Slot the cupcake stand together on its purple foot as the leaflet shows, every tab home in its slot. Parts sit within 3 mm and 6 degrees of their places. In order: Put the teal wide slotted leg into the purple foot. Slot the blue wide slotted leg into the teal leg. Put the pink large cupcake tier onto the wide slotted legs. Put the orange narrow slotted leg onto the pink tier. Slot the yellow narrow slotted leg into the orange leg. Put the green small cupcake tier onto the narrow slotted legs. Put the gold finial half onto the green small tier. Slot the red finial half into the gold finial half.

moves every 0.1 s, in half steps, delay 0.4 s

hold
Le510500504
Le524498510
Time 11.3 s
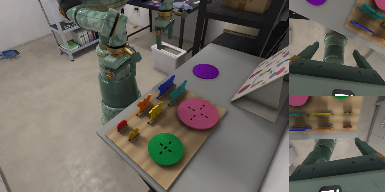C544 R473600372500600500447500415110e426546426 L519600448500600499447499415110e490544515

Le534496514
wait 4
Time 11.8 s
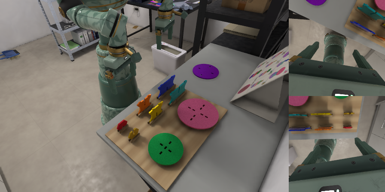C544 R473600372500600500447500415110e426546426 L518600448500600499447499415110e492544516

B500497497
B501489491
B502479482
B503470474
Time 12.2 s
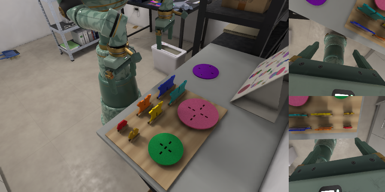C544 R473600372500600500447500415110e426546426 L519600448500600499447499415110e495543517

B504462467
B504455461
B504451457
B504449456
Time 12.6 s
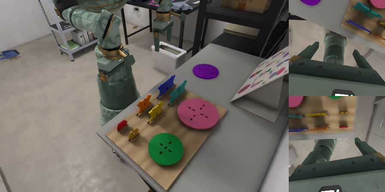C544 R467600366500600499444499417110e423546423 L515600441499600499444499417110e493543512

B504449457
B504452459
R500498502 L500498502 B504457462
B503464468
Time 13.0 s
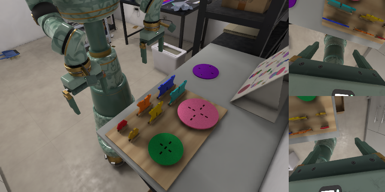C544 R444600347500600500435499424110e408546409 L500600415499600499435499424110e487543490

B502472476
B502482485
B501492493
hold
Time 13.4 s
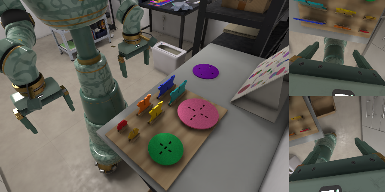C544 R419600330500600500427500432110e389546396 L482600391500600500427499432110e478543467

hold
hold
hold
hold
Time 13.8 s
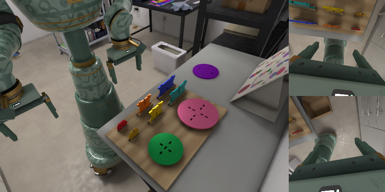C544 R410600325500600500424500435110e381546392 L475600384500600500424500435110e473543458

hold
hold
L508494504500506500460
L516488504500512500460
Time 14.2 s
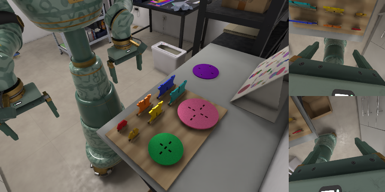C544 R410600326500600500424500435110e381546392 L476600385500600499424499435110e473543458

L530478508500522500460
L542472512500532500460
L548468514500536500500
L550466514500538500500
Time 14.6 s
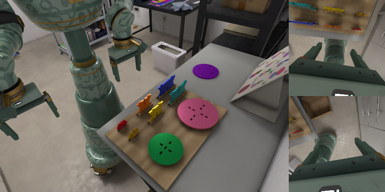C544 R410600326500600500424500435110e381546392 L477599385499600499422499437077e474543458

L550464514500538500500
L550466514502538500500
L550466512502538500500
L550466512500538502500
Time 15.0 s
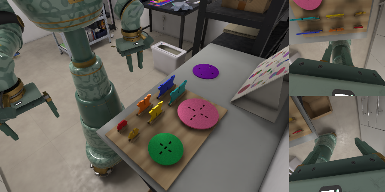C544 R410600326500600500424500435110e381546392 L485593387499600499410499456030e480543460

L550466514500536502500
L550464516500536500500
L548466514500538500500
L550466514500538500500
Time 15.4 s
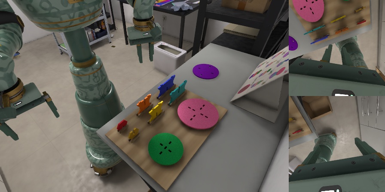C544 R410600326500600500424500435110e381546392 L496586390499600500402499483030e488541462

L550466514502538500500
L550464514502538500500
L550466514500538500500
L550466514500536500500
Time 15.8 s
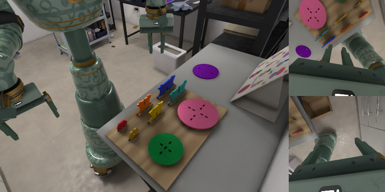C544 R410600326500600500424500435110e381546392 L506579393499600499400499510030e496538464

L550466514500536500500
L550466514500538500500
L548466514500538500500
L544468514500534500500
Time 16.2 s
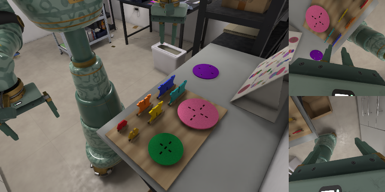C544 R410600326500600500424500435110e381546392 L516573395499600500406499534030e504533465

L534474510500526500500
L524482506500518500500
L512490504
hold
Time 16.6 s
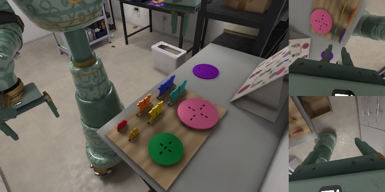C544 R410600326500600500424500435110e381546392 L527565398499600500420499560030e511528466

hold
hold
L500500500e506494502
Le526476510
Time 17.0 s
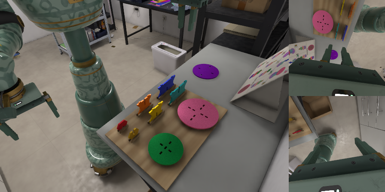C544 R410600326500600500424500435110e381546392 L532562399499600500427499569030e514526467

Le544458518
Le548450518
L500498500e546448516
Le542446512
Le538444508
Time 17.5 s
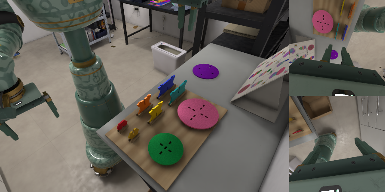C544 R410600326500600500424500435110e381546392 L532562399499600500427499568030e516524468

L500498500e534444506
Le528452504
hold
hold
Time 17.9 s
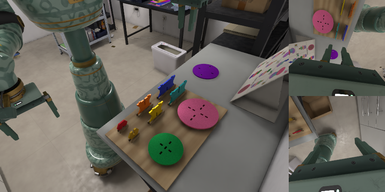C544 R410600326500600500424499435110e381546392 L532562399499600501427499568030e526513471

hold
R500502500 L500500500
R500508500e500508500 L500508500e502502500
R500516500e500518500 L500518500e504510500
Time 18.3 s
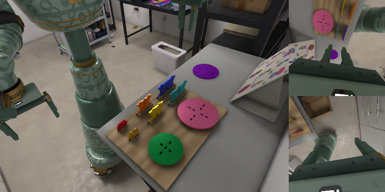C544 R410600326500600500424500435110e381546392 L532562399499600500427499568030e531504472

R498526502e498530500 L500528500e504522500
R500536500e500538500 L500534500e504532500
R500546500e500544500 L498544502e504540500
R500552500e504544502 L498550502e502544500
R498552502e504544502 L500552500e500544500
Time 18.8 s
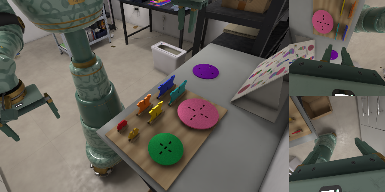C544 R410602326500600500424500435110e381548392 L532564399499600500427499568030e532505471

R500548502e504542502 L500550500e502542500
R500542500e500542500 L500542500e502540500
R500540500e500542500 L500540500e502540500
R500542500e500542500 L500542500e502540500
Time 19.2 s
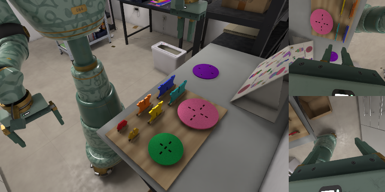C544 R410611326500600500424499435110e381556392 L531573399499600500427499568030e532513471

R500542500e500542500 L500542500e504540500
R500540500e500544500 L500538500e504538500
R498540500e500544500 L500540500e504540500
R498542502e500544500 L498542502e504542500
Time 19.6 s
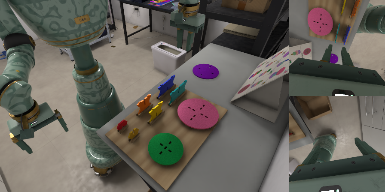C544 R410621326500600500424500435110e382565392 L532583399499600500427499568030e532522471

R500544502e500544500 L498544502e504544500
R500542500e500544500 L500542500e504542500
R500544500e502544500 L500544500e504542498
R500542500e500544498 L500542500e504540500
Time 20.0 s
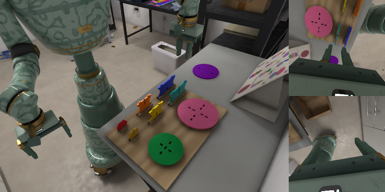C544 R410629326500600500424499435110e382574392 L532592399499600500427499568030e533530471

R500542502e500544500 L498542500e504542500
R498538500e500544498 L500538500e506540500
R498542500e502544500 L500542502e506542500
R500544500e500544498 L500544502e506542500
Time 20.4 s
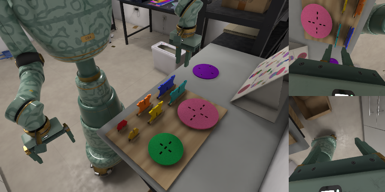C544 R410639326500600500424499435110e382583392 L532601399499600500427499568030e534539471

R500544502e500544500 L498544500e504542498
R500540500e500544498 L500540500e506540498
R500540500e500544498 L500540500e506540500
R500540500e500544498 L500540500e506540500
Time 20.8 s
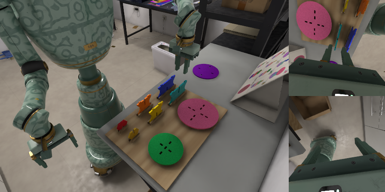C544 R410647326500600500424499435110e382592392 L532610399499600500427499568030e535547471

R500540500e500544500 L498540500e506540498
R500536500e500544498 L498536500e508538500
R500528500e496544498 L500528500e510534500
R498518500e496530498 L500518500e508522500
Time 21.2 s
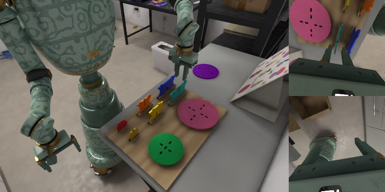C544 R410656326500600500424499435110e382602392 L532619399499600500427499568030e536556471

Re498514498
hold
L500500502
hold
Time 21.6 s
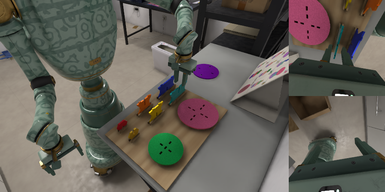C544 R410664326500600500424499435110e381611392 L532626399499600500427499568030e538564471

hold
L498514500
L496528502500502500500
L496548502
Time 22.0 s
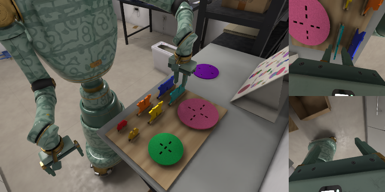C544 R410664326500600500424499435110e381612392 L532627399499600500427499568030e538565471

L496560502498502498500
L496556502
R500500500 L496538502
L498518500
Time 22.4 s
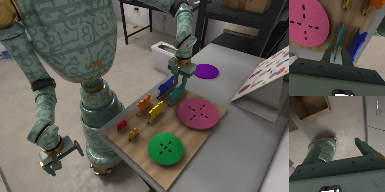C544 R410665326500600500424499435110e381612392 L531631399499600500428499569030e538566471

L498506500
hold
hold
L500500502500500500470
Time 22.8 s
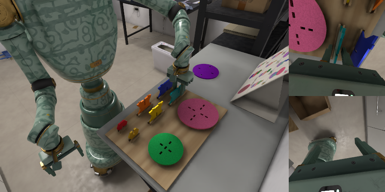C544 R410665326500600500424499435110e381612392 L531641400499600500428500569030e535571471

hold
hold
L500498500
hold
hold
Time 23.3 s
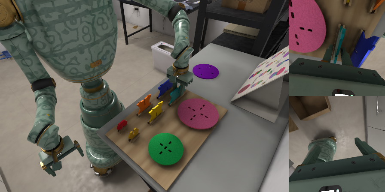C544 R410665326500600500424499435110e381612392 L531641400500600500428500569012e535572471

L500500500
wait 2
L500478500
L500458500
L502446504
L506448510
L524458528
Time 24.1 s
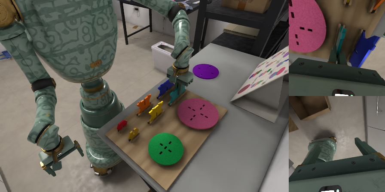C544 R410665326500600500424499435110e381612392 L531641399500600500428500569006e535572471

L540472548
L558488568
L568500580
L572506586
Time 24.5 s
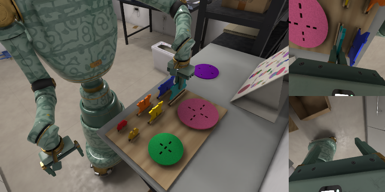C544 R410665326500600500424500435110e381612392 L531632400500600499428500569006e538567472

L572506586
L570506586
L572504584
L572504586
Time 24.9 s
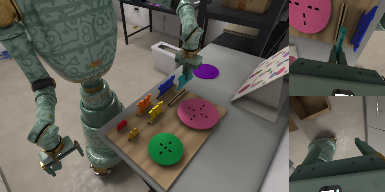C544 R410665326500600500424500435110e381612392 L543628413499600500428500569006e539562485

L572504586
L570506584
L568506582
L562512574
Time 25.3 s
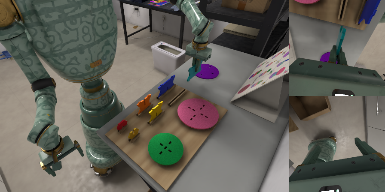C544 R410665326500600500424500435110e381612392 L558630430499600499428500569006e538557498

L550520560
L530522536
L512520516
L502512502
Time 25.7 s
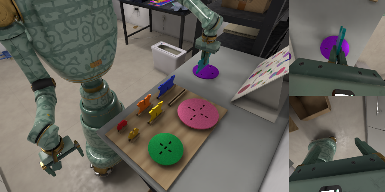C544 R410665326500600500424500435110e381612392 L573631447499600499428500569006e536553505

hold
hold
hold
hold
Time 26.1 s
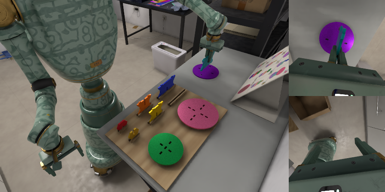C544 R410665326500600500424499435110e381612392 L580636456499600499428500569006e536554506

hold
hold
L498498500
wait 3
L500512500500498500500
L500524500
L500526498
L498520498
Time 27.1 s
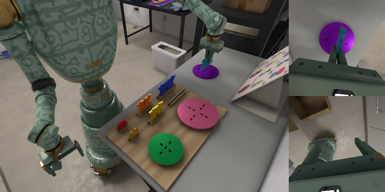C544 R410665326500600500424499435110e381612392 L580636455500600499428500569006e536554506

L498514500
L498510500
L500508500
L500508500
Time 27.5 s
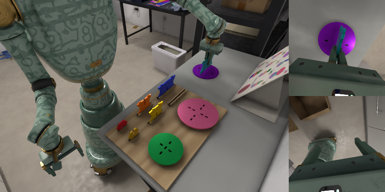C544 R410665326500600500424499435110e381612392 L580640455499600499427500569006e536556504

L500506500
L500504500
hold
L498502500
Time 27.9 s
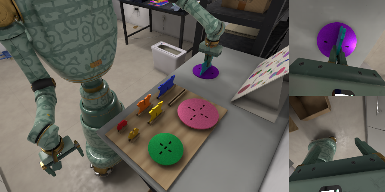C544 R410665326500600500424499435110e381612392 L580643455500600499427500569006e535557504

hold
hold
L500500500
hold
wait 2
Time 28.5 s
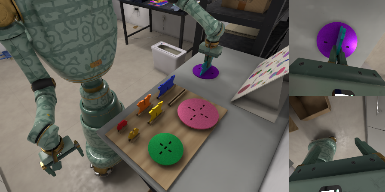C544 R410665326500600500424499435110e381612392 L580644455500600499427500569006e535558503

L500500500500500500525
hold
hold
hold
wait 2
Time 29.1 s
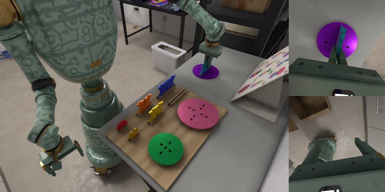C544 R410665326500600500424499435110e381612392 L580644455499600500427500569018e535558503

hold
hold
L500498502
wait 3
L498480500
L496460500
L494442498
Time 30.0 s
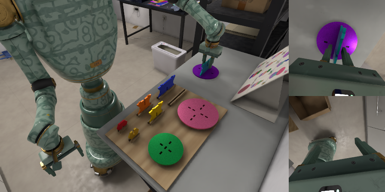C544 R410665326500600500424499435110e381612392 L581644455500600500427500569031e535558503

L488436492
L470444478
L448458462
L426474448
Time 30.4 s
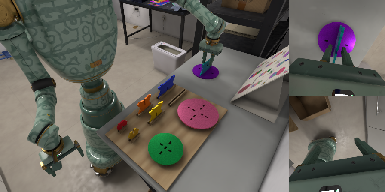C544 R410665326500600500424499435110e381612392 L580638455500600500427500569031e535556505

L414484440
L410490436
L408492434
L410492434
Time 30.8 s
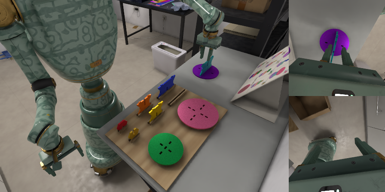C544 R410665326500600500424499435110e381612392 L572628450500600500427500569031e535551508

L408492436
L408492436
L410490436
L412490436
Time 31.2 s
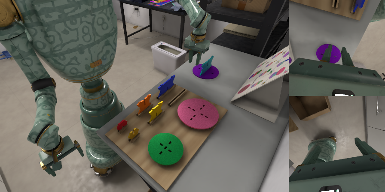C544 R410665326500600500424499435110e381612392 L554625437500600500427500569031e536552506

L414494440
L430508452
L452520466
L474526484
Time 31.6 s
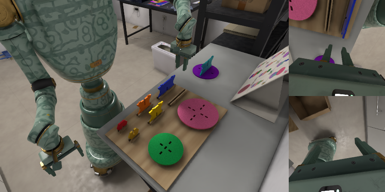C544 R410665326500600500424499435110e381612392 L535624424500600500427500569031e538557498

L490524494500502500500
L498514500
hold
hold
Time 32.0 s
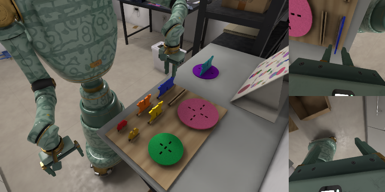C544 R410665326500600500424499435110e381612392 L522626415500600500427500569031e538564487

L500510500
L500524502
L500544502
L500554500
L500548500500498502500
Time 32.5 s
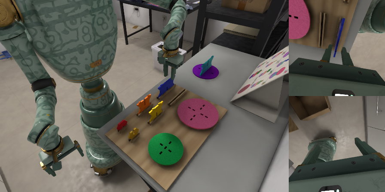C544 R410665326500600500424499435110e381612392 L521628415500600500428500569031e537566485

L500532502
L500516502498500500500
hold
hold
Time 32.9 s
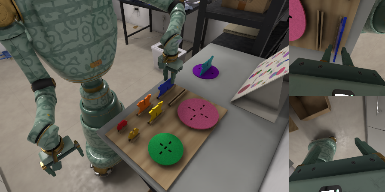C544 R410665326500600500424499435110e381612392 L521636415500600500428499569031e536569485

hold
L500498500500500500470
hold
hold
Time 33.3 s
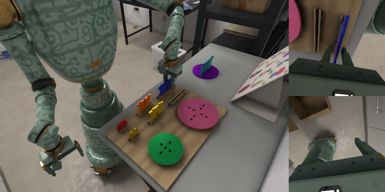C544 R410665326500600500424499435110e381612392 L521641415499600500428499569031e535571486

L500500500
hold
hold
L498480500
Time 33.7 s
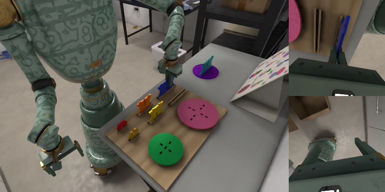C544 R410665326500600500424499435110e381612392 L521641415499600500428499569005e535571486

L500458500500498500500
L502444502500490500500
L506442506500482500500
L520450516500472500500
L534462528500464500500
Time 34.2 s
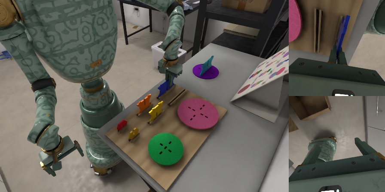C544 R410665326500600500424499435110e381612392 L521640415499600500428499569005e535571486

L546472538500460500500
L552482542500460500500
L554486544500460500500
L554486544500460500500
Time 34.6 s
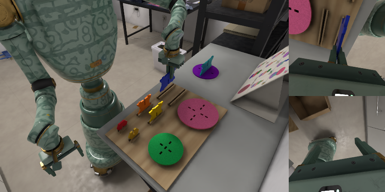C544 R410665326500600500424500435110e381612392 L523629417499600499420500560005e537565488

L554484546500462500500
L554484546500462500500
L554486546500460500500
L554486544500460500500
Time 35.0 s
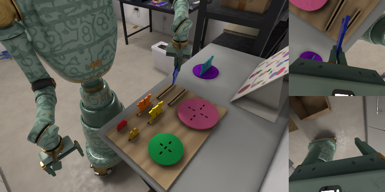C544 R410665326500600500424500435110e381612392 L534624425499600499406500534005e538558497

L554486544500460500500
L554484544500460500500
L554484546500460498500
L554484546500460498500
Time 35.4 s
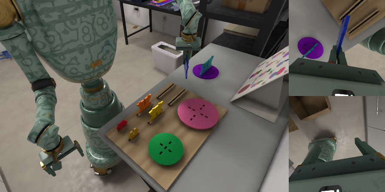C544 R410665326500600500424500435110e381612392 L545621434499600499400499506005e536552505

L554486544500462500500
L552486544500462500500
L552486544500460498500
L552486544500460498500
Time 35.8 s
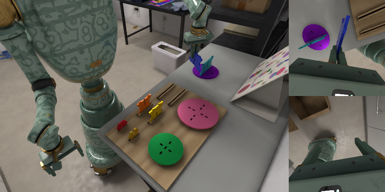C544 R410665326500600500424499435110e381612392 L557618443500600499403499477005e535546511

L548494540500462500500
L540504532500464500500
L524514520502472500500
L510518510502482498500
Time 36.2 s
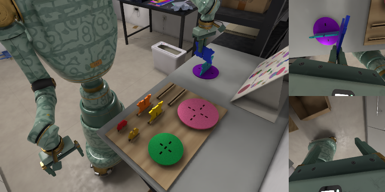C544 R410665326500600500424499435110e381612392 L568616452500600499413500451005e533543514

L502512504500490498500
hold
hold
hold
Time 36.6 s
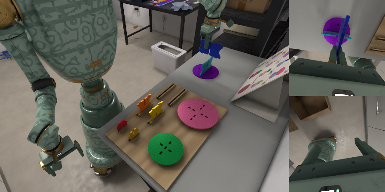C544 R410665326500600500424499435110e381612392 L577616458500600499428499431005e533543514

L500510498
L500522498500500502500
L500534500
L500538502500500502500
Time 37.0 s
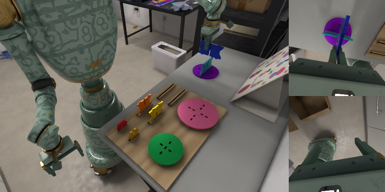C544 R410665326500600500424499435110e381612392 L577618459501600499431500427005e533543514

L500538500
L500536500
L500540500
L498544500
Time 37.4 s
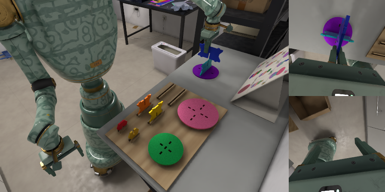C544 R410665326500600500424499435110e381612392 L577623459500600499431499427005e534545513

L498544502
L500540500
L500538500
L500536500500500498500
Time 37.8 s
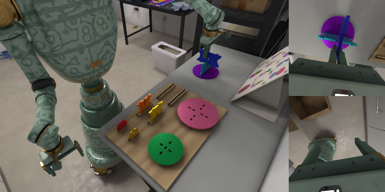C544 R410665326500600500424499435110e381612392 L577632459499600499431499427005e534549511

L498528502
L500516500
hold
hold
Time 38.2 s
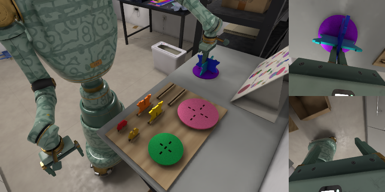C544 R410665326500600500424499435110e381612392 L577640459499600499431499427005e535553508

hold
L498502500500500500517
hold
hold
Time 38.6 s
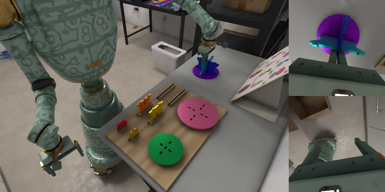C544 R410665326500600500424499435110e381612392 L577643459500600499431499427005e535555507

L500498500
hold
hold
hold
L500478500
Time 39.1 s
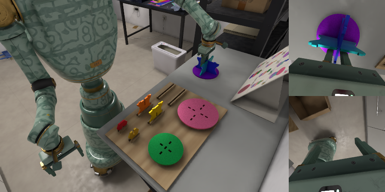C544 R410665326500600500424499435110e381612392 L577644459500600499431499427022e535555507

L500456500
L498438498500504498500
L494432492500508494500
L486440478500516488500
L476456464500524484500
L466472452502530480500
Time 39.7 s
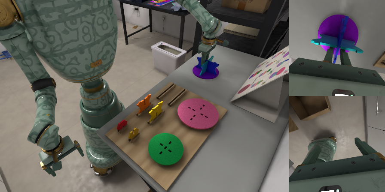C544 R410665326500600500424499435110e381612392 L577639459500600499431499427022e534553509

L462482446502532478500
L460488444502532476500
L460492444502532476500e506506488
L460498442500532478500
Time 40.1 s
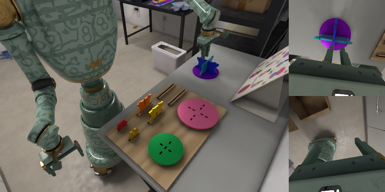C544 R410665326500600500424499435110e381612392 L574628454508600499424505435022e534547513

L460504438500532478500
L458510440502532478500
L456512438502532476500
L456512438502532476500
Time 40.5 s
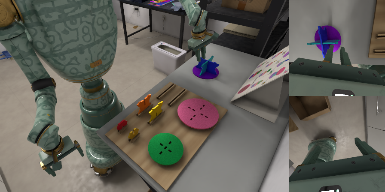C544 R410665326500600500424499435110e381612392 L566625444524597496413520454022e534548512

L456512438500532476500
L456512438500532478500
L454512438502532478500
L454512438502532476500
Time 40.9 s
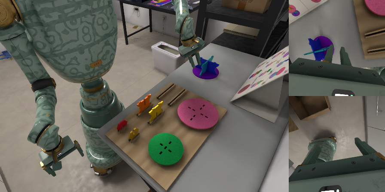C544 R410665326500600500424499435110e381613392 L557626431538592490410535475022e536554506

L454512438500532476500
L454512438500532476500
L456512438502532476500
L454512438502532476500e490536452
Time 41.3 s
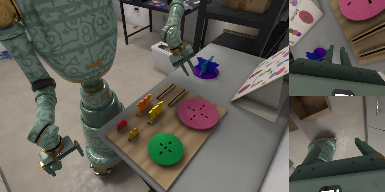C544 R410665326500600500424499435110e381613392 L548629418549585480413549496022e536563498

L454512438500532478500
L458514440500532478500
L466520444502532478500
L482530456502532478500
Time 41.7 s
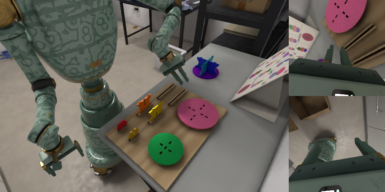C544 R410665326500600500424499435110e381613392 L538631405557576468424564516022e533573488

L498540468500530478500
L506538480500524484500
L508528488500516490500
L506514496
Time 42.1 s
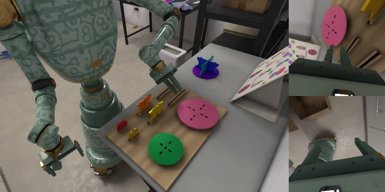C544 R410665326500600500424499435110e381613392 L530635393560566455441575532022e531579479

L502504500500502498500
hold
hold
L506502496498500502500
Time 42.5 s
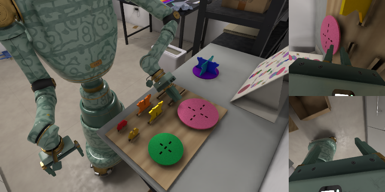C544 R410665326500600500424499435110e381613392 L530642388559559445457581540022e530581476

L514506490
L516510488498500500500e504494486
L514510486
L512510488
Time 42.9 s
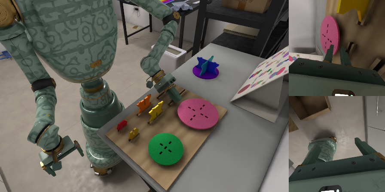C544 R410665326500600500424499435110e381613392 L530643387559558444458581541022e530581476

L512510490
L508506494
L504500498498500500500
L500490498494500494500
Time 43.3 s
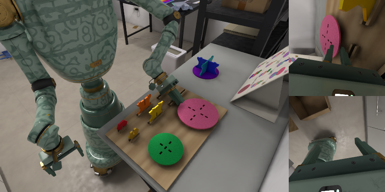C544 R410665326500600500424499435110e381612392 L533645385559558444458582540022e530580474

L500482500488500486500
L500474500482500478500
L500472500476500476500
L502470498476500474500
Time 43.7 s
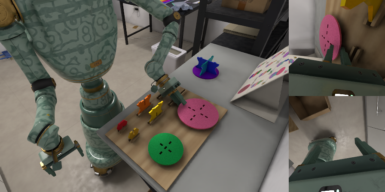C544 R410665326500600500424499435110e381612392 L535646383559558443458582539022e530580473

L500472498478500476500
L500482498486500484500
hold
hold
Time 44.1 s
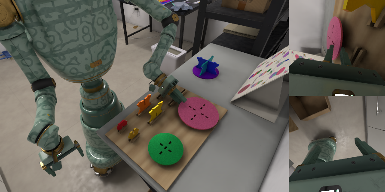C544 R410665326500600500424500435110e381612392 L535641383566542437469591529022e528583474

hold
L500500502500500500478
hold
hold
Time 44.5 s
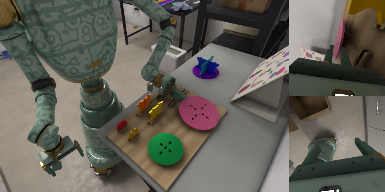C544 R410665326500600500424499435110e381612392 L535638383570528434479596519022e526586475

hold
hold
hold
L500486500496500496500
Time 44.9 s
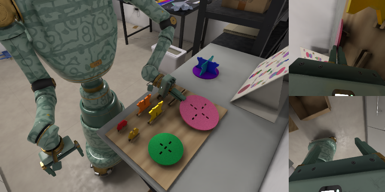C544 R410665326500600500424499435110e381612392 L535638383569528434480596519006e526586475

L500472500492500490500
L502452506486500484500e504494508
L506442518482502480500
L516448546484502482500
L524464574490500488500
L532474596494500494500
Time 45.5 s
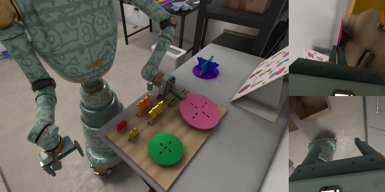C544 R410665326500600500424499435110e381612392 L536635383570524433482597516006e526586476

L534480604496500496500e516450580
L536482608496500496500e512444578
L536484608e506444576
L536484608498500498500e502440572
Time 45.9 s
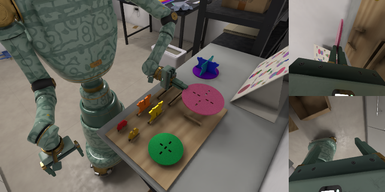C544 R410665326500600500424500435110e381612392 L539625392572510431493600507006e528582484

L536482608498500496500
L539482610496498496500
L537486610
L536488608498500496500
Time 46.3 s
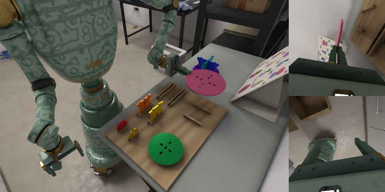C544 R410665326500600500424500435110e381612392 L546622414572507431495600504006e531570501

L538494608498500496500
L538504606
L536516604498498498500
L530526592498500496500
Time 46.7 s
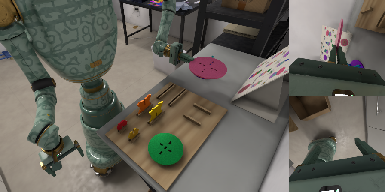C544 R410665326500600500424500435110e381612392 L554619436572505431496600503006e530558514

L524532576
L514532546
L506526522
L502514506
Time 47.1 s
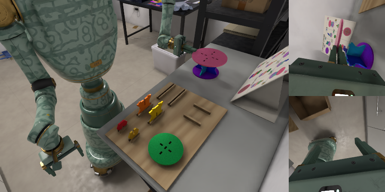C544 R410665326500600500424500435110e381612392 L563620458572502431498600501006e528550521

hold
hold
hold
L500508500498498500500
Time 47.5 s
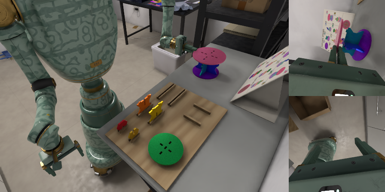C544 R410665326500600500424499435110e381612392 L566626469572501430499600501006e527554521

L500518500496498500500
L498520498
L498516500
L500512500
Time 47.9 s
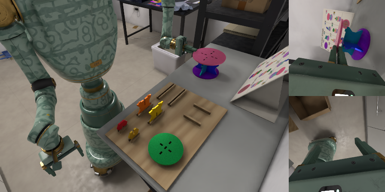C544 R410665326500600500424499435110e381612392 L566627469572501431499600501006e527554520

L500512500
L500510500
L498508500
L498508500e504508490
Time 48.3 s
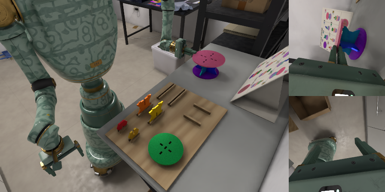C544 R410665326500600500424499435110e381612392 L566631469573500431499600499006e526558519

L500506500
hold
hold
L500502500500500500525
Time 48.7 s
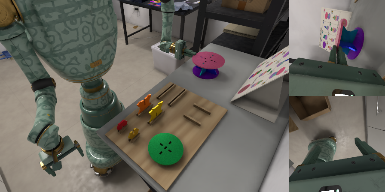C544 R410665326500600500424499435110e381612392 L566633469573500431499600499006e526561518

hold
hold
hold
hold
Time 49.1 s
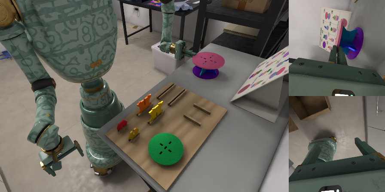C544 R410665326500600500424499435110e381612392 L566633469573500431499600499007e527561517

hold
L484498514
L470498526
L466500524502500502500
L472500510504500504500
L464498482508500510500
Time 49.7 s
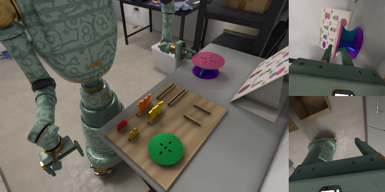C544 R410665326500600500424499435110e381612392 L566634469573500431499600499031e526562517

L454496456516498516500
L446492432522498522500
L442492416524500526500
L440492408526502528500
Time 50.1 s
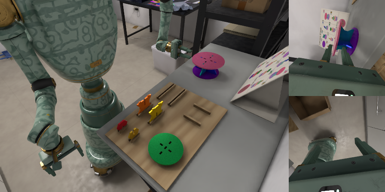C544 R410665326500600500424499435110e381612392 L560634473573503431497600501031e526560519

L440492406526502530500
L438490406526500530500
L438490406526500530500
L438490408526502530500
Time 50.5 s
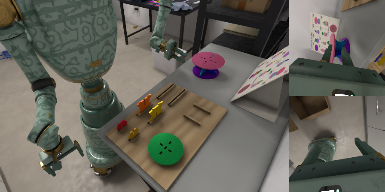C544 R410665326500600500424499435110e381612392 L548632459571525435481597517031e527554520

L438490410526502530500e522532448
L436490410526500530500
L436490410528500530500
L434492412528500530500
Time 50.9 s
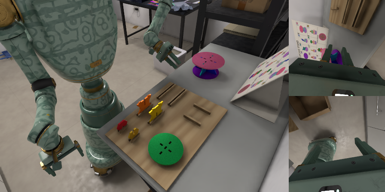C544 R410665326500600500424499435110e381612392 L535630440563552442462586534031e529553518

L434490412528500530500e517550386
L434488412526500530500e513540374
L434488412526500530500e507530366
L434488414528500530500e497520364
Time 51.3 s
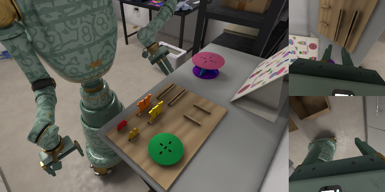C544 R410665326500600500424499435110e381612392 L522628421550574454446568550031e533562505

L434486414528500530500e489508364
L434486416528500530500
L436488420526498530500
L446500436526498528500
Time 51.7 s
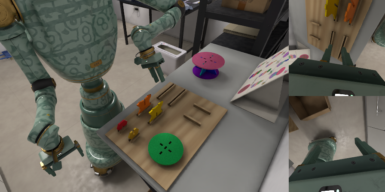C544 R410665326500600500424499435110e381613392 L510626405535588467436548560031e536571479

L458516456524500528500
L476524478518500522500
L490524494510500514500
L496514504504500508500
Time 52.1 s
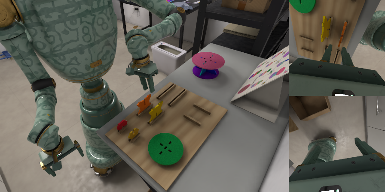C544 R410665326500600500424499435110e381613392 L494623386514598489428518567031e532571452

L498506504
L500500502500500500500
hold
L500502500
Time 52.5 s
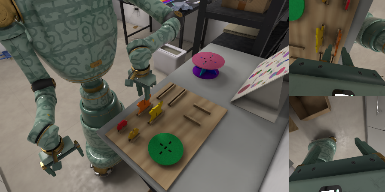C544 R410665326500600500424499435110e381613392 L490628382501600501427500569031e528572443

L500512500
L500524502
L500540502
L500552500498502500500
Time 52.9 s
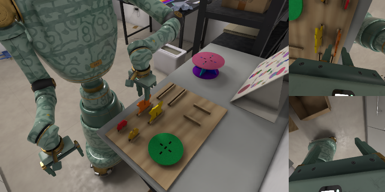C544 R410665326500600500424499435110e381613392 L490628382500600501427499569031e527572443

L498548500
L498534502
L500516502
hold
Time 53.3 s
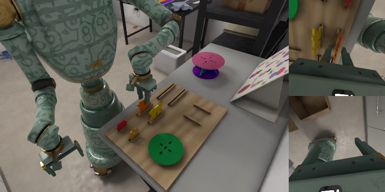C544 R410665326500600500424499435110e381613392 L490635382500600501427499569031e526575444

L500500500
hold
L500498500500500500469
L500498500
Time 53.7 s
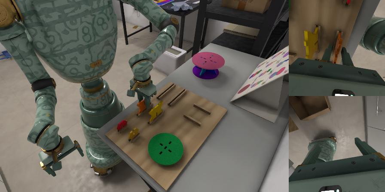C544 R410665326500600500424499435110e381613392 L490641382500600500428500569031e524579446

hold
hold
hold
hold
L500478500
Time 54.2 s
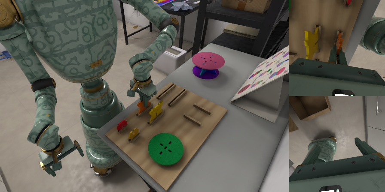C544 R410665326500600500424499435110e381613392 L490641382500600500428500569006e524579446

L500458500
L504444504
L512442510
L534450528e530472530
L556460548e536476558
L574474566
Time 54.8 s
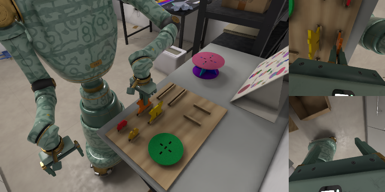C544 R410665326500600500424499435110e381613392 L490637382500600500428500569006e525577445

L586482574
L588486576
L590484576
L588484576
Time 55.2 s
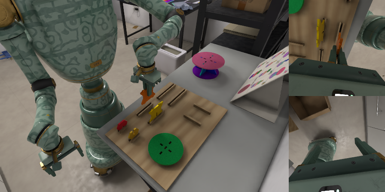C544 R410665326500600500424500435110e381612392 L496626387500600500428500569006e531571451

L588484576
L590486576
L590486576
L590486576
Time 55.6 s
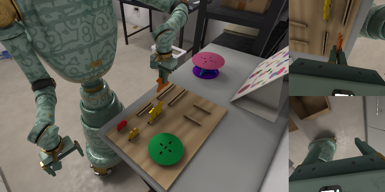C544 R410665326500600500424500435110e381612392 L512623400500600500428500569006e538565471

L588484576
L588484576
L588484576
L588484576
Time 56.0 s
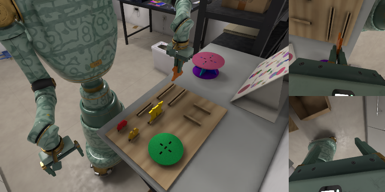C544 R410665326500600500424500435110e381612392 L531620415500600500428500569006e540558489

L588484576
L588484574
L586486572
L578494566
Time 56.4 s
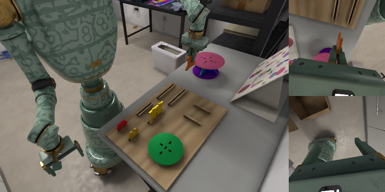C544 R410665326500600500424500435110e381612392 L553617433500600500428500569006e538551503

L564504556
L540514536
L518518516
hold
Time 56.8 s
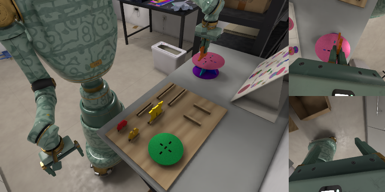C544 R410665326500600500424500435110e381612392 L571614448499600500428500569006e536546509

L500504500
hold
hold
L498512500500498500500
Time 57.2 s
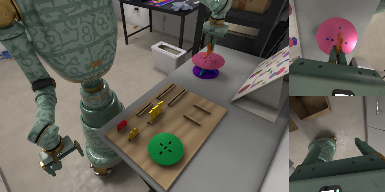C544 R410665326500600500424499435110e381612392 L581616456500600500428500569006e535546510

L498524498
L500526500
L500520500
L498512500
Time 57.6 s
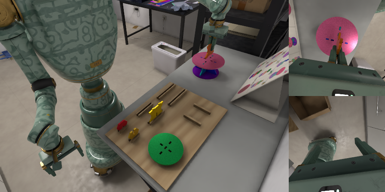C544 R410665326500600500424499435110e381612392 L581617456500600500428500569006e535546510

L498510500
L500508500
L500508500
L500508500
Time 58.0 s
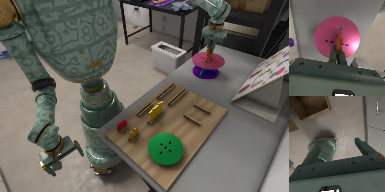C544 R410665326500600500424499435110e381612392 L581622455500600500427500568006e536548509

hold
L498502502
hold
hold
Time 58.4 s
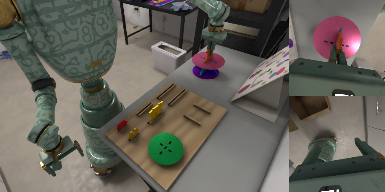C544 R410665326500600500424499435110e381612392 L581624455500600500427500568006e536549508

L500500500
hold
hold
hold
L500500500500500500525
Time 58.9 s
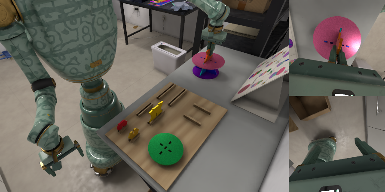C544 R410665326500600500424499435110e381612392 L581624455500600500427500568006e536549508

hold
hold
hold
hold
hold
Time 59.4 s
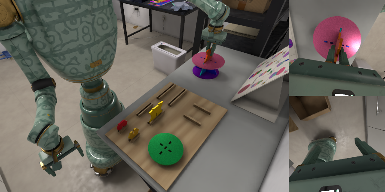C544 R410665326500600500424499435110e381612392 L581624455500600500427500568029e536549508

L498480502
L498460500
L496440496
L490436488
L472450470
L454474448
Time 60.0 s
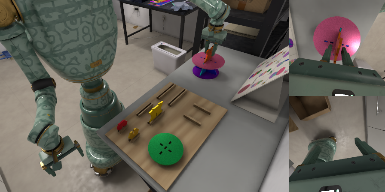C544 R410665326500600500424499435110e381612392 L581622456500600500427500568031e536548509

L438494428
L430506418
L424512414
L424512414
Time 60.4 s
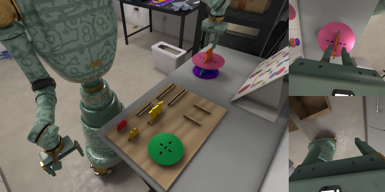C544 R410665326500600500424499435110e381612392 L577611451500600500427500568031e535545510

L424510414
L424512414
L424512416
L426512416
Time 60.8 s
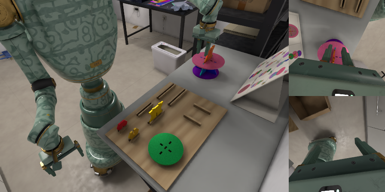C544 R410665326500600500424499435110e381612392 L562612435500600500427500568031e538549504

L426510414
L424512414
L424510414
L424512416
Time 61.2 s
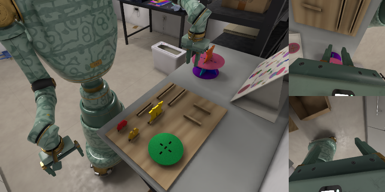C544 R410665326500600500424499435110e381612392 L546615418500600501427500568031e540555491

L424510416498502500500
L424510416
L426510416
L426512416
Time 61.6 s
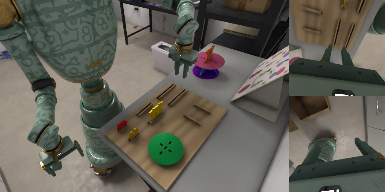C544 R410665326500600500424499435110e381612392 L530617400500600501427499568031e540561474

L426512416
L428514420
L440522436
L458530454
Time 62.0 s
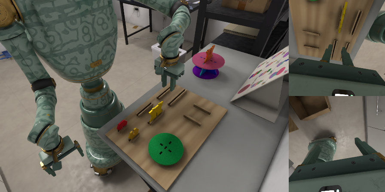C544 R410665326500600500424499435110e381612392 L514620383500600500428500569031e536565455

L478532476
L494528492
L500516500
hold
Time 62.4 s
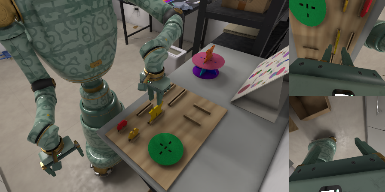C544 R410665325500600500424499435110e381612392 L501623368500600501428500569031e527567437

hold
L500510502
L500524502
L500544502500500502500
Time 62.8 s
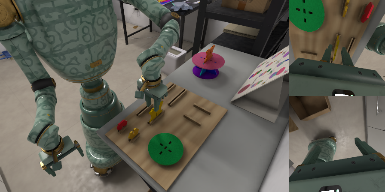C544 R410665326500600500424499435110e381612392 L499628366500600500428500569031e523570434

L500554502
L500548502
L500532500
L500516502
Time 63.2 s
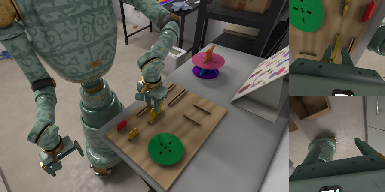C544 R410665326500600500424499435110e381612392 L499632366500600500428500569031e522572434

hold
hold
hold
L498500500500500500470
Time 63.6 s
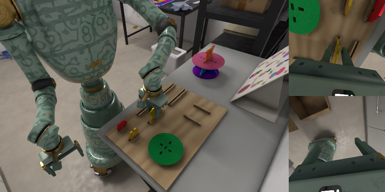C544 R410665326500600500424499435110e381612392 L499641366499600500428499569031e520576435

hold
hold
L500498500
hold
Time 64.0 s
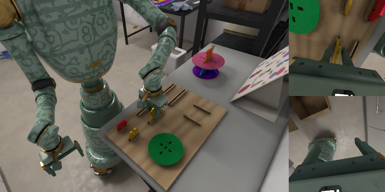C544 R410665326500600500424499435110e381612392 L499641366499600500428499569030e519577435

hold
L500478500
L500458500
L502444504500492500500
L508442510500482500500
L528444528500472500500
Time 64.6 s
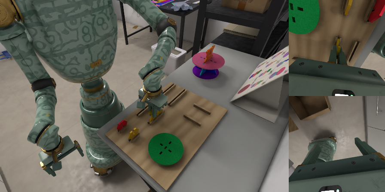C544 R410665326500600500424499435110e381612392 L499641366499600500428499569005e519577435

L546452548500466500500
L564460568500464502500
L572466576500464502500
L576470580502462500500
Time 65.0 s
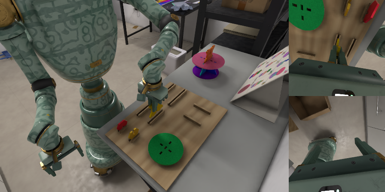C544 R410665326500600500424500435110e381612392 L500631367500600499424500565005e523572436

L576470582502462500500
L576470582502462500500
L578470582500464500500e522474590
L578470582500464500500
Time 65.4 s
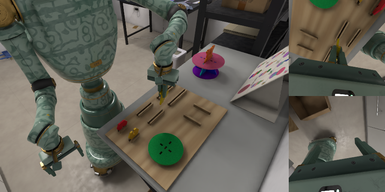C544 R410665326500600500424500435110e381612392 L512622379499600498410500544005e533566449

L578470582500462502500
L578470580502462500500
L576470580502464500500
L576470580500464500500
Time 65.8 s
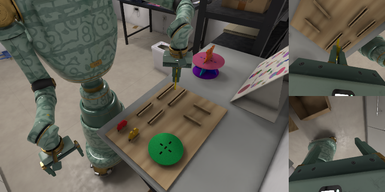C544 R410665326500600500424500435110e381612392 L528616395500600498402500519005e540560467

L576470580500464500500
L576470580500464500500
L576470580500464500500
L576470580502462500500
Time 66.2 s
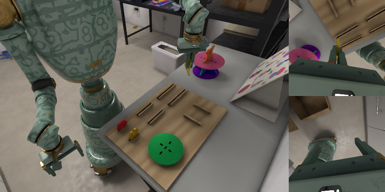C544 R410665326500600500424500435110e381613392 L544610411500600499400500492005e542553485

L576470580502462500500
L576470580500464500500
L572472580500464498500
L564482570500464498500
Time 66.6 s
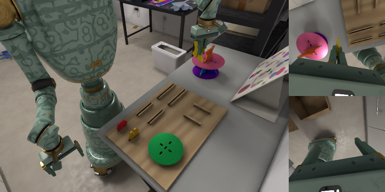C544 R410665326500600500424500435110e381613392 L560604427500600498406499467005e540546498

L552494556500466498500
L534508534500474500500
L516514516502482500500
L504510506
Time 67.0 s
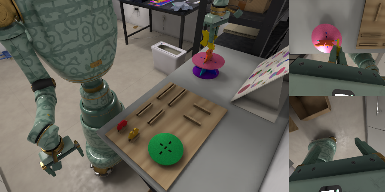C544 R410665326500600500424500435110e381613392 L576598444500600498418499443005e538542506

hold
L498500500
hold
hold
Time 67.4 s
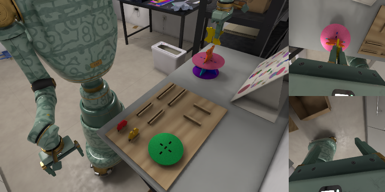C544 R410665326500600500424499435110e381613392 L584599452500600499431499428005e537541508

hold
L500510500
L500520500500498500500
L500532500
L500536500
L500538500
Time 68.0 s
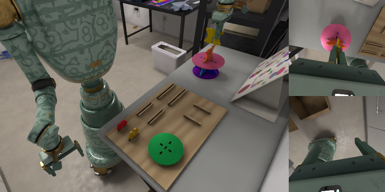C544 R410665326500600500424499435110e381613392 L584599452500600499431499427005e537542508

L500536500
L498540500
L498544500
L500542502
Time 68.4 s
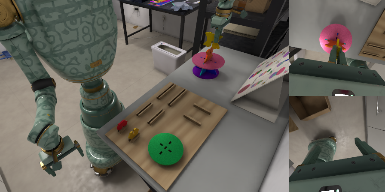C544 R410665326500600500424499435110e381613392 L585605452500600499432499427005e537543507

L500538500
L498538500
L498538500
L500528502
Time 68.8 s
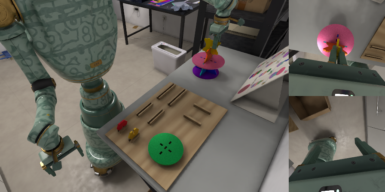C544 R410665326500600500424499435110e381613392 L584614452500600499432499427005e537546506

L500514500
hold
hold
L500500500500500500517
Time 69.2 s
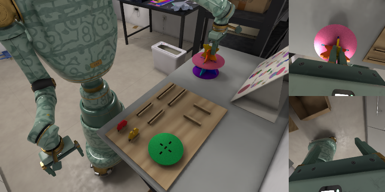C544 R410665326500600500424499435110e381613392 L584622452500600499432499427005e537549504

hold
hold
hold
hold
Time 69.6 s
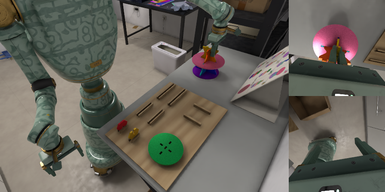C544 R410665326500600500424499435110e381613392 L584624452500600499432499427005e537549504

hold
L498480500
L498458500
L498440496500504498500
L494438490500508494500
L484456470500516490500
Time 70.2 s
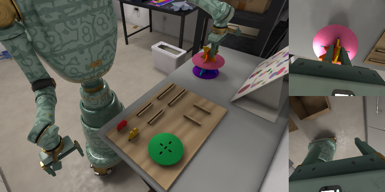C544 R410665326500600500424499435110e381613392 L584624452500600499432499427022e537549504

L474482448500524486500
L466506430498528482500
L460520420498532480500
L456528416498534480500
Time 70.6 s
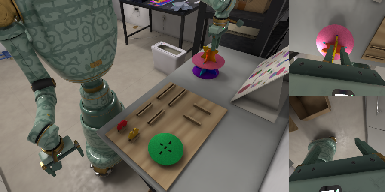C544 R410665326500600500424499435110e381613392 L584613450503600499429502429022e537546506

L456528414498532478500
L456526414498532478500e510526456
L456526414498532480500
L456526416498532480500
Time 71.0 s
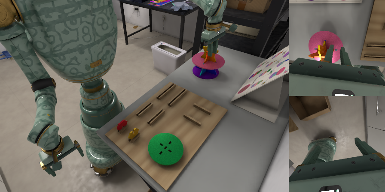C544 R410665326500600500424499435110e381613392 L576614436516599496417511446022e538547504

L454526416498532478500
L454524414498532478500
L452524414498532480500
L446522418498532480500
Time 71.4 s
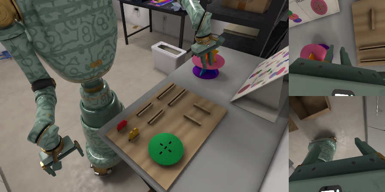C544 R410665326500600500424499435110e381613392 L567620418529595490409524466022e539553496

L436518422498534478500
L426514426498534478500
L420510428498532478500
L416508428498532478500e482532440
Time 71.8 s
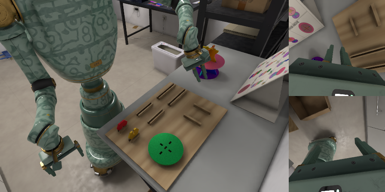C544 R410665326500600500424499435110e381613392 L557625400539590480408537487022e539562484

L416510428498532480500e480530436
L416510428498532480500e474530436
L416510428498532480500e470530436
L416508428498532478500e466526434
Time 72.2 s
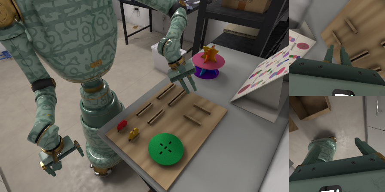C544 R410665326500600500424499435110e381613392 L541628385547583469414551507022e536570472

L414508428498532478500e464524434
L414508430498532480500e460520434
L414510430498532480500e458516436
L422512432498534480500e460510438
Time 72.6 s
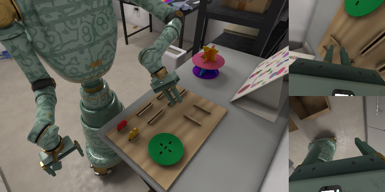C544 R410665326500600500424499435110e381612392 L523630370550575457427563525022e531576459

L434518438498534480500e464506446
L460530450498532480500e476500462
L484540464498530482500
L500538478500522486500
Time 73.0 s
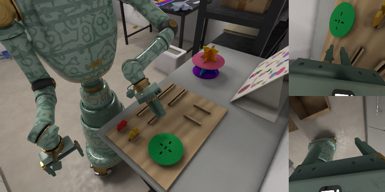C544 R410665326500600500424499435110e381612392 L505633356549567444445574539022e522580445

L506526488500516490500
L506514496
hold
hold
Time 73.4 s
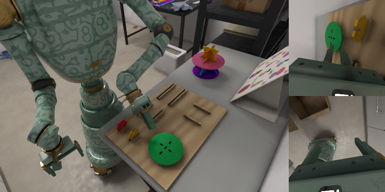C544 R410665326500600500424499435110e381612392 L498639346545559433465581548022e516581436

hold
L504504494500500502500
L508508488498500502500
L510512486498500502500
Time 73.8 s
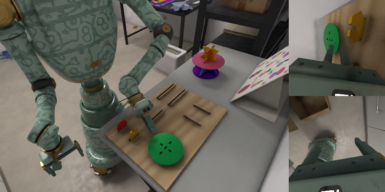C544 R410665326500600500424499435110e381612392 L499642345543558431470582550022e516581435

L510512486
L508512486
L508510486
L506506492
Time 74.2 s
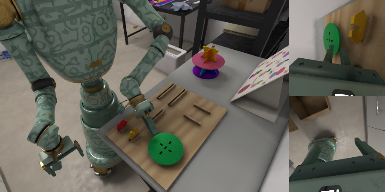C544 R410665326500600500424499435110e381612392 L500643343543558430470582549022e515581435

L502498496
L500490500494500496500
L500484500486500492500
L500478500478500486500
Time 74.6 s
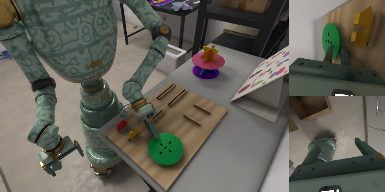C544 R410665326500600500424499435110e381612392 L502646340542558430469582549022e514581433

L502474498474500482500e494514508
L500474498472502482500
L500474498476502484500
L500484500484500490500
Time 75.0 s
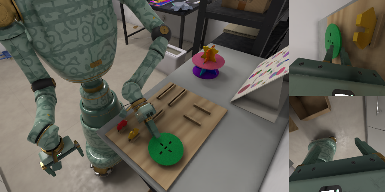C544 R410665326500600500424500435110e381612392 L502644340544552427472586544022e513582434

hold
hold
hold
L500498500500500500478
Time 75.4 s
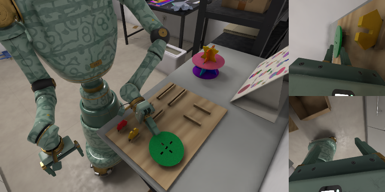C544 R410665326500600500424499435110e381613392 L502639339549533419483595528022e512585435

hold
hold
hold
hold
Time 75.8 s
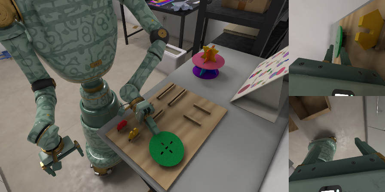C544 R410665326500600500424499435110e381613392 L502638339549531419483595526020e511585436

hold
L500488500496500496500
L500476500490500492500
L502456504480500488500
L506444512476500484500
L516448536478500486500e526496532
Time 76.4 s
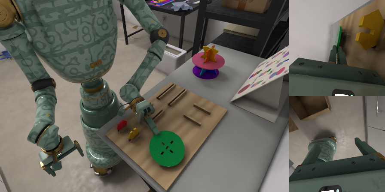C544 R410665326500600500424499435110e381613392 L502638339549531419483595526005e512585436

L524460564484500490500
L534472588
L540478600496500496500
L544480606496500498500e552478590
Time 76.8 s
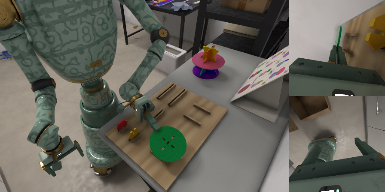C544 R410665326500600500424500435110e381613392 L503630340551518416491598515005e513586438

L544480606496500498500e548472588
L542482606e540468590
L542482606498500498500e534466592
L544482608e528460594
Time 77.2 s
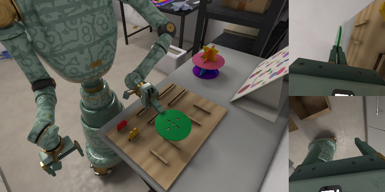C544 R410665326500600500424500435110e381612392 L510624356551510415495600508005e523584452

L544482608498498498500e522456594
L542482606496498498500e516452592
L542482606
L542482608498500498500
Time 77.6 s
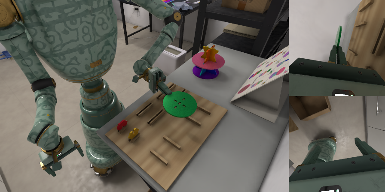C544 R410665326500600500424500435110e381612392 L519620378551508414496600507005e532577471

L542482608498500498500
L542482606
L542482606498500498500
L544480604
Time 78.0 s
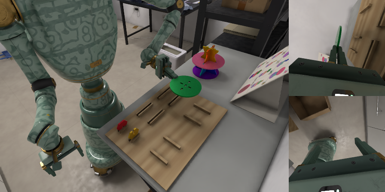C544 R410665326500600500424500435110e381612392 L528616400552506415496600505005e536567490

L546482602498500498500
L556482598
L564480592496500498500
L572480588
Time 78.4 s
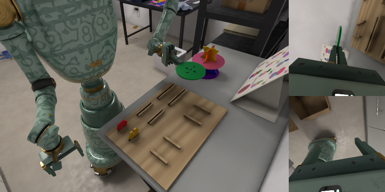C544 R410665326500600500424500435110e381612392 L537613422552505415497600504005e534555509

L574480586
L576480582498498498500
L574480580
Re502500500 L566490572e488492512
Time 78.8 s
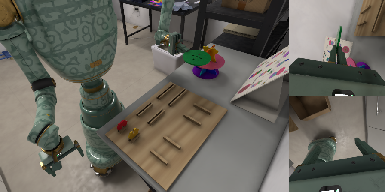C544 R410665326500600500424500435110e381612392 L549609442552503414498600502005e528543522

L556500560e496504504
L534510536
L514518518
L504512504
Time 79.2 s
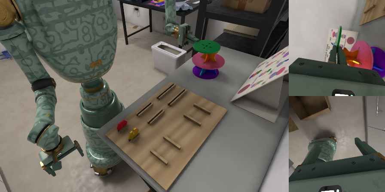C544 R410665326500600500424500435110e381612392 L565605459552501414499600501005e524536528

L500504500498500500500
hold
hold
L498506500
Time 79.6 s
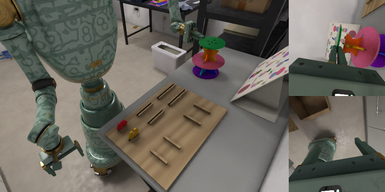C544 R410665326500600500424499435110e381613392 L573607468552501415499600501005e524538528

L498514500
L498518500
L500518500
L500514500
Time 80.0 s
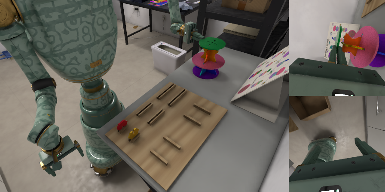C544 R410665326500600500424499435110e381613392 L573608468552501415499600500005e525539527

L498512500
L498510500
L500510500
L500508500
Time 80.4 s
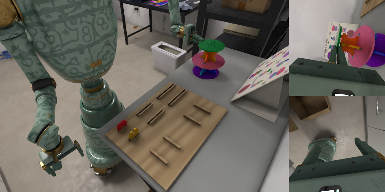C544 R410665326500600500424499435110e381613392 L573611468552500415499600500005e526541525

hold
L500502500
hold
hold
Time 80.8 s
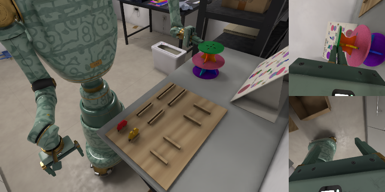C544 R410665326500600500424499435110e381613392 L573614468552501415499600500005e527543523

L500500500500500500525
hold
hold
hold
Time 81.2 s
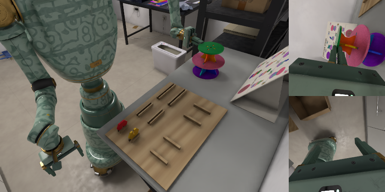C544 R410665326500600500424499435110e381613392 L573614468552500415499600500005e528544522

hold
hold
L488500518
L478500532
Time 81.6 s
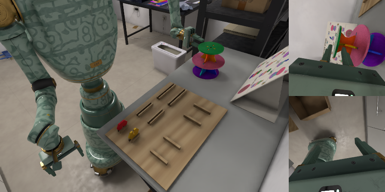C544 R410665326500600500424499435110e381613392 L573614468552500415499600500030e528544522

L474500532502500502500
L476500514
R500500500 L466504482508498506500
L456508452514496512500
L446510424520496516500
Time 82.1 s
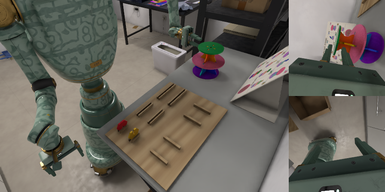C544 R410665326500600500424499435110e382613392 L570614472552500415499600500030e527543523

L442510408522496518500
L440510402524498520500
L440510402524498520500
L438510402522496520500
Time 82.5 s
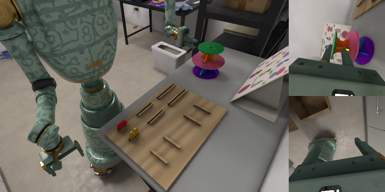C544 R410665326500600500424499435110e382613392 L563616467554510416493600507030e525540526

L438510400522496520500
L438512402524498520500
L438512402524498520500
L438512402524496520500
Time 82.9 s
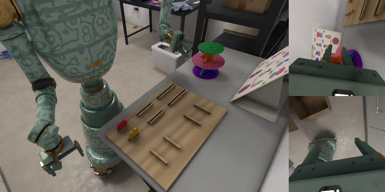C544 R410665326500600500424499435110e382613392 L552618449553528420481596521030e525538527

L438512404524496520500e544552408
L436510406524496520500e543548388
L438510406524496520500
L436512406524494520500
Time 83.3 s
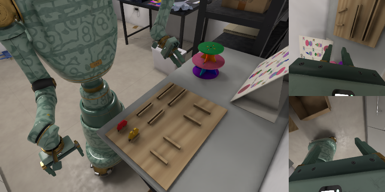C544 R410665326500600500424499435110e382613392 L537620426549550429466586537030e530545519

L436512406524494520500
L436510406524496520500
L436508406524496520500e493518358
L434508406524496520500e483508358
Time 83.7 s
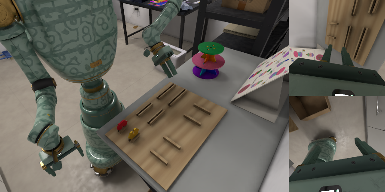C544 R410665326500600500424499435110e382612392 L525622409544566439455575549030e538555497

L434508406524496520500
L434506406524496520500
L436506408524496520500
L434506408522496522500
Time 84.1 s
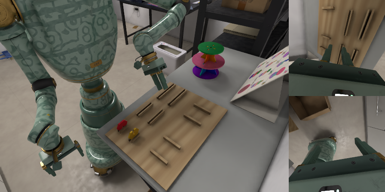C544 R410665326500600499424499435110e382613392 L510625387535582454444557560030e539563468

L434506408522494522500
L436506408522496520500
L438506412522496520500
L448516428522496520500
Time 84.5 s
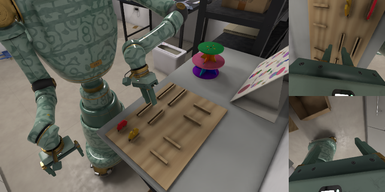C544 R410665326500600500424499435110e382613392 L496626368524593471435537566030e531563441

L460528450522496520500
L478532476518496516500
L492528494512498510500
L502516502506498506500
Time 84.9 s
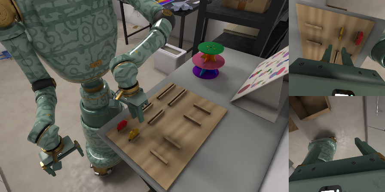C544 R410665326500600500424499435110e381613392 L483628349510599488429516569030e515563420

L502506502
hold
hold
hold
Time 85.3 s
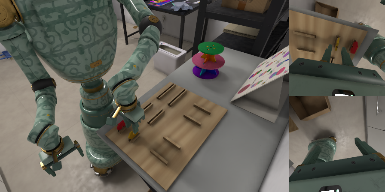C544 R410665326500600500424499435110e382613392 L478634344501600501427500568030e501565411

hold
L500510502
L500520502498502500500
L500536502
L500544500498502500500
L500540500
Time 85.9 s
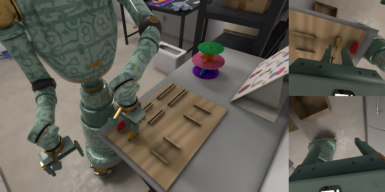C544 R410665326500600500424499435110e382613392 L478634344500600501426499568030e501565411

L500528500500502500500
L500514500
hold
hold
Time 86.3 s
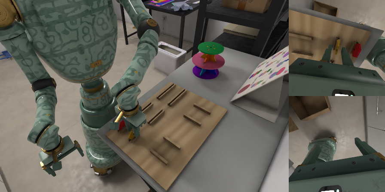C544 R410665326500600500424499435110e382613392 L479641344500600500427500569030e499568412

hold
L500500502498500500470
hold
L500500502500500500500
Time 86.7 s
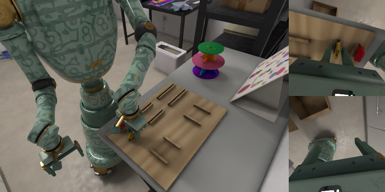C544 R410665326500600500424499435110e382613392 L478645344500600500428499569030e496570412

L500498500
hold
hold
hold
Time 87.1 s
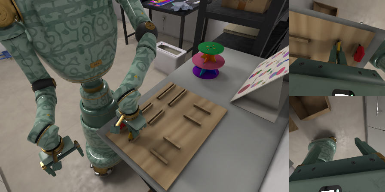C544 R410665326500600500424499435110e382613392 L478645344500600499428500569006e497570412

L500478500
L500458502
L504444504
L510440512
L528444532
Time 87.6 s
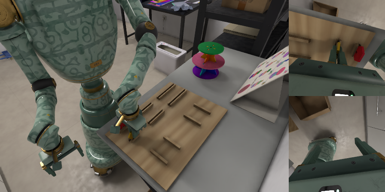C544 R410665326500600500424499435110e382613392 L478645344500600500428500569006e497570412

L548454554e578474546
L564464574
L574470584
L576474588
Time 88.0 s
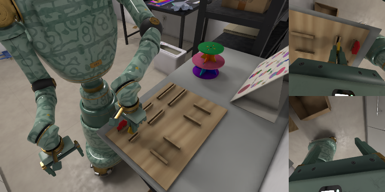C544 R410665326500600500424500435110e382613392 L479635345500600499428500569006e503566413

L578474588
L578474588
L576476588
L576476588
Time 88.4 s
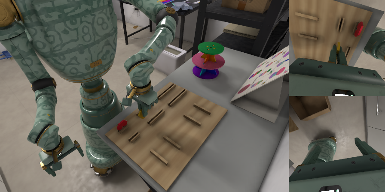C544 R410665326500600500424500435110e382612392 L492626359500600499428501569006e520562425

L578474588
L578474588
L578474588
L578474588
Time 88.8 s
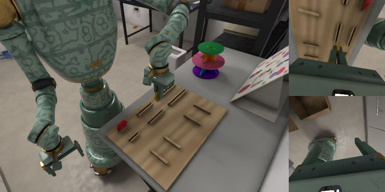C544 R410665326500600500424500435110e382612392 L508621376500600499428500569006e534558444

L576474588
L576474588
L576474588
L576476586
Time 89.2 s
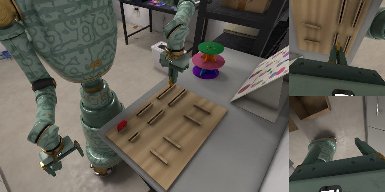C544 R410665326500600500424500435110e382612392 L524616394500600499428500569006e542553464

L576474586
L576474586502498498500
L576474586
L574474586
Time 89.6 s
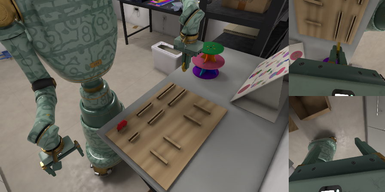C544 R410665326500600500424500435110e382612392 L540611411499600499428500569006e543548484

L576474588
L574474588
L574476584
L566484576
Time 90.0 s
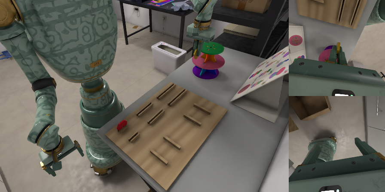C544 R410665326500600500424500435110e382612392 L556605429500600500428500569006e540543499

L554496562
L534508540
L516516518
L504512506
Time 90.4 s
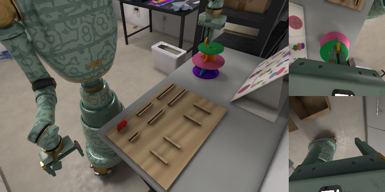C544 R410665326500600500424500435110e382612392 L572600446500600500428500569006e536540509

hold
hold
hold
L498512500
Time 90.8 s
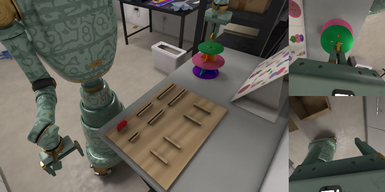C544 R410665326500600500424499435110e382612392 L581601455500600500427500569006e535539512

L498524498500500502500
L498526498
L500518500
L498514500
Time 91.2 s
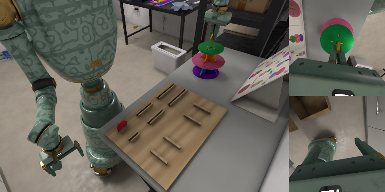C544 R410665326500600500424499435110e382612392 L581602456500600500427500569006e535539512

L498510500
L500508500
L500508500
L500506500
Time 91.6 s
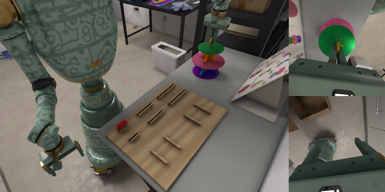C544 R410665326500600500424499435110e382612392 L581607455499600500427499569006e536540511

L500504500
hold
hold
L498500500500500500525
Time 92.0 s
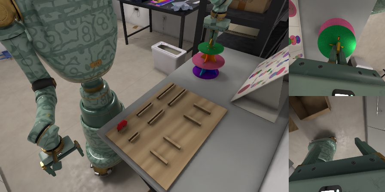C544 R410665326500600500424499435110e382612392 L581609455499600500427499569006e536541511

hold
hold
hold
hold
hold
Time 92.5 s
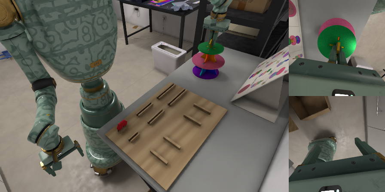C544 R410665326500600500424499435110e382612392 L581609455499600500427499569011e536541511

L500480500
L498458500
L496438498
L488436490
L468454472
L446482452
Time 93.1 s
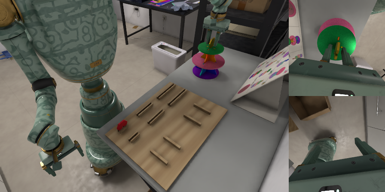C544 R410665326500600500424499435110e382612392 L581608455499600500427499569031e536541511

L430506436
L420518428
L416524424
L416524424e518510460
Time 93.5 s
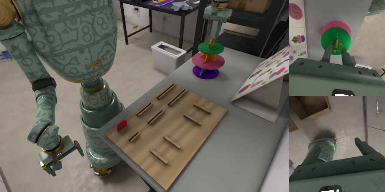C544 R410665326500600500424499435110e382612392 L577597453500600500427500569031e535538512

L416526424
L416524424
L416524424
L416524424
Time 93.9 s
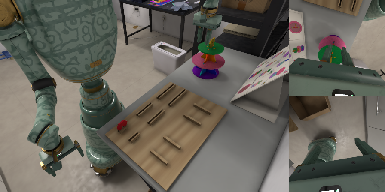C544 R410665326500600500424499435110e382612392 L562599439500600500427500569031e537541507

L416524426
L416524426
L416524426498500500500
L414524424
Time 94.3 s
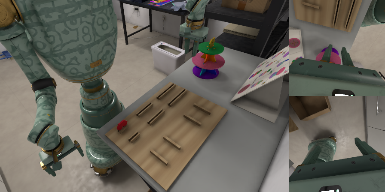C544 R410665326500600500424499435110e382613392 L544605424500600501427499569031e541544496

L416524426
L416522426
L416524426
L416524424
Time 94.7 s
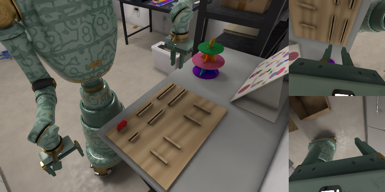C544 R410665326500600500424499435110e382613392 L526610408500600501427499569031e543550478

L416524424
L416522426
L416524426
L416524426
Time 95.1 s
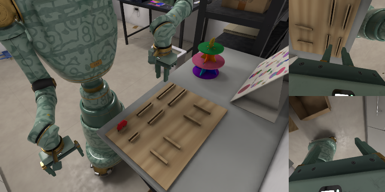C544 R410665326500600500424499435110e382613392 L508615393500600501427499569031e540554458

L416524426
L418522426
L418522424
L420526428
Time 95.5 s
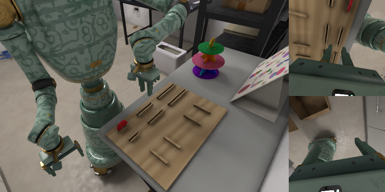C544 R410665326500600500424499435110e382613392 L491620378500600501427499569031e531559438

L434534442
L454538458
L476536478
L494528492
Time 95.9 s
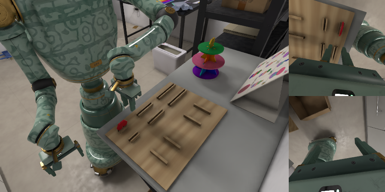C544 R410665326500600500424499435110e382613392 L473625363500600501427499569031e516562421

L502516500
hold
L502500500
hold
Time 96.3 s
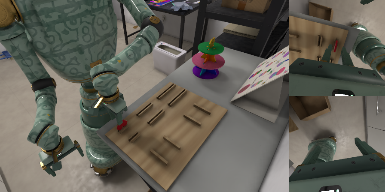C544 R410665326500600500424499435110e382613392 L462633353500600501427499569031e502566413

L502502500
L502510502
L500520502500502500500
L500534500
L500544500
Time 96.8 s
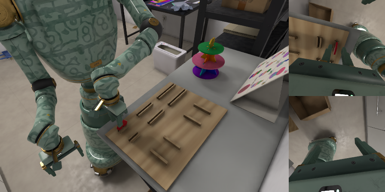C544 R410665326500600500424499435110e382613392 L462635353500600500427500569031e502568413

L500540500
L500530502
L500514500
hold
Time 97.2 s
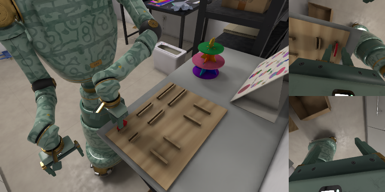C544 R410665326500600500424499435110e382613392 L463639353500600500428500569031e500570414

hold
hold
L500500502500500500470
hold
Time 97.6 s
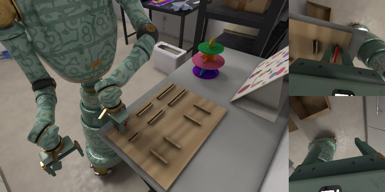C544 R410665326500600500424499435110e382613392 L463645353500600500428500569031e498573414

hold
hold
L500498500
hold
hold
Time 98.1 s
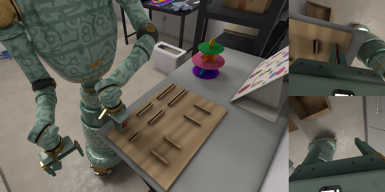C544 R410665326500600500424499435110e382613392 L463646353500600500428500569006e498573414

hold
L500480500
L500458500
L504442504500492500500
L510438510500482500500
L530444526500474500500
L552452544500472500500
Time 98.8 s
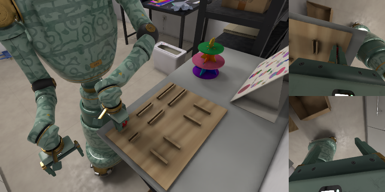C544 R410665326500600500424500435110e382613392 L462644353500600500428500569005e498572414

L572458560502470500500
L582462570502470502500
L584466574502472502500
L584468574502472500500
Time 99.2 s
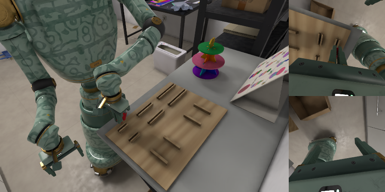C544 R410665326500600500424500435110e382613392 L465632355500600499421500561005e506567415

L586468574502472500500
L586468572502472500500e558474588
L586468574502470500500e550476590
L586468574502470500500
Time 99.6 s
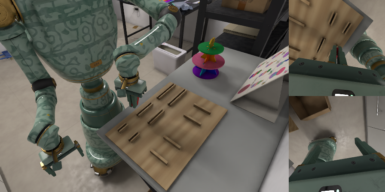C544 R410665326500600500424500435110e382613392 L481624368499600499410500544005e523561428

L586466574502472500500
L586466572502472500500
L586466574502470500500
L586468574502470500500
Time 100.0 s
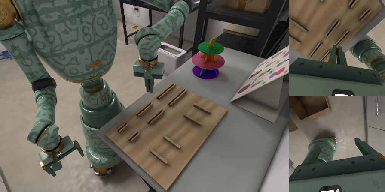C544 R410665326500600500424500435110e382613392 L499618383500600499403500524005e536556446

L586468574502472500500
L586468574502472500500
L586466574500470500500
L586466574500470500500
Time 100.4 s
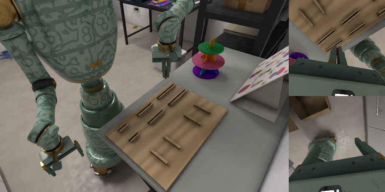C544 R410665326500600500424500435110e382613392 L517611397500600499400500504005e543549466

L584468572502472500500
L584468572502472498500
L584466572500472498500
L582466574500472500500
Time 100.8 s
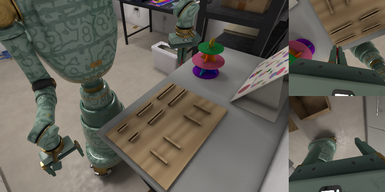C544 R410665326500600500424500435110e382613392 L535604412500600499401499483005e544543485

L584466572502472500500
L584466570502472500500
L584468572500472500500
L580470572500472498500
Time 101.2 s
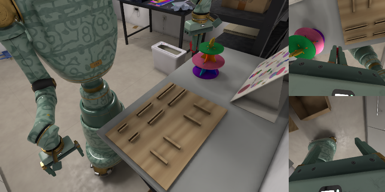C544 R410665326500600500424500435110e382613392 L553597427500600499407500464005e541539499

L572478564502472498500
L560492552502470498500
L538506530500476498500
L518514514500484498500
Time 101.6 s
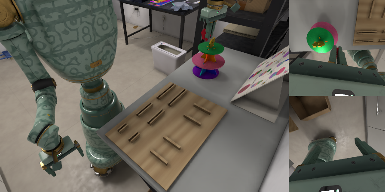C544 R410665326500600500424500435110e382613392 L571590441499600499416499446005e538537506

L504510504
L500504500500496500500
hold
L498500500500500500500
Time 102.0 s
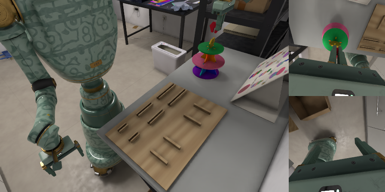C544 R410665326500600500424499435110e382613392 L584588452500600499428499430005e537536508

hold
hold
L498510500
L498520500502500502500
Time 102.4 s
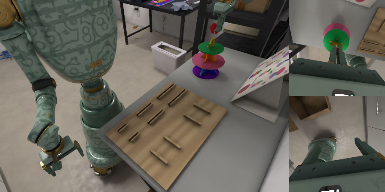C544 R410665326500600500424499435110e382613392 L584590452500600500431500427005e537536508

L500528500
L500532500502502500500
L498536502
L498538500
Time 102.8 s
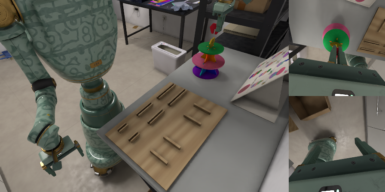C544 R410665326500600500424499435110e382613392 L584591452500600500431500428005e537537508

L500538500
L500534500
L500534502
L500532500
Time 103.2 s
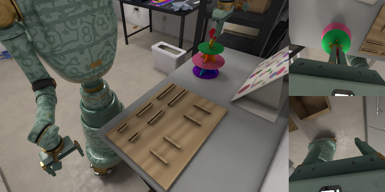C544 R410665326500600500424499435110e382613392 L584597452500600501430501428005e538538507

L500524500500498500500
L498514500
L498506500
hold
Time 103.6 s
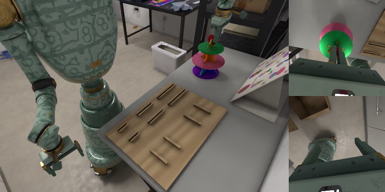C544 R410665326500600500424499435110e382613392 L584605452499600501430500428005e538540506

hold
L500500500500500500525
hold
hold
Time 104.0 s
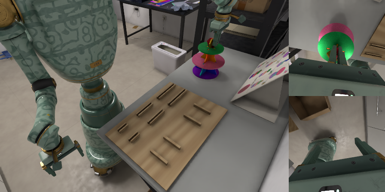C544 R410665326500600500424499435110e382613392 L584609452500600501431500428005e538541506

hold
hold
hold
L498486500
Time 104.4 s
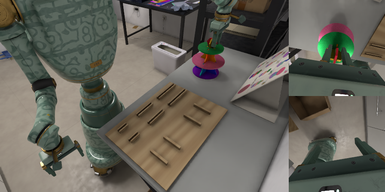C544 R410665326500600500424499435110e382613392 L584609452500600501431500428030e538541506

L498468500
L494444498
L484432492
L462438480
L438456468
L416474454
L404486448
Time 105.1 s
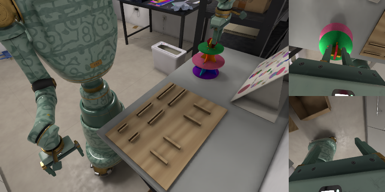C544 R410665326500600500424499435110e382613392 L584603452500600501431500428030e538539507

L402492448e504490494
L408494452e506492488
L428494462
L452498474
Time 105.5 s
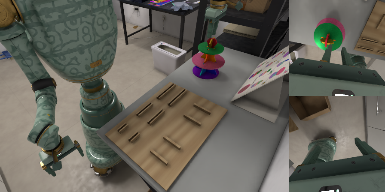C544 R410665326500600500424499435110e382613392 L572593446500600501431501428030e537537509

L476498486
hold
hold
hold
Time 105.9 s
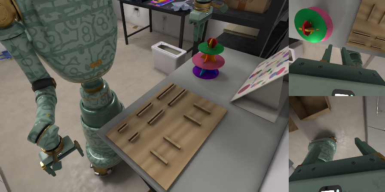C544 R410665326500600500424499435110e382612392 L554592437500600501431501428030e538536507

hold
hold
hold
hold
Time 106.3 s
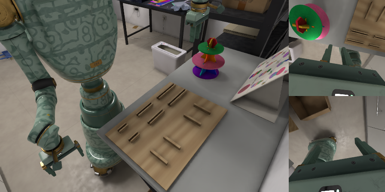C544 R410665326500600500424499435110e382612392 L551591435500600501431501427030e538536506

hold
hold
hold
hold
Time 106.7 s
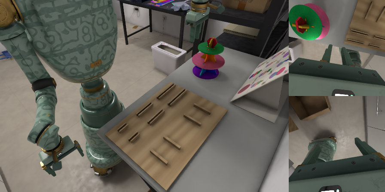C544 R410665326500600500424499435110e382612392 L551591435500600501431501428030e538536506

hold
hold
hold
hold
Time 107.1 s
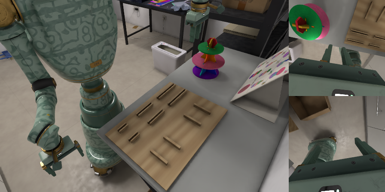C544 R410665326500600500424499435110e382612392 L551591435500600501431501428030e538536506

done
